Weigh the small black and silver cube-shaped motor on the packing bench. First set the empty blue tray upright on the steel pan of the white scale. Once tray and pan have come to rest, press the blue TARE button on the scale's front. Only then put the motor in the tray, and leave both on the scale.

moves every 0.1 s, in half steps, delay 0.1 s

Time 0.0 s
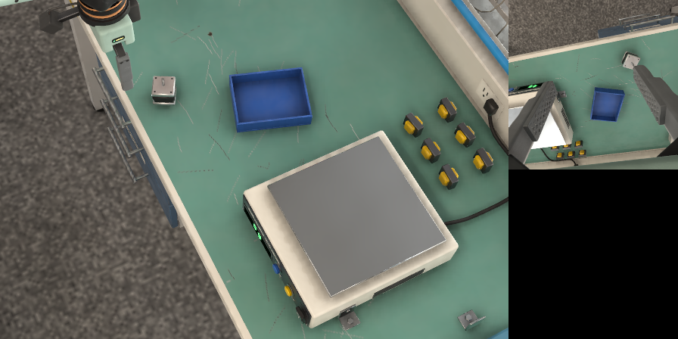C563 R461761432500600500455500589080e411654366

hold
R513512505501502498500
R534532509502504496500
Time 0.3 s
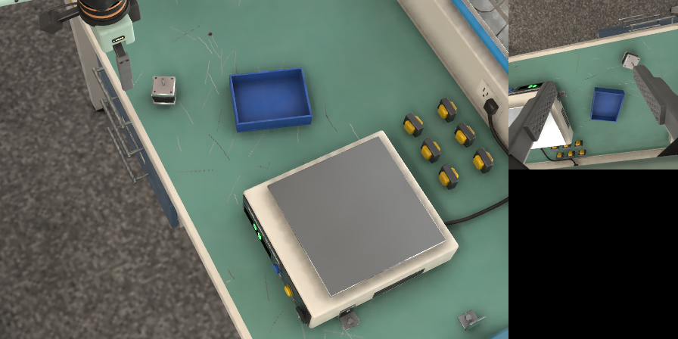C563 R461761432500600500455500589080e411654366

R559554518502508492500
R576570522504512488492
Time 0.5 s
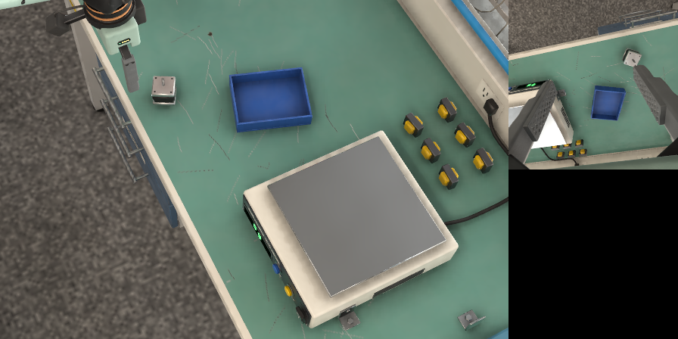C563 R464764433501600500456500590080e413655367

R585578527504514484500
R590582527506516480486
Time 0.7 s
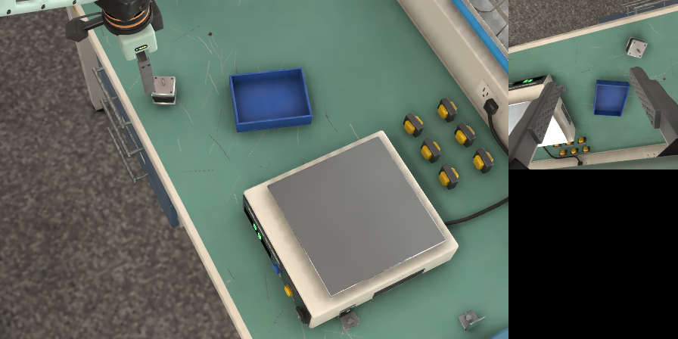C563 R471771435505600501460501591072e416659371

R591584528507518479500
R591584526507520479484
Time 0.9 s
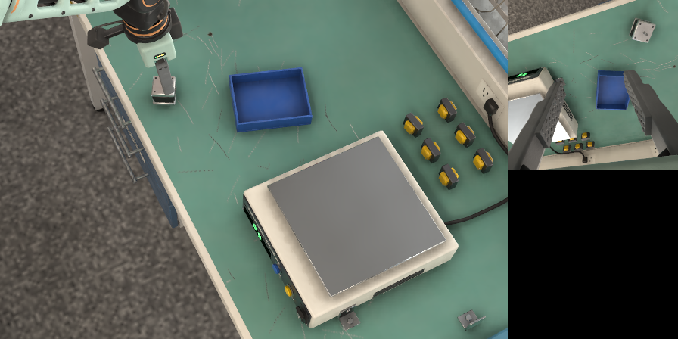C563 R479778437510599502464502593058e420664376

R588586526507520479500
R589586525507518479483
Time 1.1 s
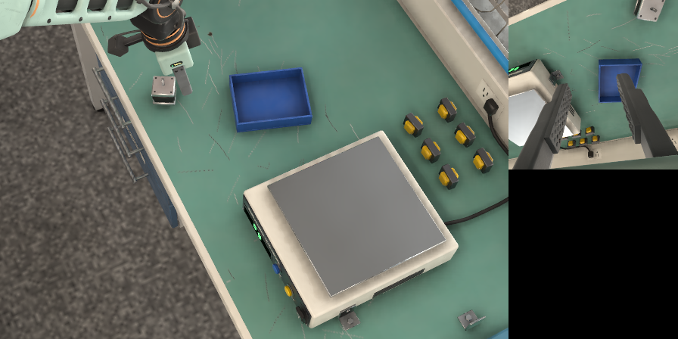C563 R487785440517599503470502595043e423670380

R586588525507518479500
R584590524508516481497
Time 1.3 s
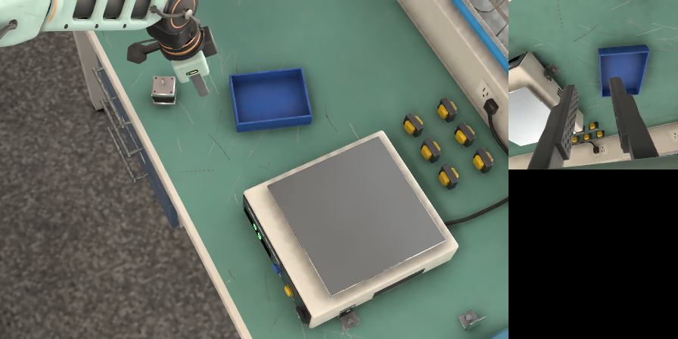C563 R495793442523597504476502597027e426677385

R580592524507514483500
R575592522506512485500
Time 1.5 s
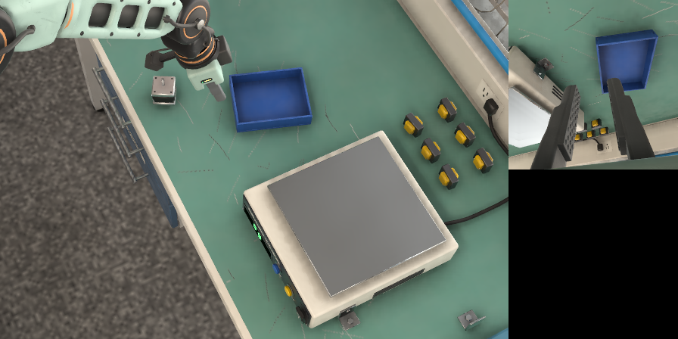C563 R502801444528596504481501598026e428685389

R565586519504508488500
R552576517
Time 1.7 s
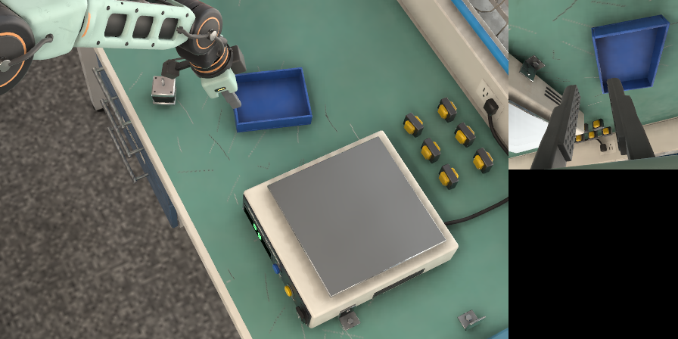C563 R508809446532595505484501599026e431694393

R536554510
R518530505
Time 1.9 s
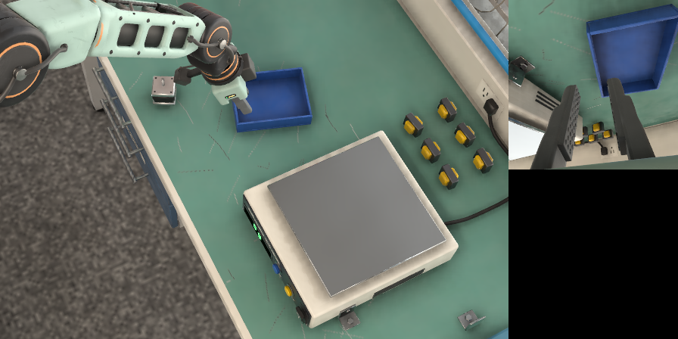C563 R513816447533594505485500599026e434702395

hold
hold
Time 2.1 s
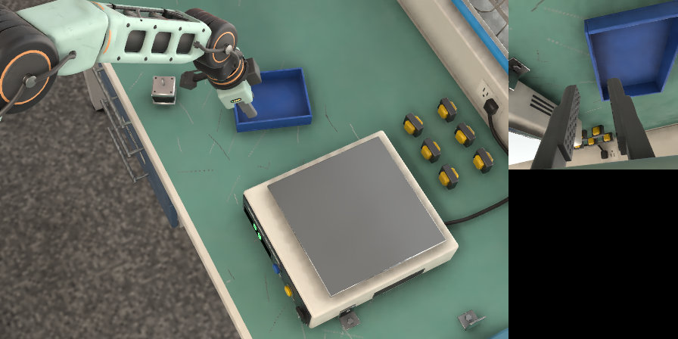C563 R514819448534594505485500599026e435706396

hold
R503500499
R517512502
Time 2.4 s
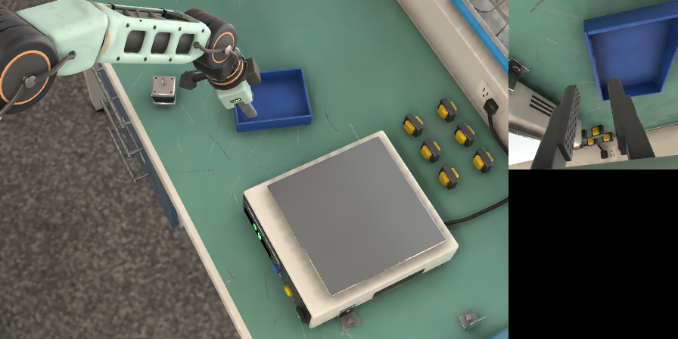C563 R514819448534594505485500599026e435706396

R532528503
R545550506
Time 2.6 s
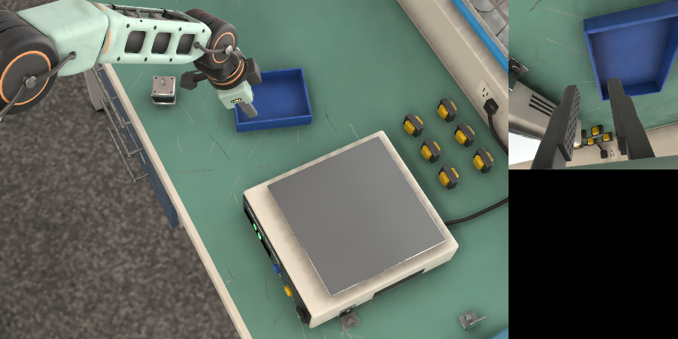C563 R515819448534594505485500599026e436707396

R549564506
R542570506
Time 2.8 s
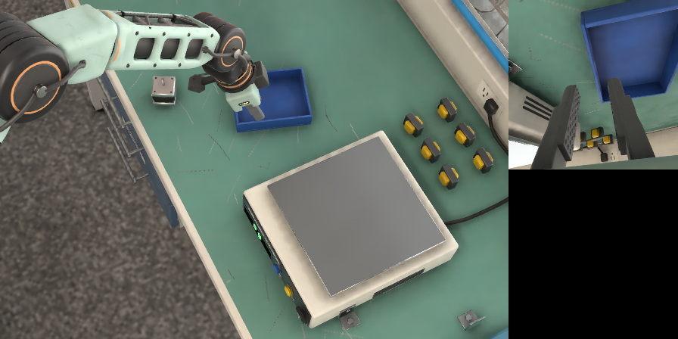C563 R519823448534594505485500599026e439713395

R534568504
R523556503
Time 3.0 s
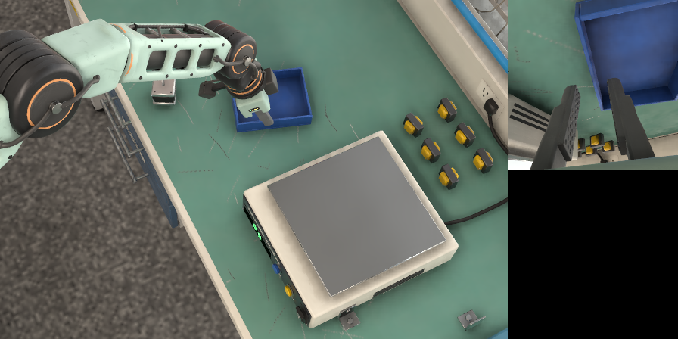C563 R523829449534594505485500599026e442721395

R515542501
R509524500
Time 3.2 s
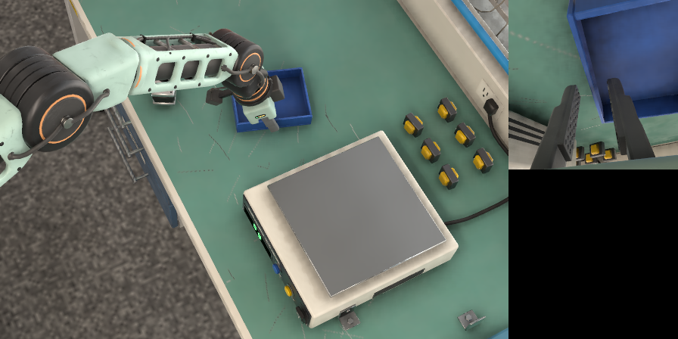C563 R525835449534594505485500599026e443729395

hold
R500502500
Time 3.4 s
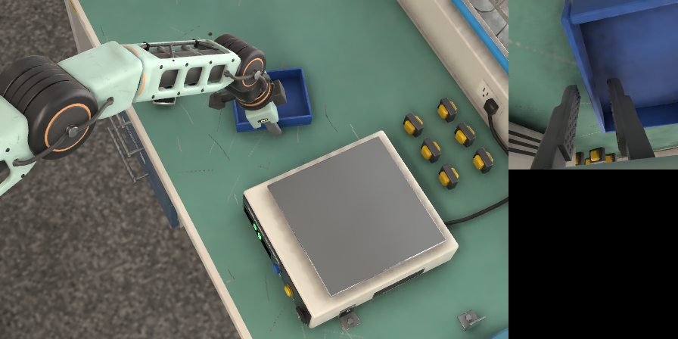C563 R526838449534594505485500599026e444732394

hold
hold
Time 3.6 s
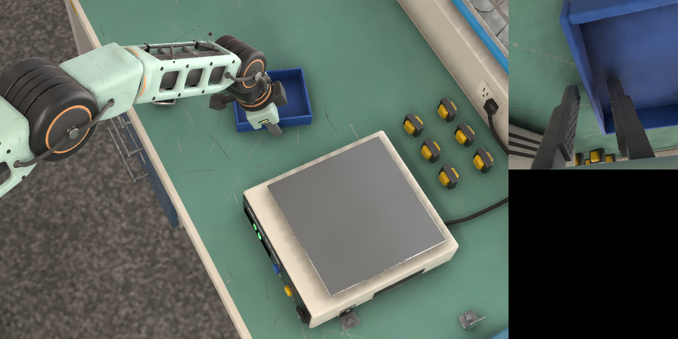C563 R526838449534594505485500599026e444733394

R500498500500500500474
R500498500
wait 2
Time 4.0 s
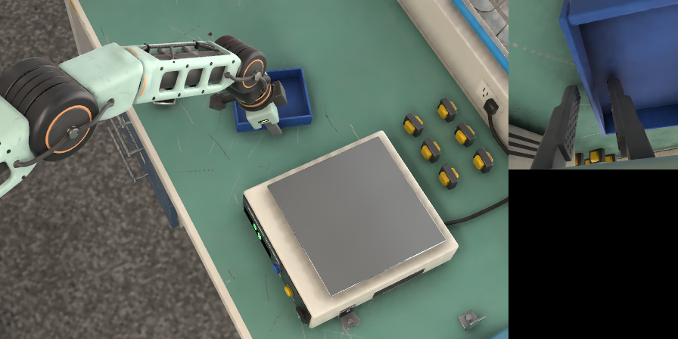C563 R526838450534594505485500599026e444733394

hold
hold
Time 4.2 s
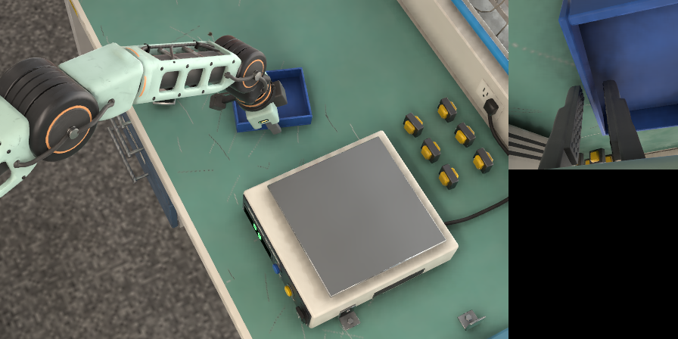C563 R526838450534594505485500599008e444733394

hold
hold
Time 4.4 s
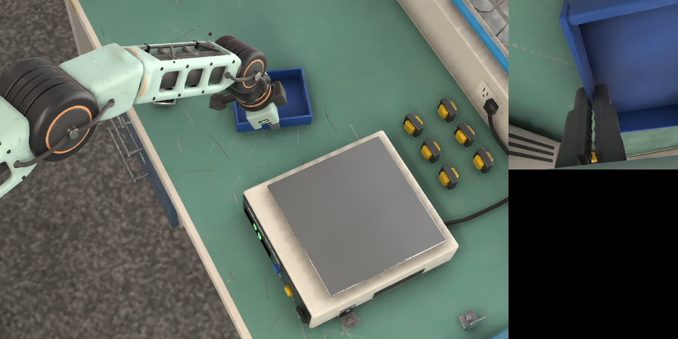C563 R526838449534594505485500599003e444733394

R500486500
R500466500
R500436500
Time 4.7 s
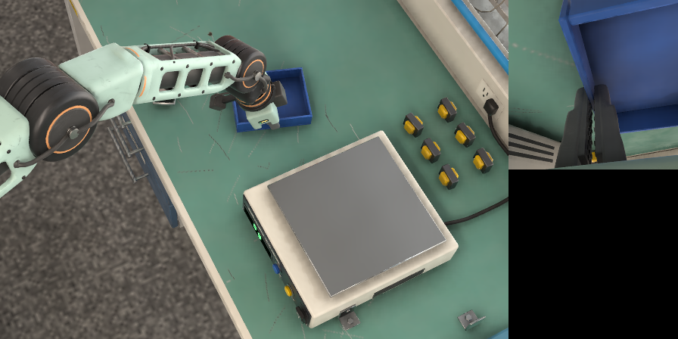C563 R526838449534594505485500599003e444732394

R498410499
R504390493
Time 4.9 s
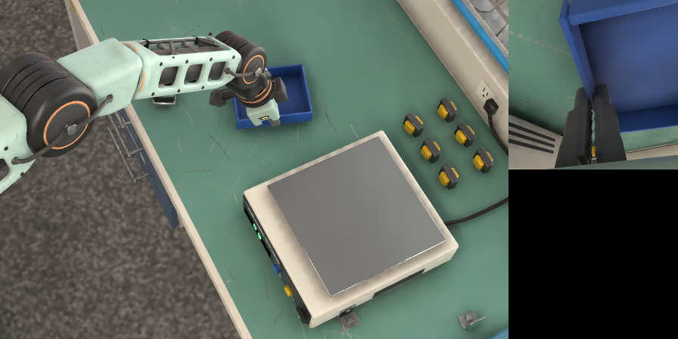C563 R526834449534594505485500599003e444729394

R509384482
R520394467
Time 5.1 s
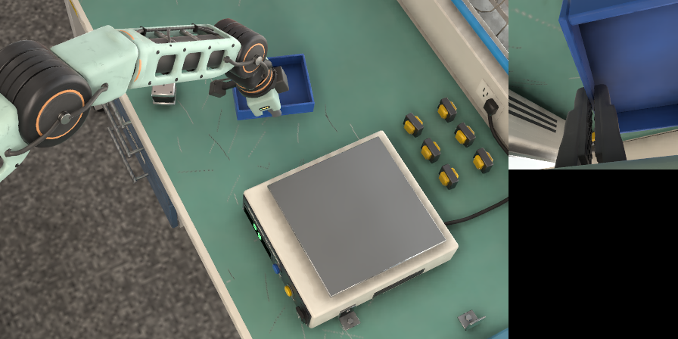C563 R527824449534594505485500599003e443721394

R530410452
R529438454
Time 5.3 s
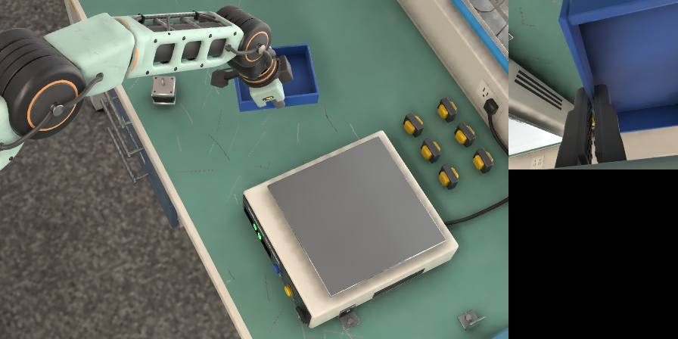C563 R528815447534594505485500599003e443713392

R519464469
hold
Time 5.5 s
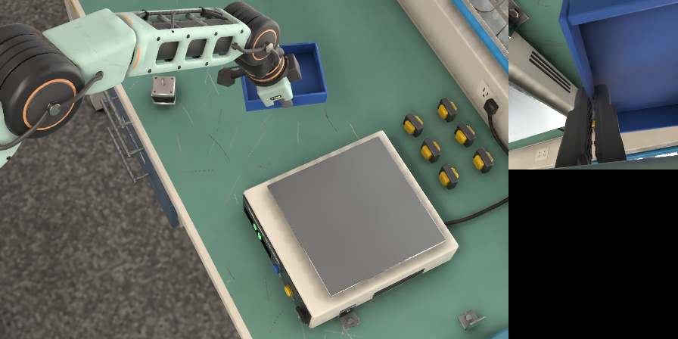C563 R531808442534594505485500599003e444708389

hold
hold
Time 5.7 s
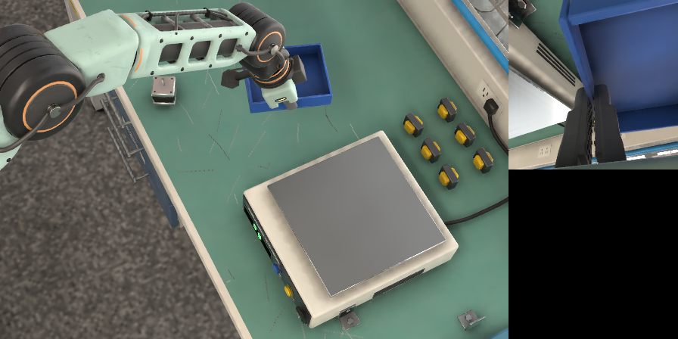C563 R532807441534594505485500599003e444707388

hold
R519498469500496500500
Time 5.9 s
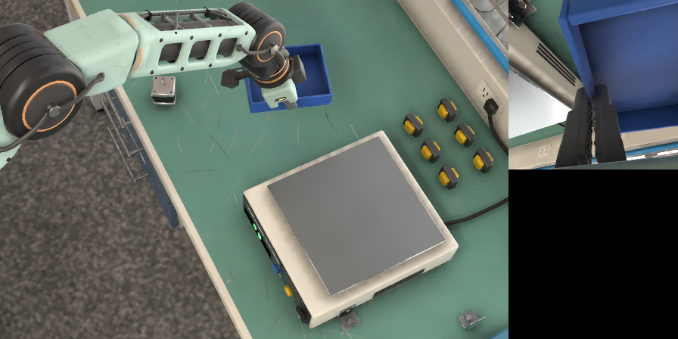C563 R532807441534594505485500599003e444707388

R538498437500492500500
R555496405502486501500
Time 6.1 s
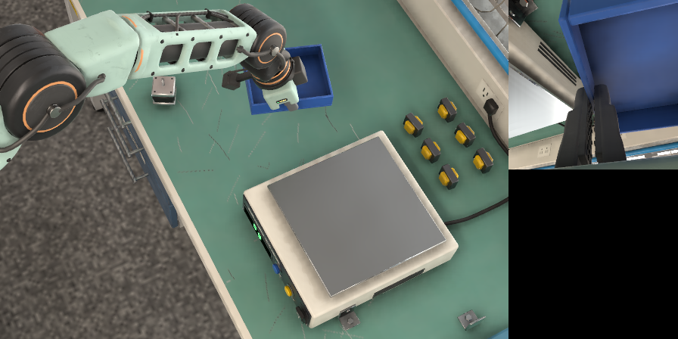C563 R533807439534594505484501599003e445706387

R560496396502482501500
R560496396502478501500
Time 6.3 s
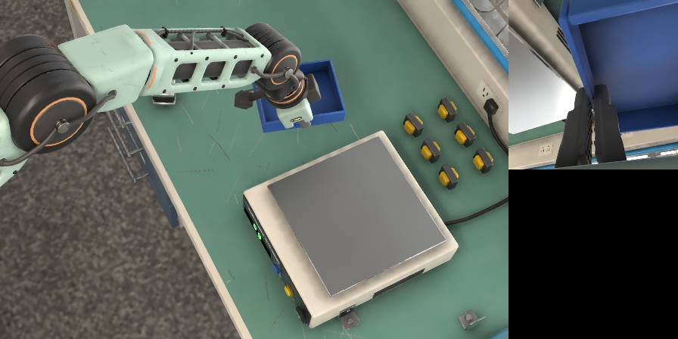C563 R539807430533594507480500598003e448705382

R561498394500476500500
R563496395501476498500
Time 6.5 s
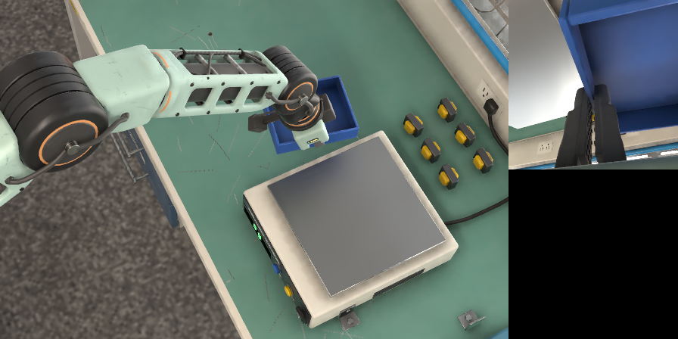C563 R544807421533594509473500596003e453703375

R561494394501476498500
R561494394500478500500
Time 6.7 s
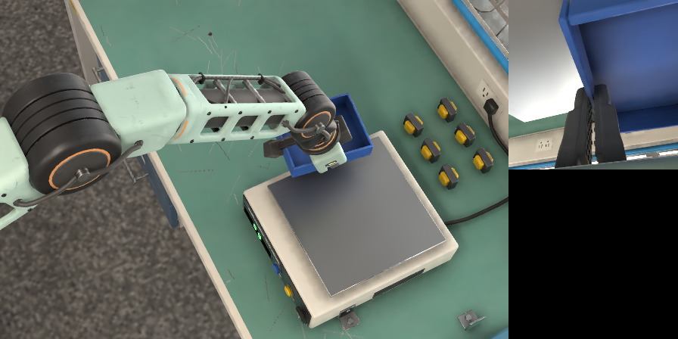C563 R549806412532594512466500594003e457702368

R561498394502482501500
R558508399502486501500
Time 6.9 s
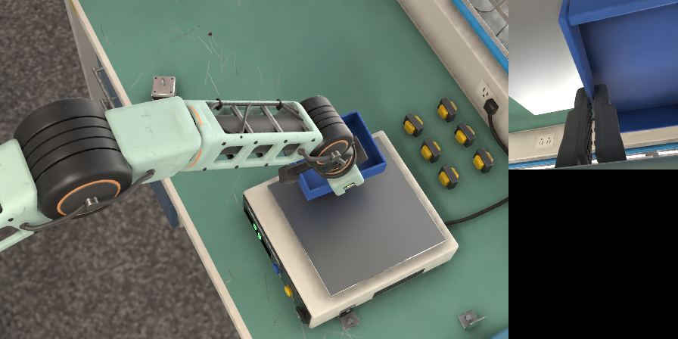C563 R555806402531594513459500591003e461702360

R552520410
R537538434
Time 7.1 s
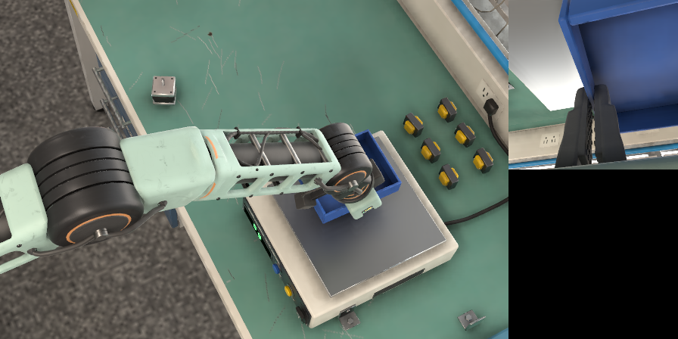C563 R560807394530594515456500590003e465704353

R525550457
R511548479
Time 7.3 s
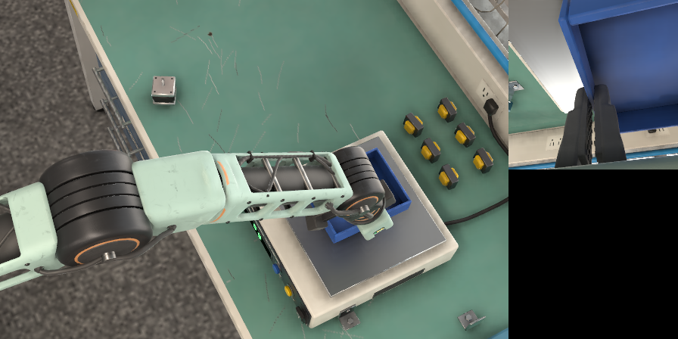C563 R563811388530594516455500589003e467708348

R506538489498500499516
R500520496
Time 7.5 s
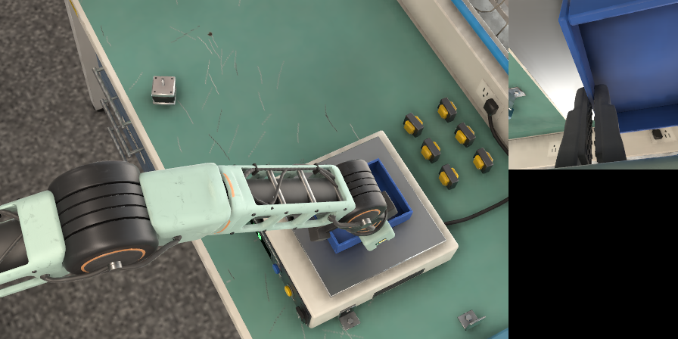C563 R565815386530594516455500589003e469712347

R498510499
hold
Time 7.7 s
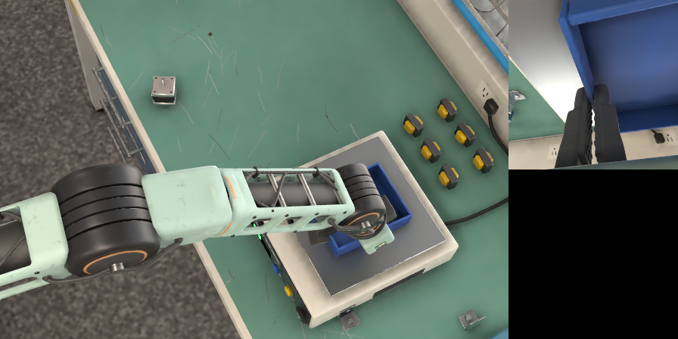C563 R565817386530594515455500589007e469714347

hold
hold
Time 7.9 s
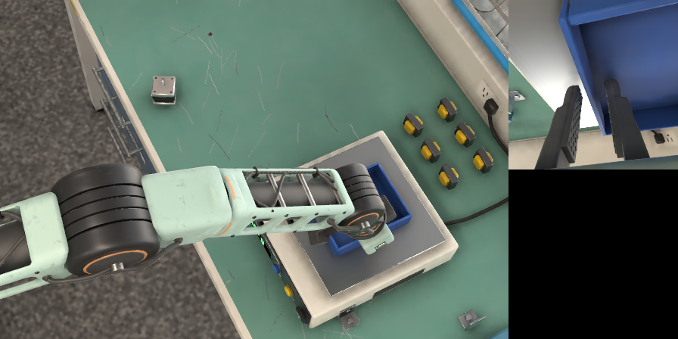C563 R565817386530594515455500589022e469714347

hold
hold
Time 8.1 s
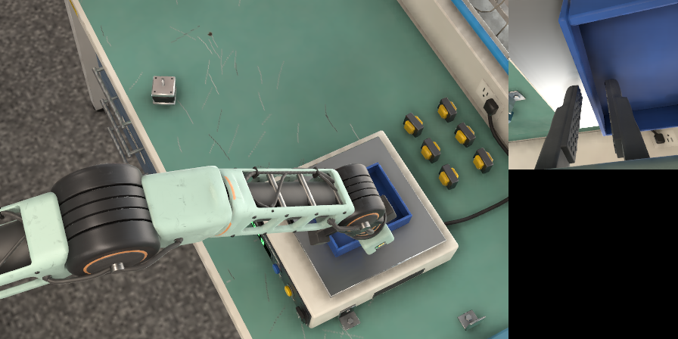C563 R565817386530594515455500589022e469714347

R500468500
R494440499
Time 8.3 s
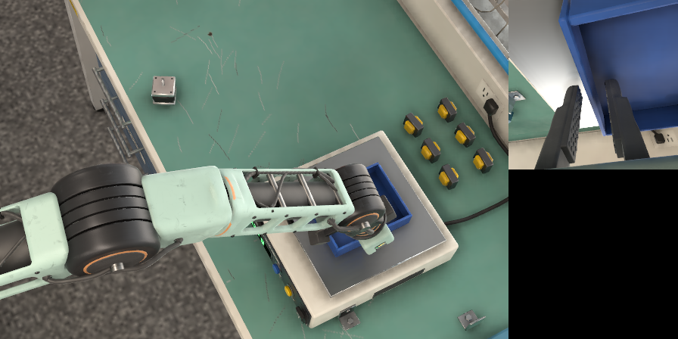C563 R565817386530594515455500589022e469714347

R468420492502500496500
R437430482502500496496
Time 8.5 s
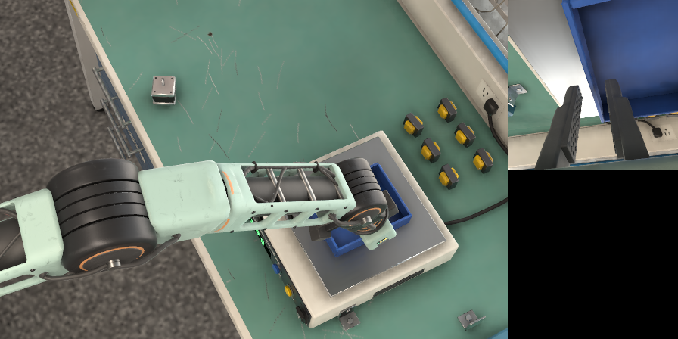C563 R564811386531594515455500589022e469711347

R408454474504500493500
R390478469505500491488
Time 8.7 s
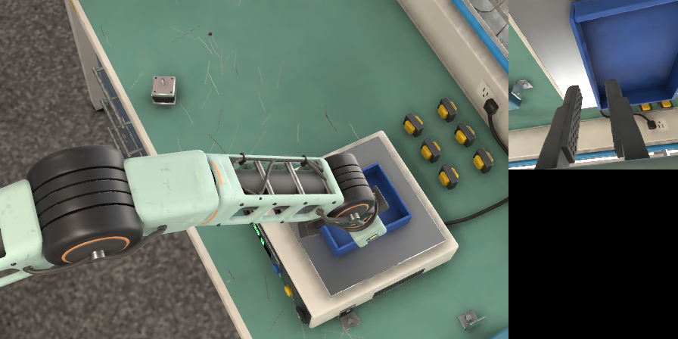C563 R558805384532593516455500589022e466701345

R379496467507500488500
R377502467508500486496
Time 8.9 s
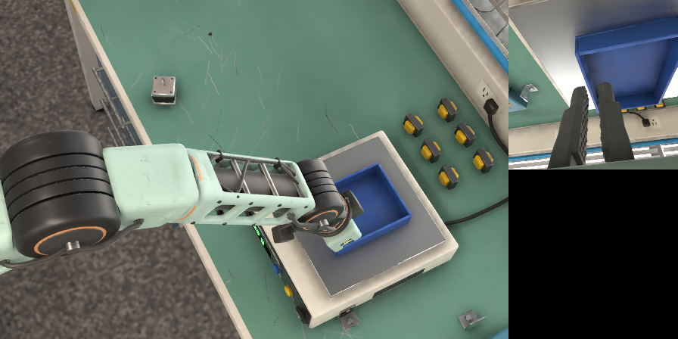C563 R548804381535592517455500589010e461690343

R380514466508500486500
R386528467508500486495
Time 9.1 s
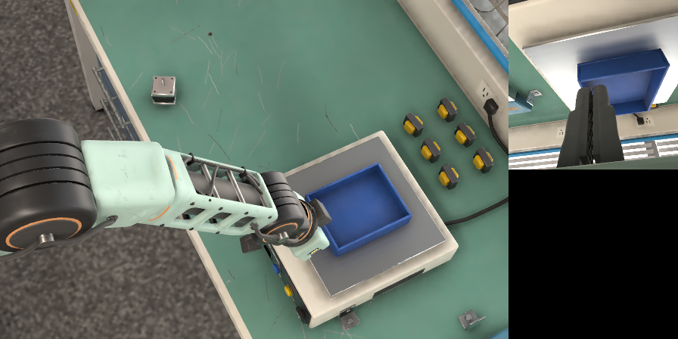C563 R538804378540590520455500589002e457682342

R403558473508500486500
R424584480508500486500
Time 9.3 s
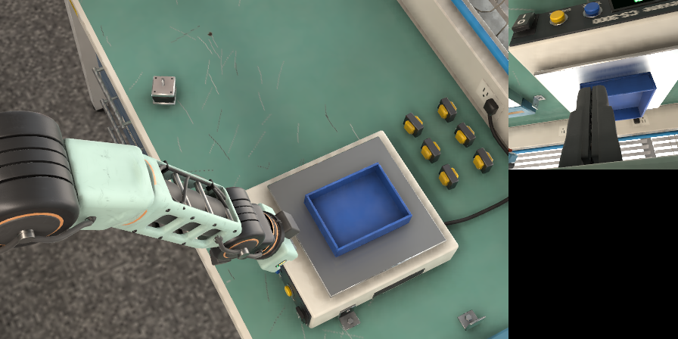C563 R528807376544587522455500589000e453677340

R455604492507500488500
R480610499506500489500
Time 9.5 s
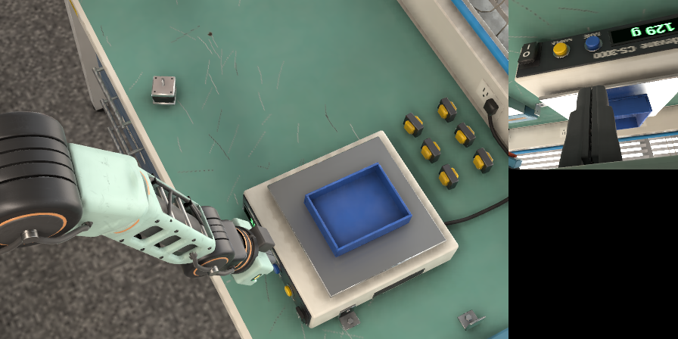C563 R522815374548585524455500589000e454678341

R496600503504500493500
R504582502
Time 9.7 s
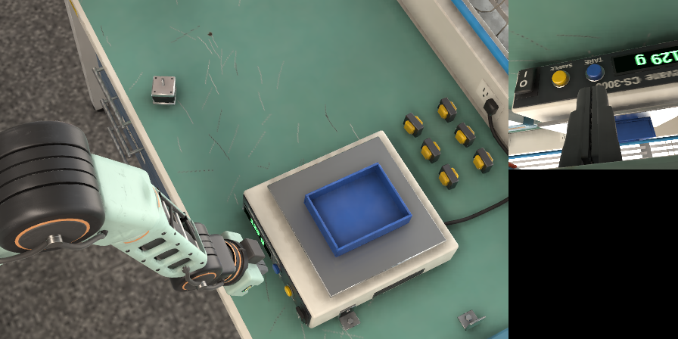C563 R520824374550583525455500589000e458684343

R504550502
R502522501501498498500
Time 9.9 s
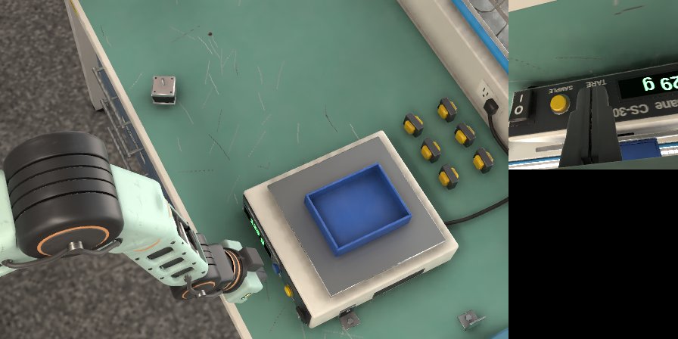C563 R521831374551582525455500589000e462691344

hold
hold
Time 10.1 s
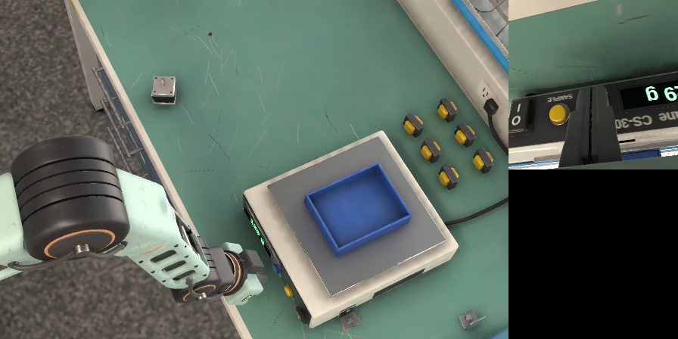C563 R521833374551582526455500589000e463694344

hold
R512498507
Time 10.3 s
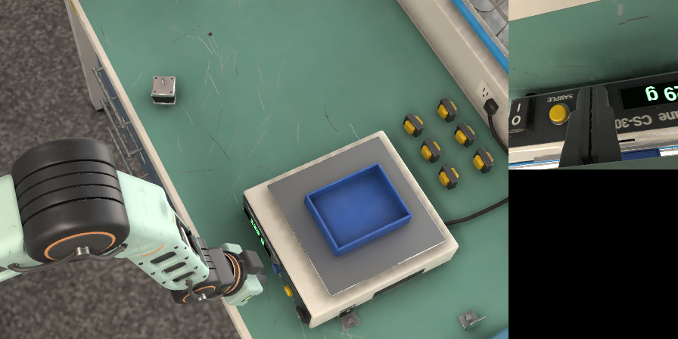C563 R521833374551582526455500589000e463694344

R526498511
R533498515
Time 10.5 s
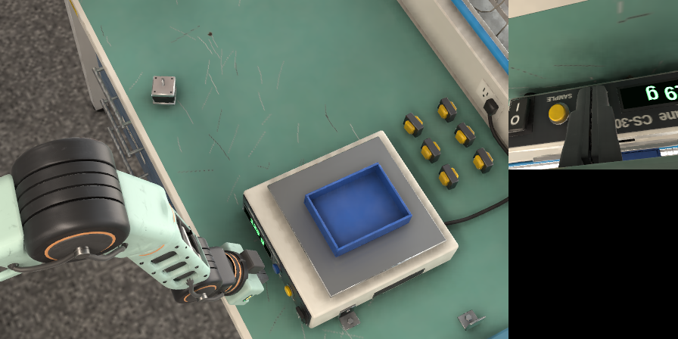C563 R522833375551582526455500589000e463694344

R527500512
R518498509
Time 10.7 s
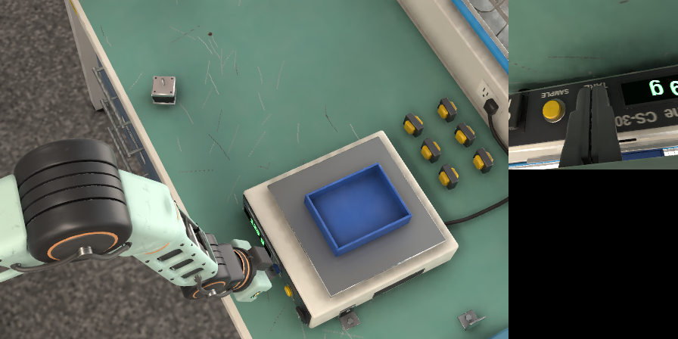C563 R525833376551582526455500589000e464695344

R509498505
R489498494
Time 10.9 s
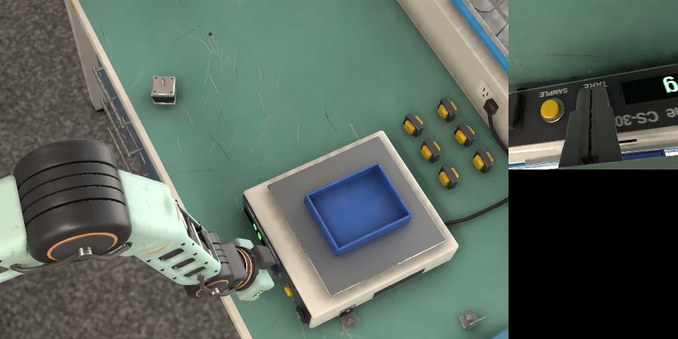C563 R525833376551582526455500589000e464696344

R470498484
R466498482
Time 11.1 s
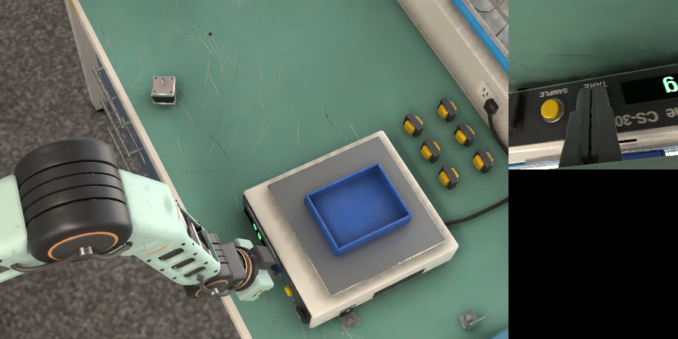C563 R525833376551582526455500589000e464696344

hold
hold
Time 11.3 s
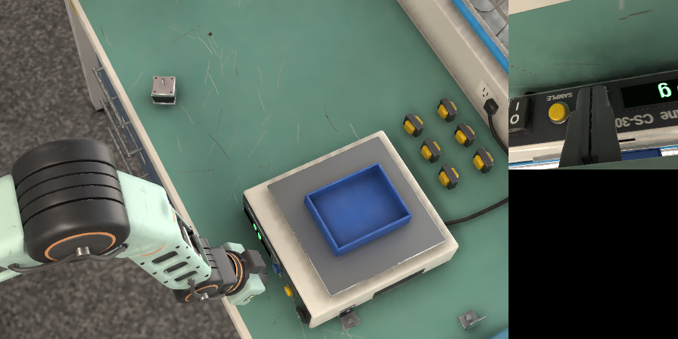C563 R521833374551582526455500589000e463694344

hold
hold
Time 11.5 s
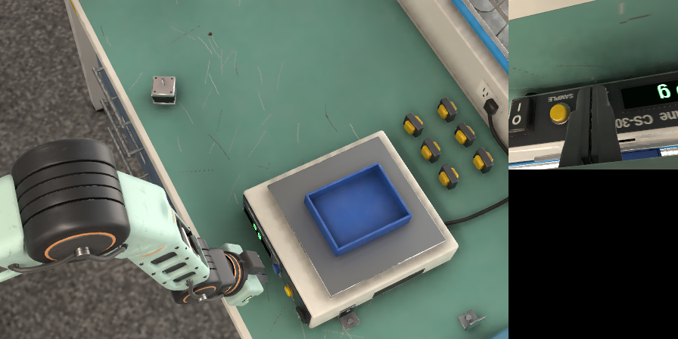C563 R521833374551582526455500589000e463694343

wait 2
R491464509
R481430519500502500500
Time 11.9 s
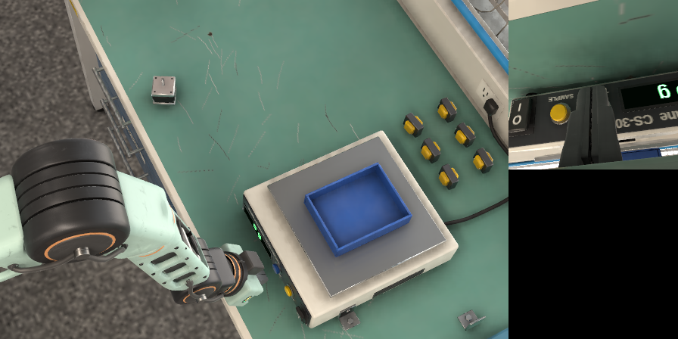C563 R521833374551582526455500589000e463694343

R470400536498504504500
R461396547498506508500
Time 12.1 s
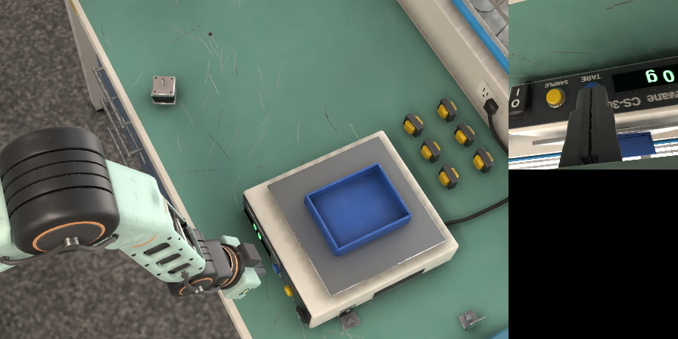C563 R519826376551582526455500589000e461690344

R456408565497510514500
R448424581497514519500
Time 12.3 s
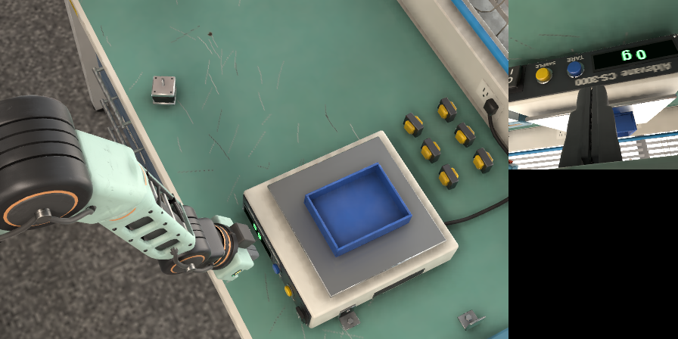C563 R516817380550583524457499590000e455681347

R441450598495518522500
R438472608494520524514
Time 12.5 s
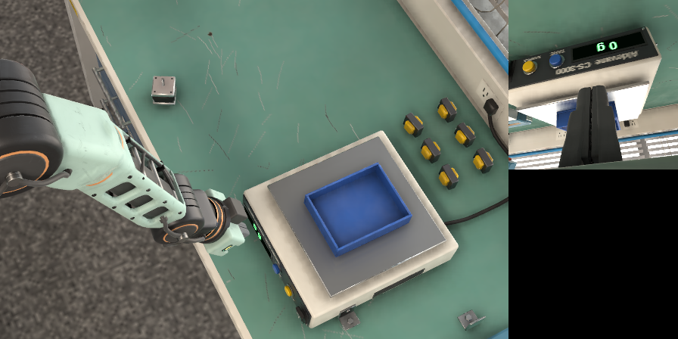C563 R511811387546586521461498592000e448675353

R438490612493520526510
R437498614494522528526
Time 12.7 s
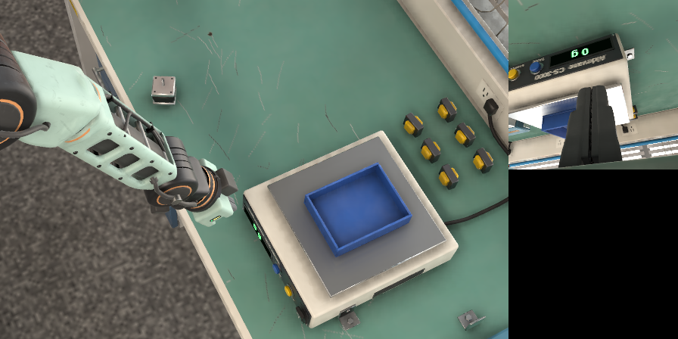C563 R506809397540590517467497594000e440673363

R436502616493522530500
R435502615493524530531
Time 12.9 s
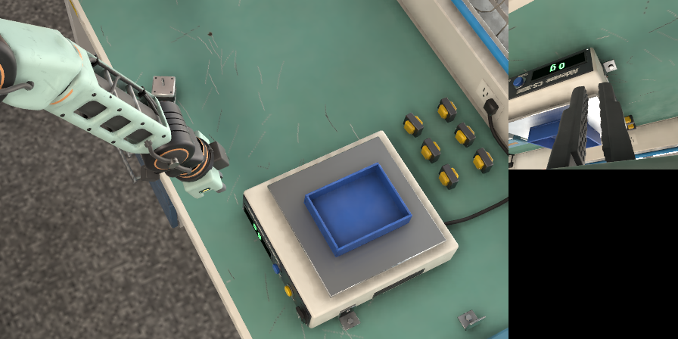C563 R500809407533593513474496596010e433674374

R436500616492522528500
R435502613492522528540
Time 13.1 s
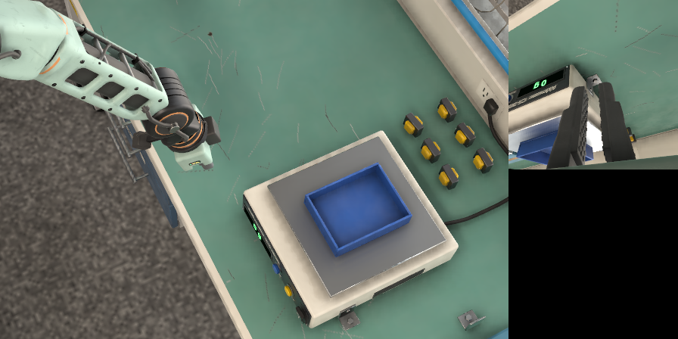C563 R495809417525596509481496598017e427677383

R437502614493520526529
R437502614495520527515
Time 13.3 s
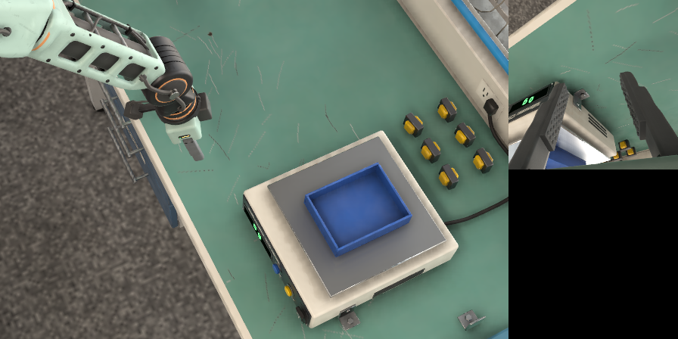C563 R489809427518598505488497599055e422680390

R437504614494518524500
R437506614496516520500
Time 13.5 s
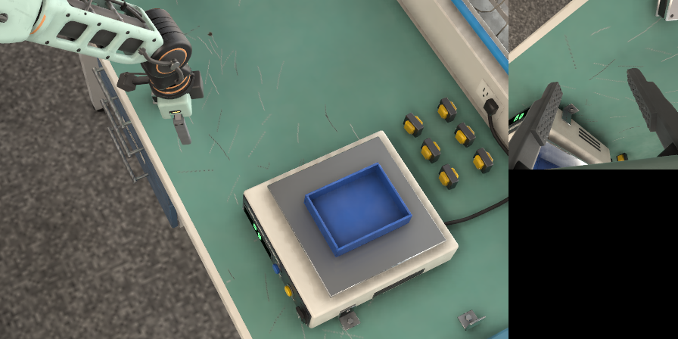C563 R483809437510599503494498600066e420685395

R440512613496512516500
R442518609499510511500
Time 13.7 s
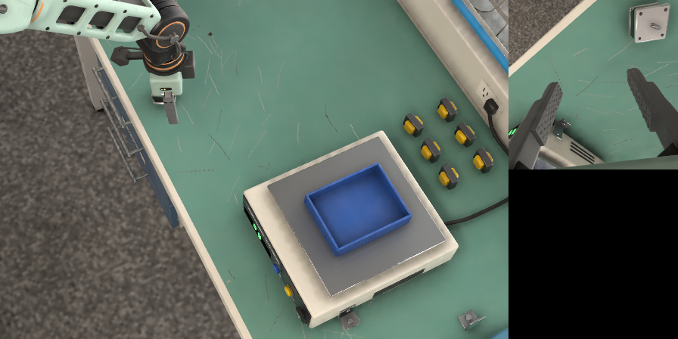C563 R478810447504600500499500600066e418690400

R451522596
R458522579501502503500
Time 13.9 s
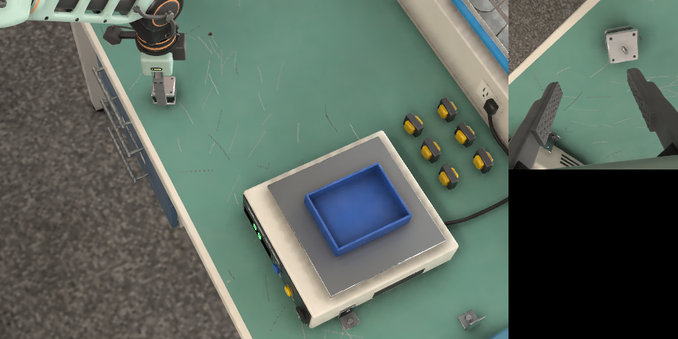C563 R473812457501600500502500600066e416696404

R474514549
hold
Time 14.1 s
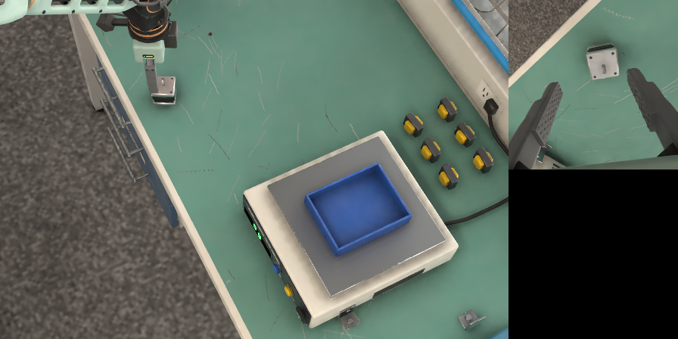C563 R469813464500600500502500600066e414701407

hold
R500500500
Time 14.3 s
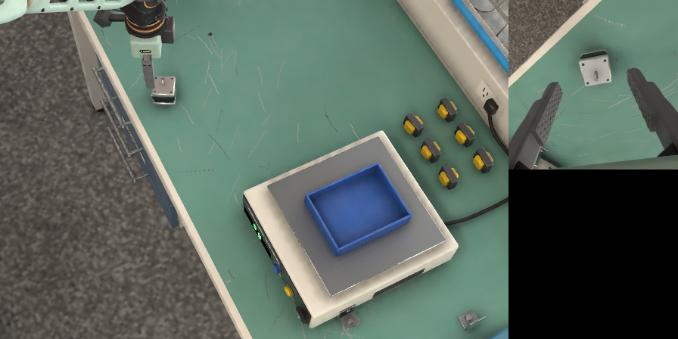C563 R469814465500600500502500600066e414703408

hold
R503504499
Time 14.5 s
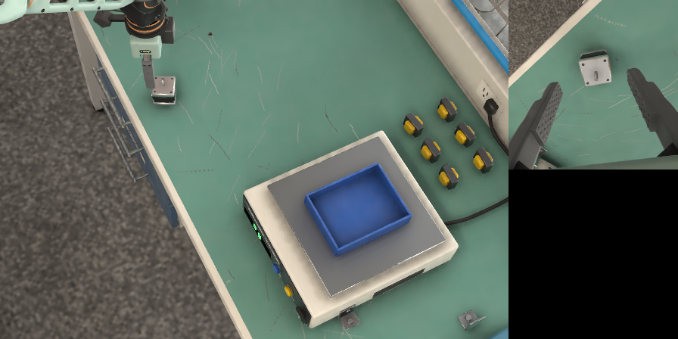C563 R469814465500600500502500600066e414703408

R514526499
R525554500
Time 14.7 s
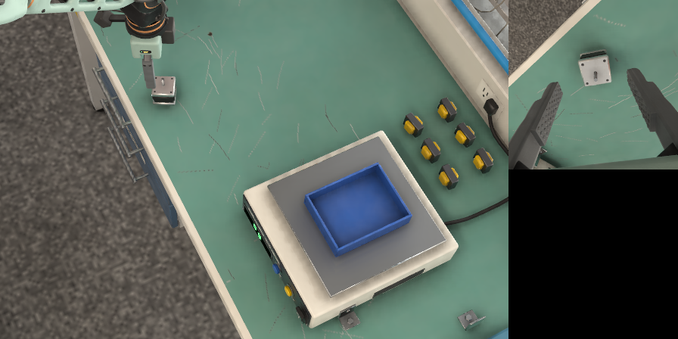C563 R469814465500600500502500600066e414703408

R522586501
R513598500
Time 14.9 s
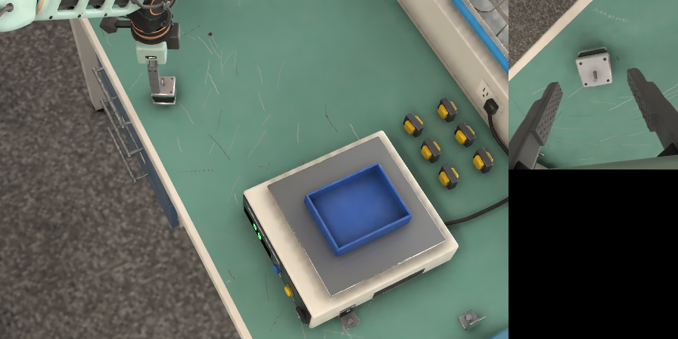C563 R471820465500600500502500600066e416706408

R504590500
R502570501
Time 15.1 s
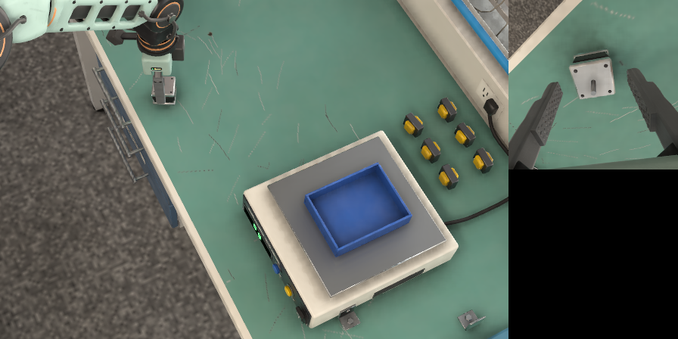C563 R472829466500600500502500600066e418713409

R500540500
hold
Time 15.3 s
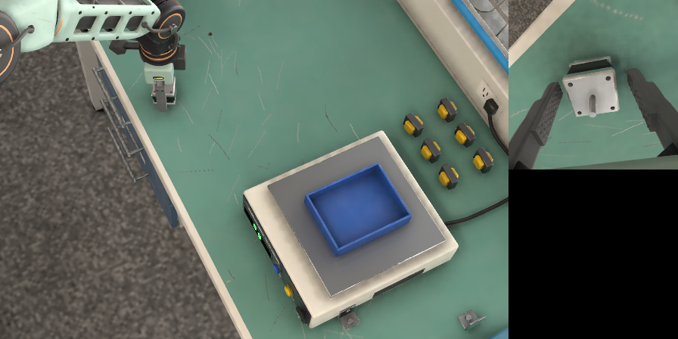C563 R473835466500600500502500600066e419719410

R500502500
hold
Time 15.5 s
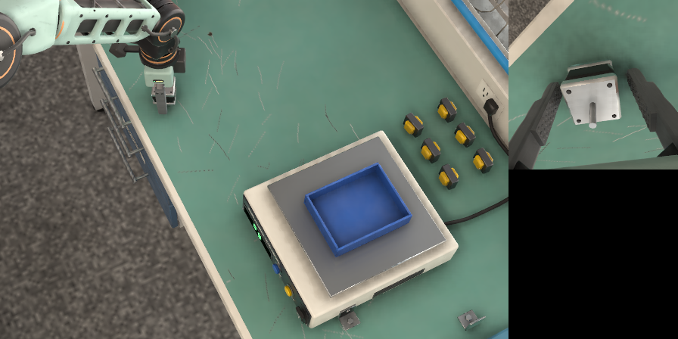C563 R472836465500600500502500600066e420720410

hold
R500498500500500500460
R500498500500500500460
R500498500500500500460
hold
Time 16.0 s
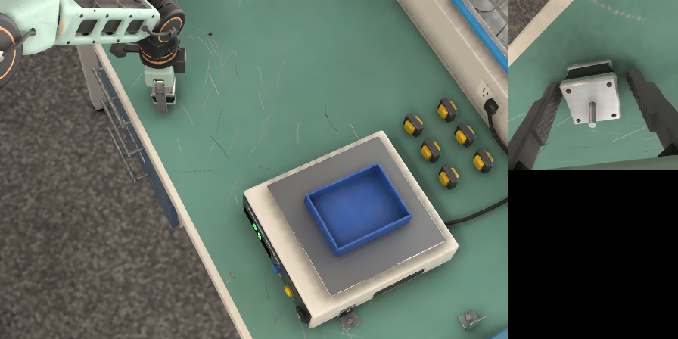C563 R473836466500600500502500600066e420720410

R498500499500500500460
R498500499500500500460
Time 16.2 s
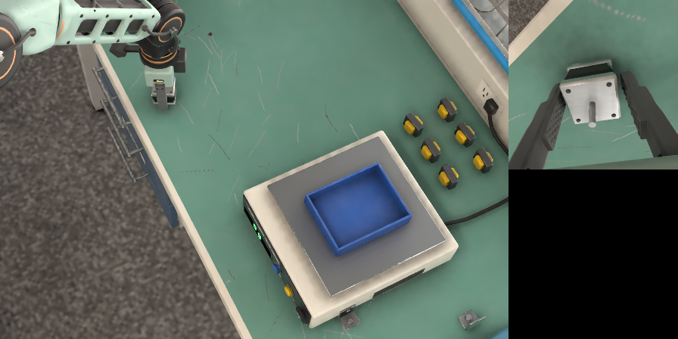C563 R473836466500600500502500600041e420720410

R498500499500500500490
R498500499500500500490
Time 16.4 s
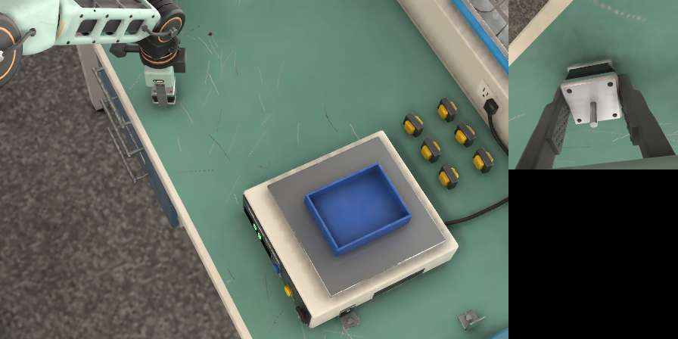C563 R473836466500600500502500600041e420720410

R498486499500500500490
R500462500
R500426500
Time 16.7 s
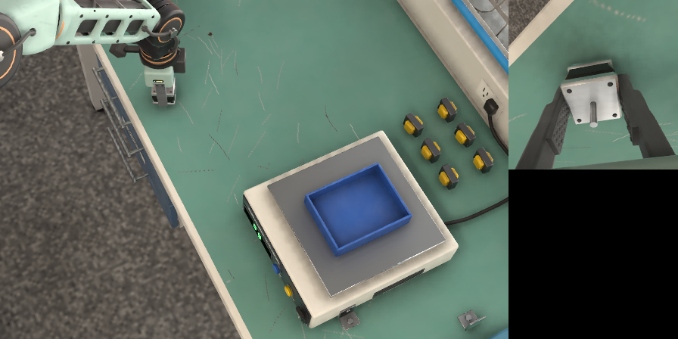C563 R472836465500600500502500600041e420720410

R501396498
R505376496
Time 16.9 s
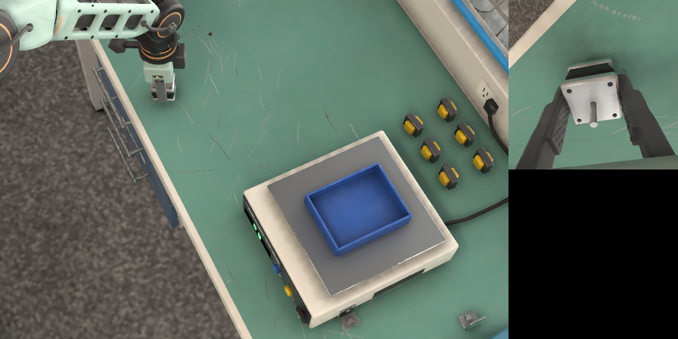C563 R472831466500600500502500600041e419716410

R513370489
R527378478
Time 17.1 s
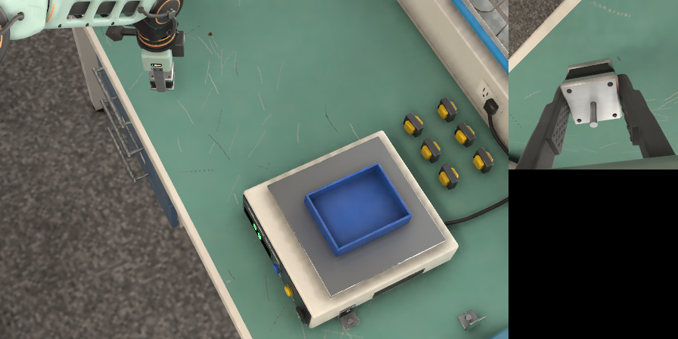C563 R473821465500600500502500600041e418709408

R545396463
R545428463
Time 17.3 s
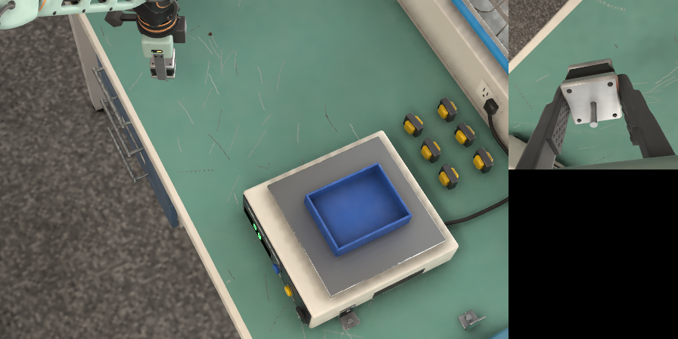C563 R474810464500600500502500600041e417701406

R529460475
hold
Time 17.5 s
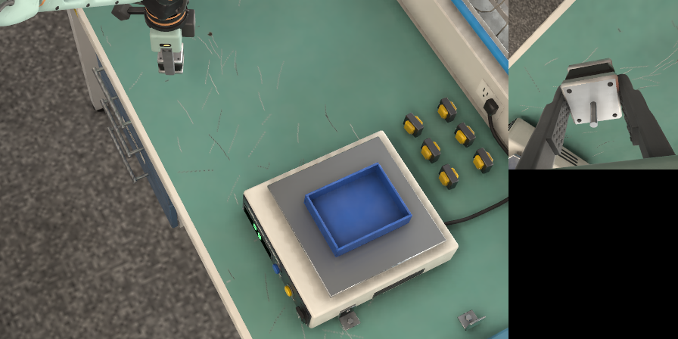C563 R479802461500600500502500600041e419697403

hold
hold
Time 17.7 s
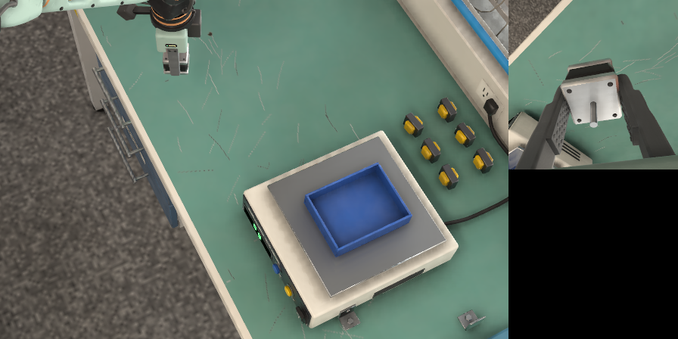C563 R480801459500600500502500600041e420696402

hold
R527496474500498500500
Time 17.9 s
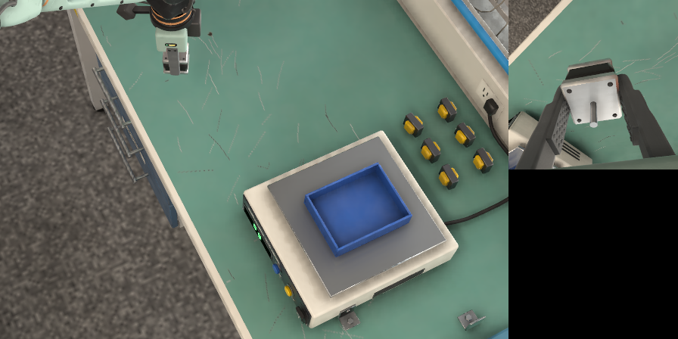C563 R480801459500600500502500600041e419696402

R556496446500492500500
R583496420500488500500
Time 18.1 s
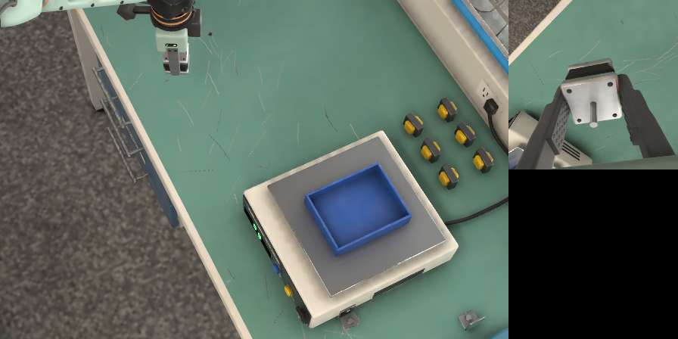C563 R481801459500600500502500600041e420696402

R590496412500484500500
R590496412500482500500
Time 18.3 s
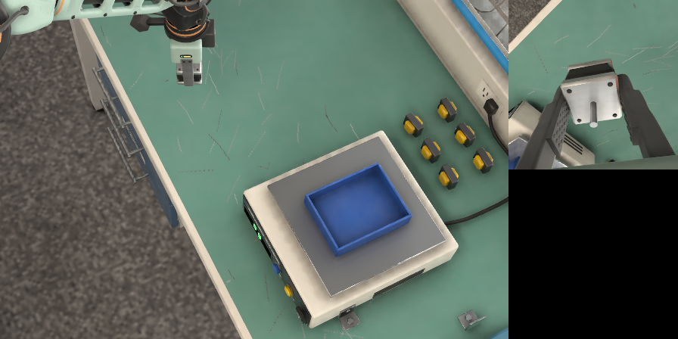C563 R488800452500600500498500600041e424695399

R590496412500480500500
R593494411500480500500
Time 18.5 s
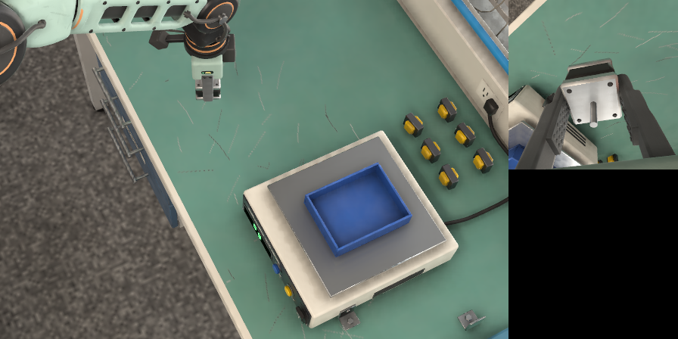C563 R496800445500600500493500600041e430695395

R593496411500478500500e555512457
R592494413500478500500
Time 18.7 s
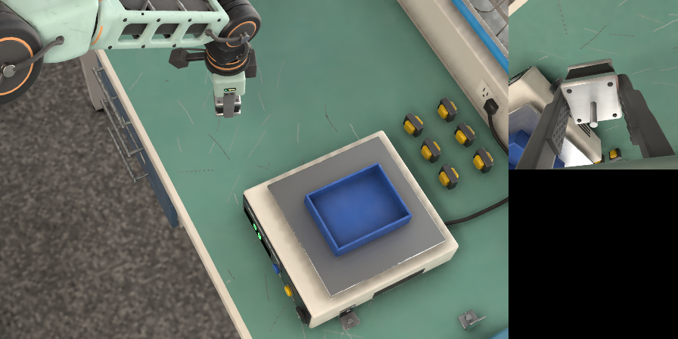C563 R504800437500600500487500599041e435695391

R591496410500476500500
R593494411500476500500
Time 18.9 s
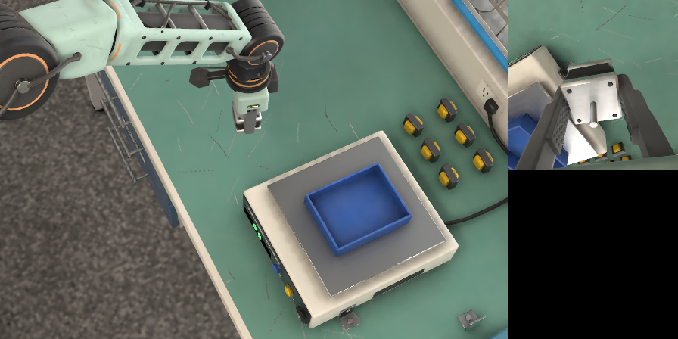C563 R512800429500600500480500598041e440697387

R591496410501478498500
R592496413501480498500
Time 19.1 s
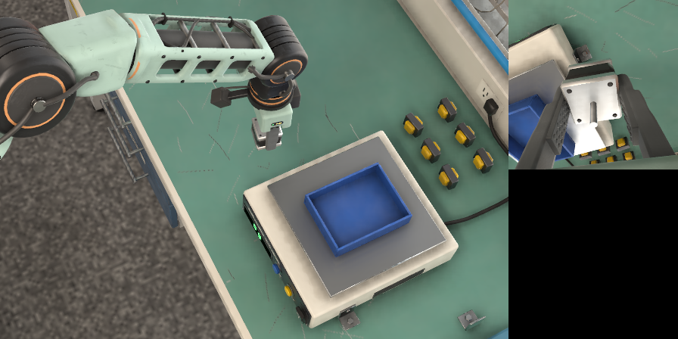C563 R521800421500600500473500596041e445699382

R592496413501480498500
R592496413500480500500
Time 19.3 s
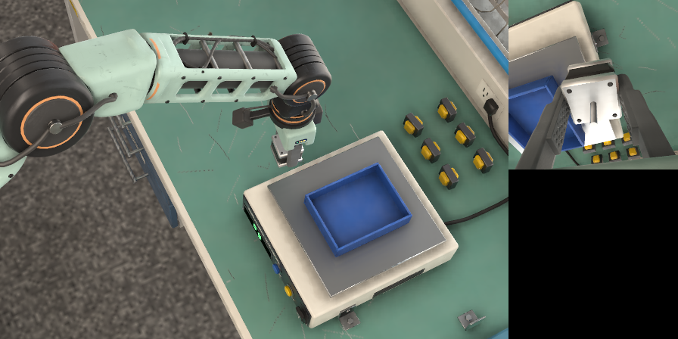C563 R529800414500600500467500594041e450701377

R590500412500482500500
R582518419500488500500
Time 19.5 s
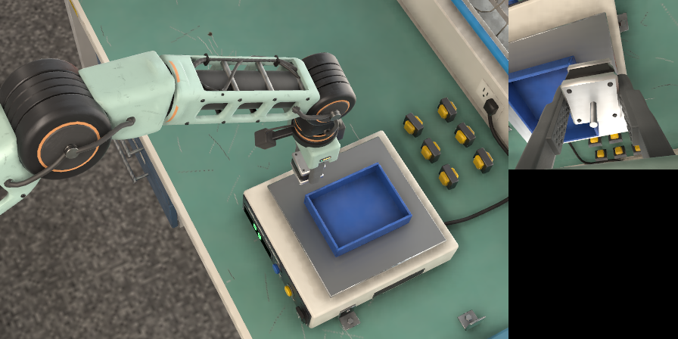C563 R537800406500600500461500592041e455705372

R568540432500492500500
R543560457
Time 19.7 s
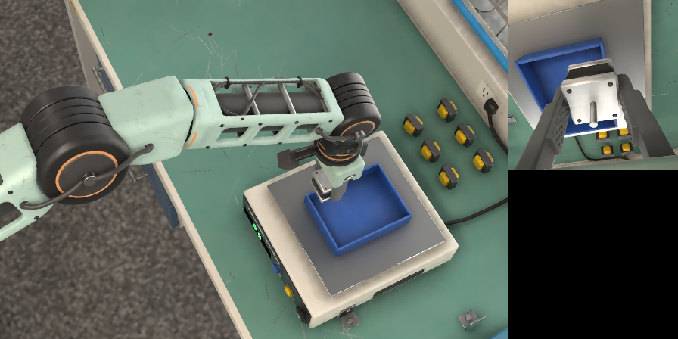C563 R545800398500600500457500590041e461711367

R522564480
R506554494
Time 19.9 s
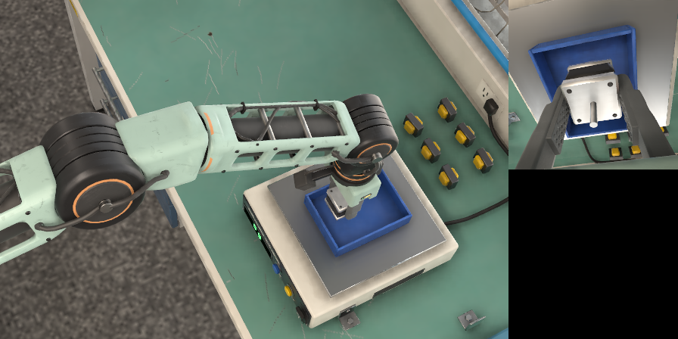C563 R550806394499600500455500589041e464719364

R501540498
R498522499
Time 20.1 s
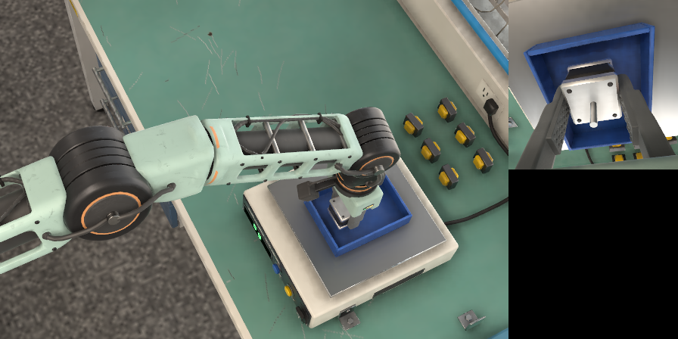C563 R550811393500600500455500589041e465724363

R500508500
hold
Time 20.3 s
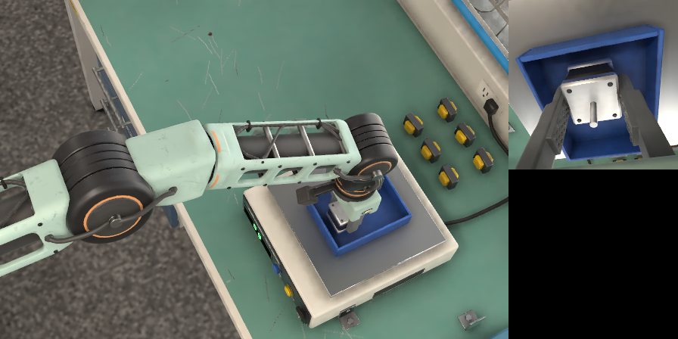C563 R550814393500600500455500589041e466726363

hold
hold
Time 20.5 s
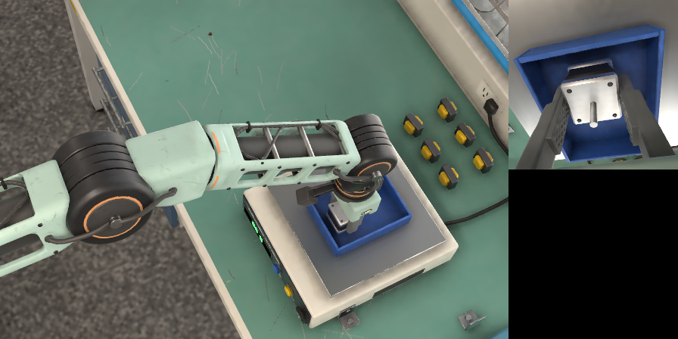C563 R551814393500600500455500589041e466726363

R498500499500500500516
hold
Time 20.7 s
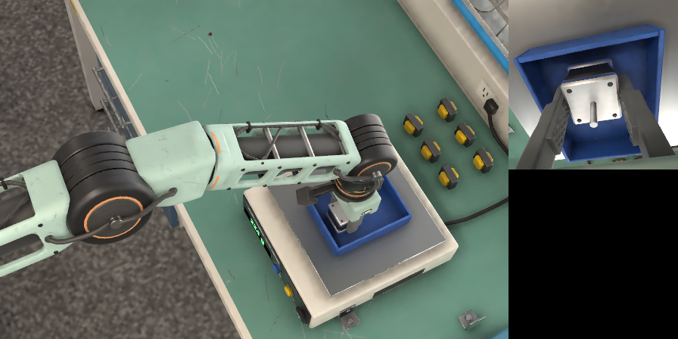C563 R551814393500600500455500589041e466726363

hold
hold
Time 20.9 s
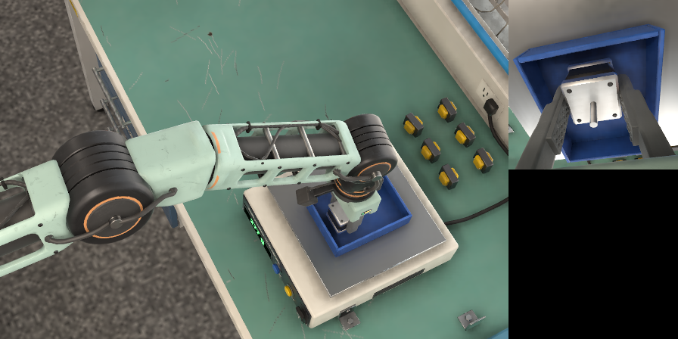C563 R551814393500600500455499589041e466726363

hold
hold
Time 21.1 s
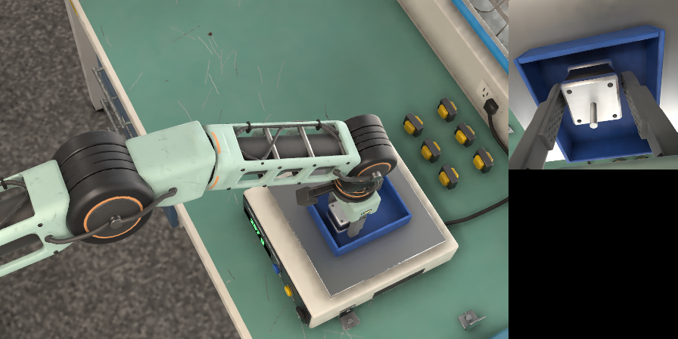C563 R550814393500600500455499589058e466726363

R500482500
R500454500
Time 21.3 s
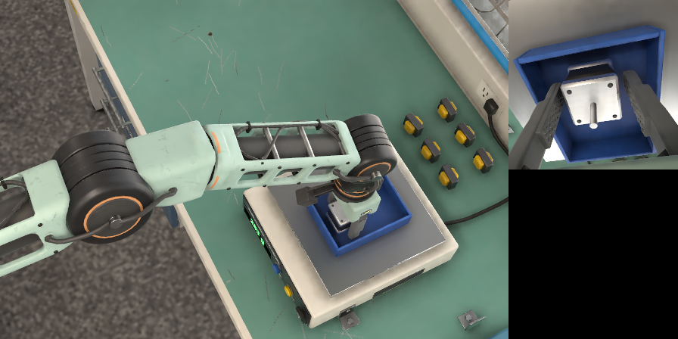C563 R550814393500600500455500589057e466726363

R498418499500500500506
R495392497
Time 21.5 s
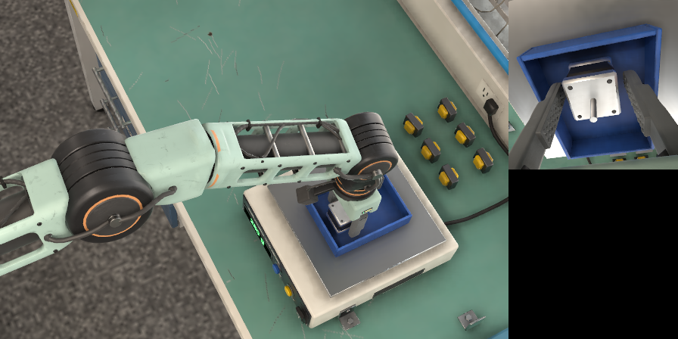C563 R551812393500600500455500589057e465724363

R482382491500500500522
R463386480
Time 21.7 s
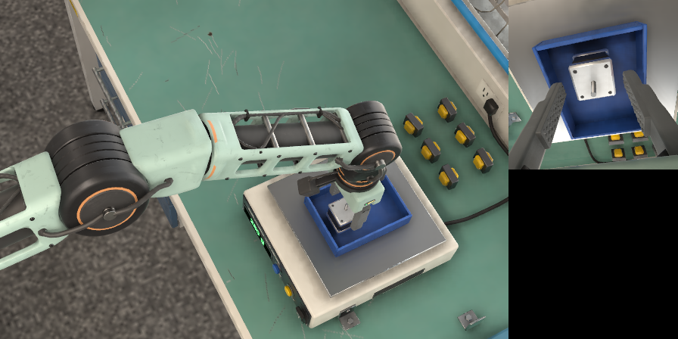C563 R550803393500600500455500589057e464718363

R444402473
R434422467
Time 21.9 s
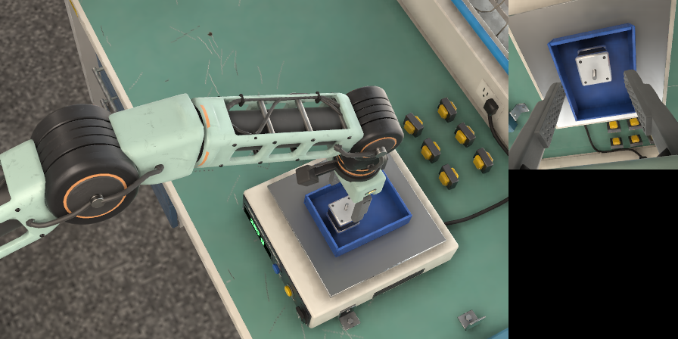C563 R548793392500600501455500589067e462707363

R444448473e453406500
R466472482
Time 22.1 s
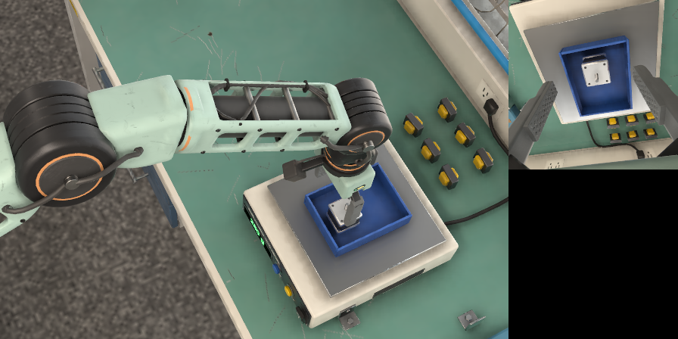C563 R542785389500600501455500589079e457695362

hold
hold
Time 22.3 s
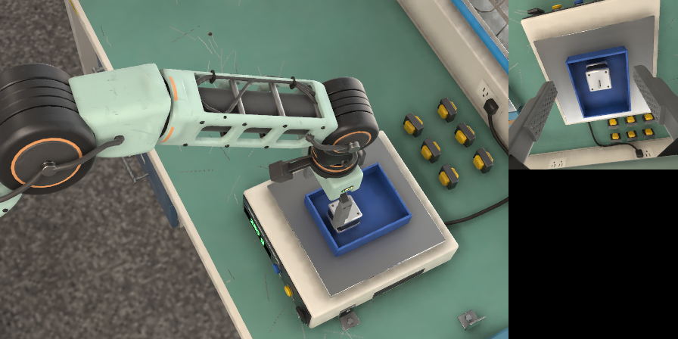C563 R538782387500600501455500589079e453689362

hold
R498498499
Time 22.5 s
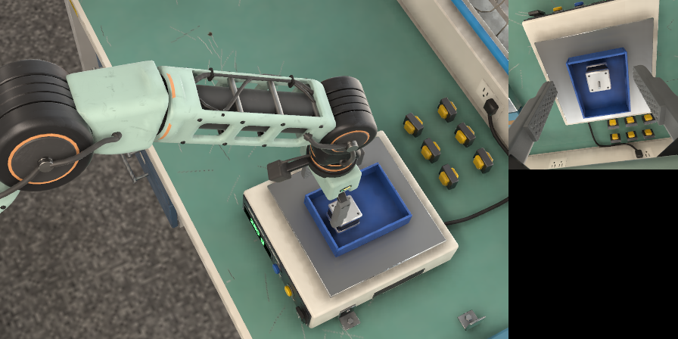C563 R538782387500600500455500589079e453689362

hold
hold
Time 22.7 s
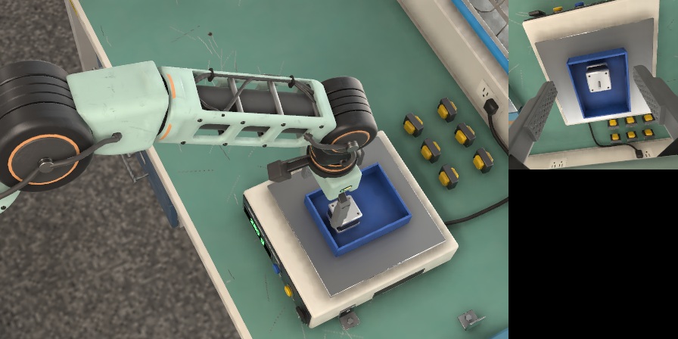C563 R538782387500600500455500589079e453689362

hold
hold
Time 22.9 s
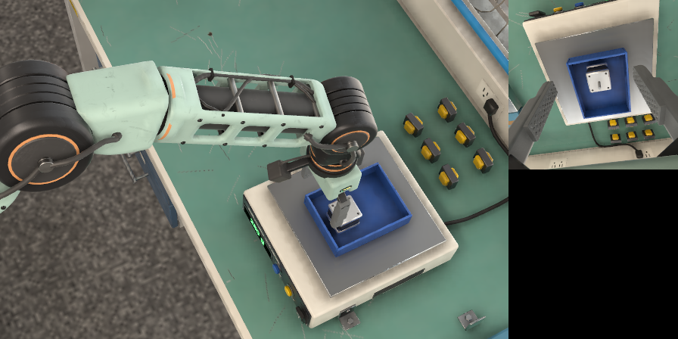C563 R538782387500600500455500589079e453689362

hold
hold
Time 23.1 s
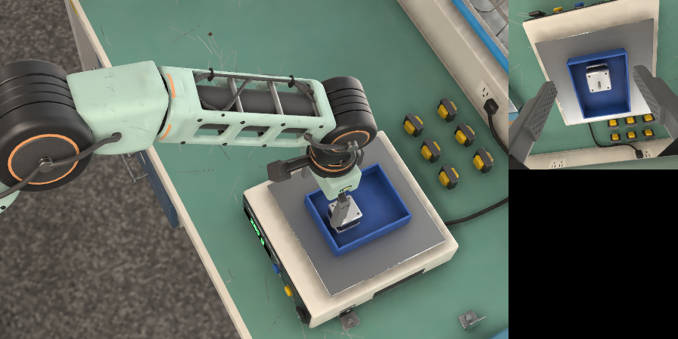C563 R538782387500600500455500589079e453689362

hold
hold
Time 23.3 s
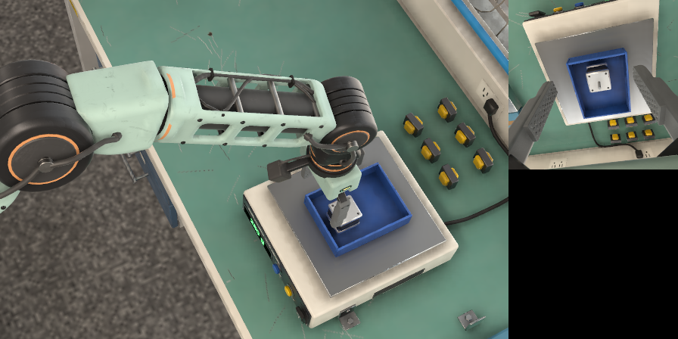C563 R538782387500600500455500589079e453689362

done
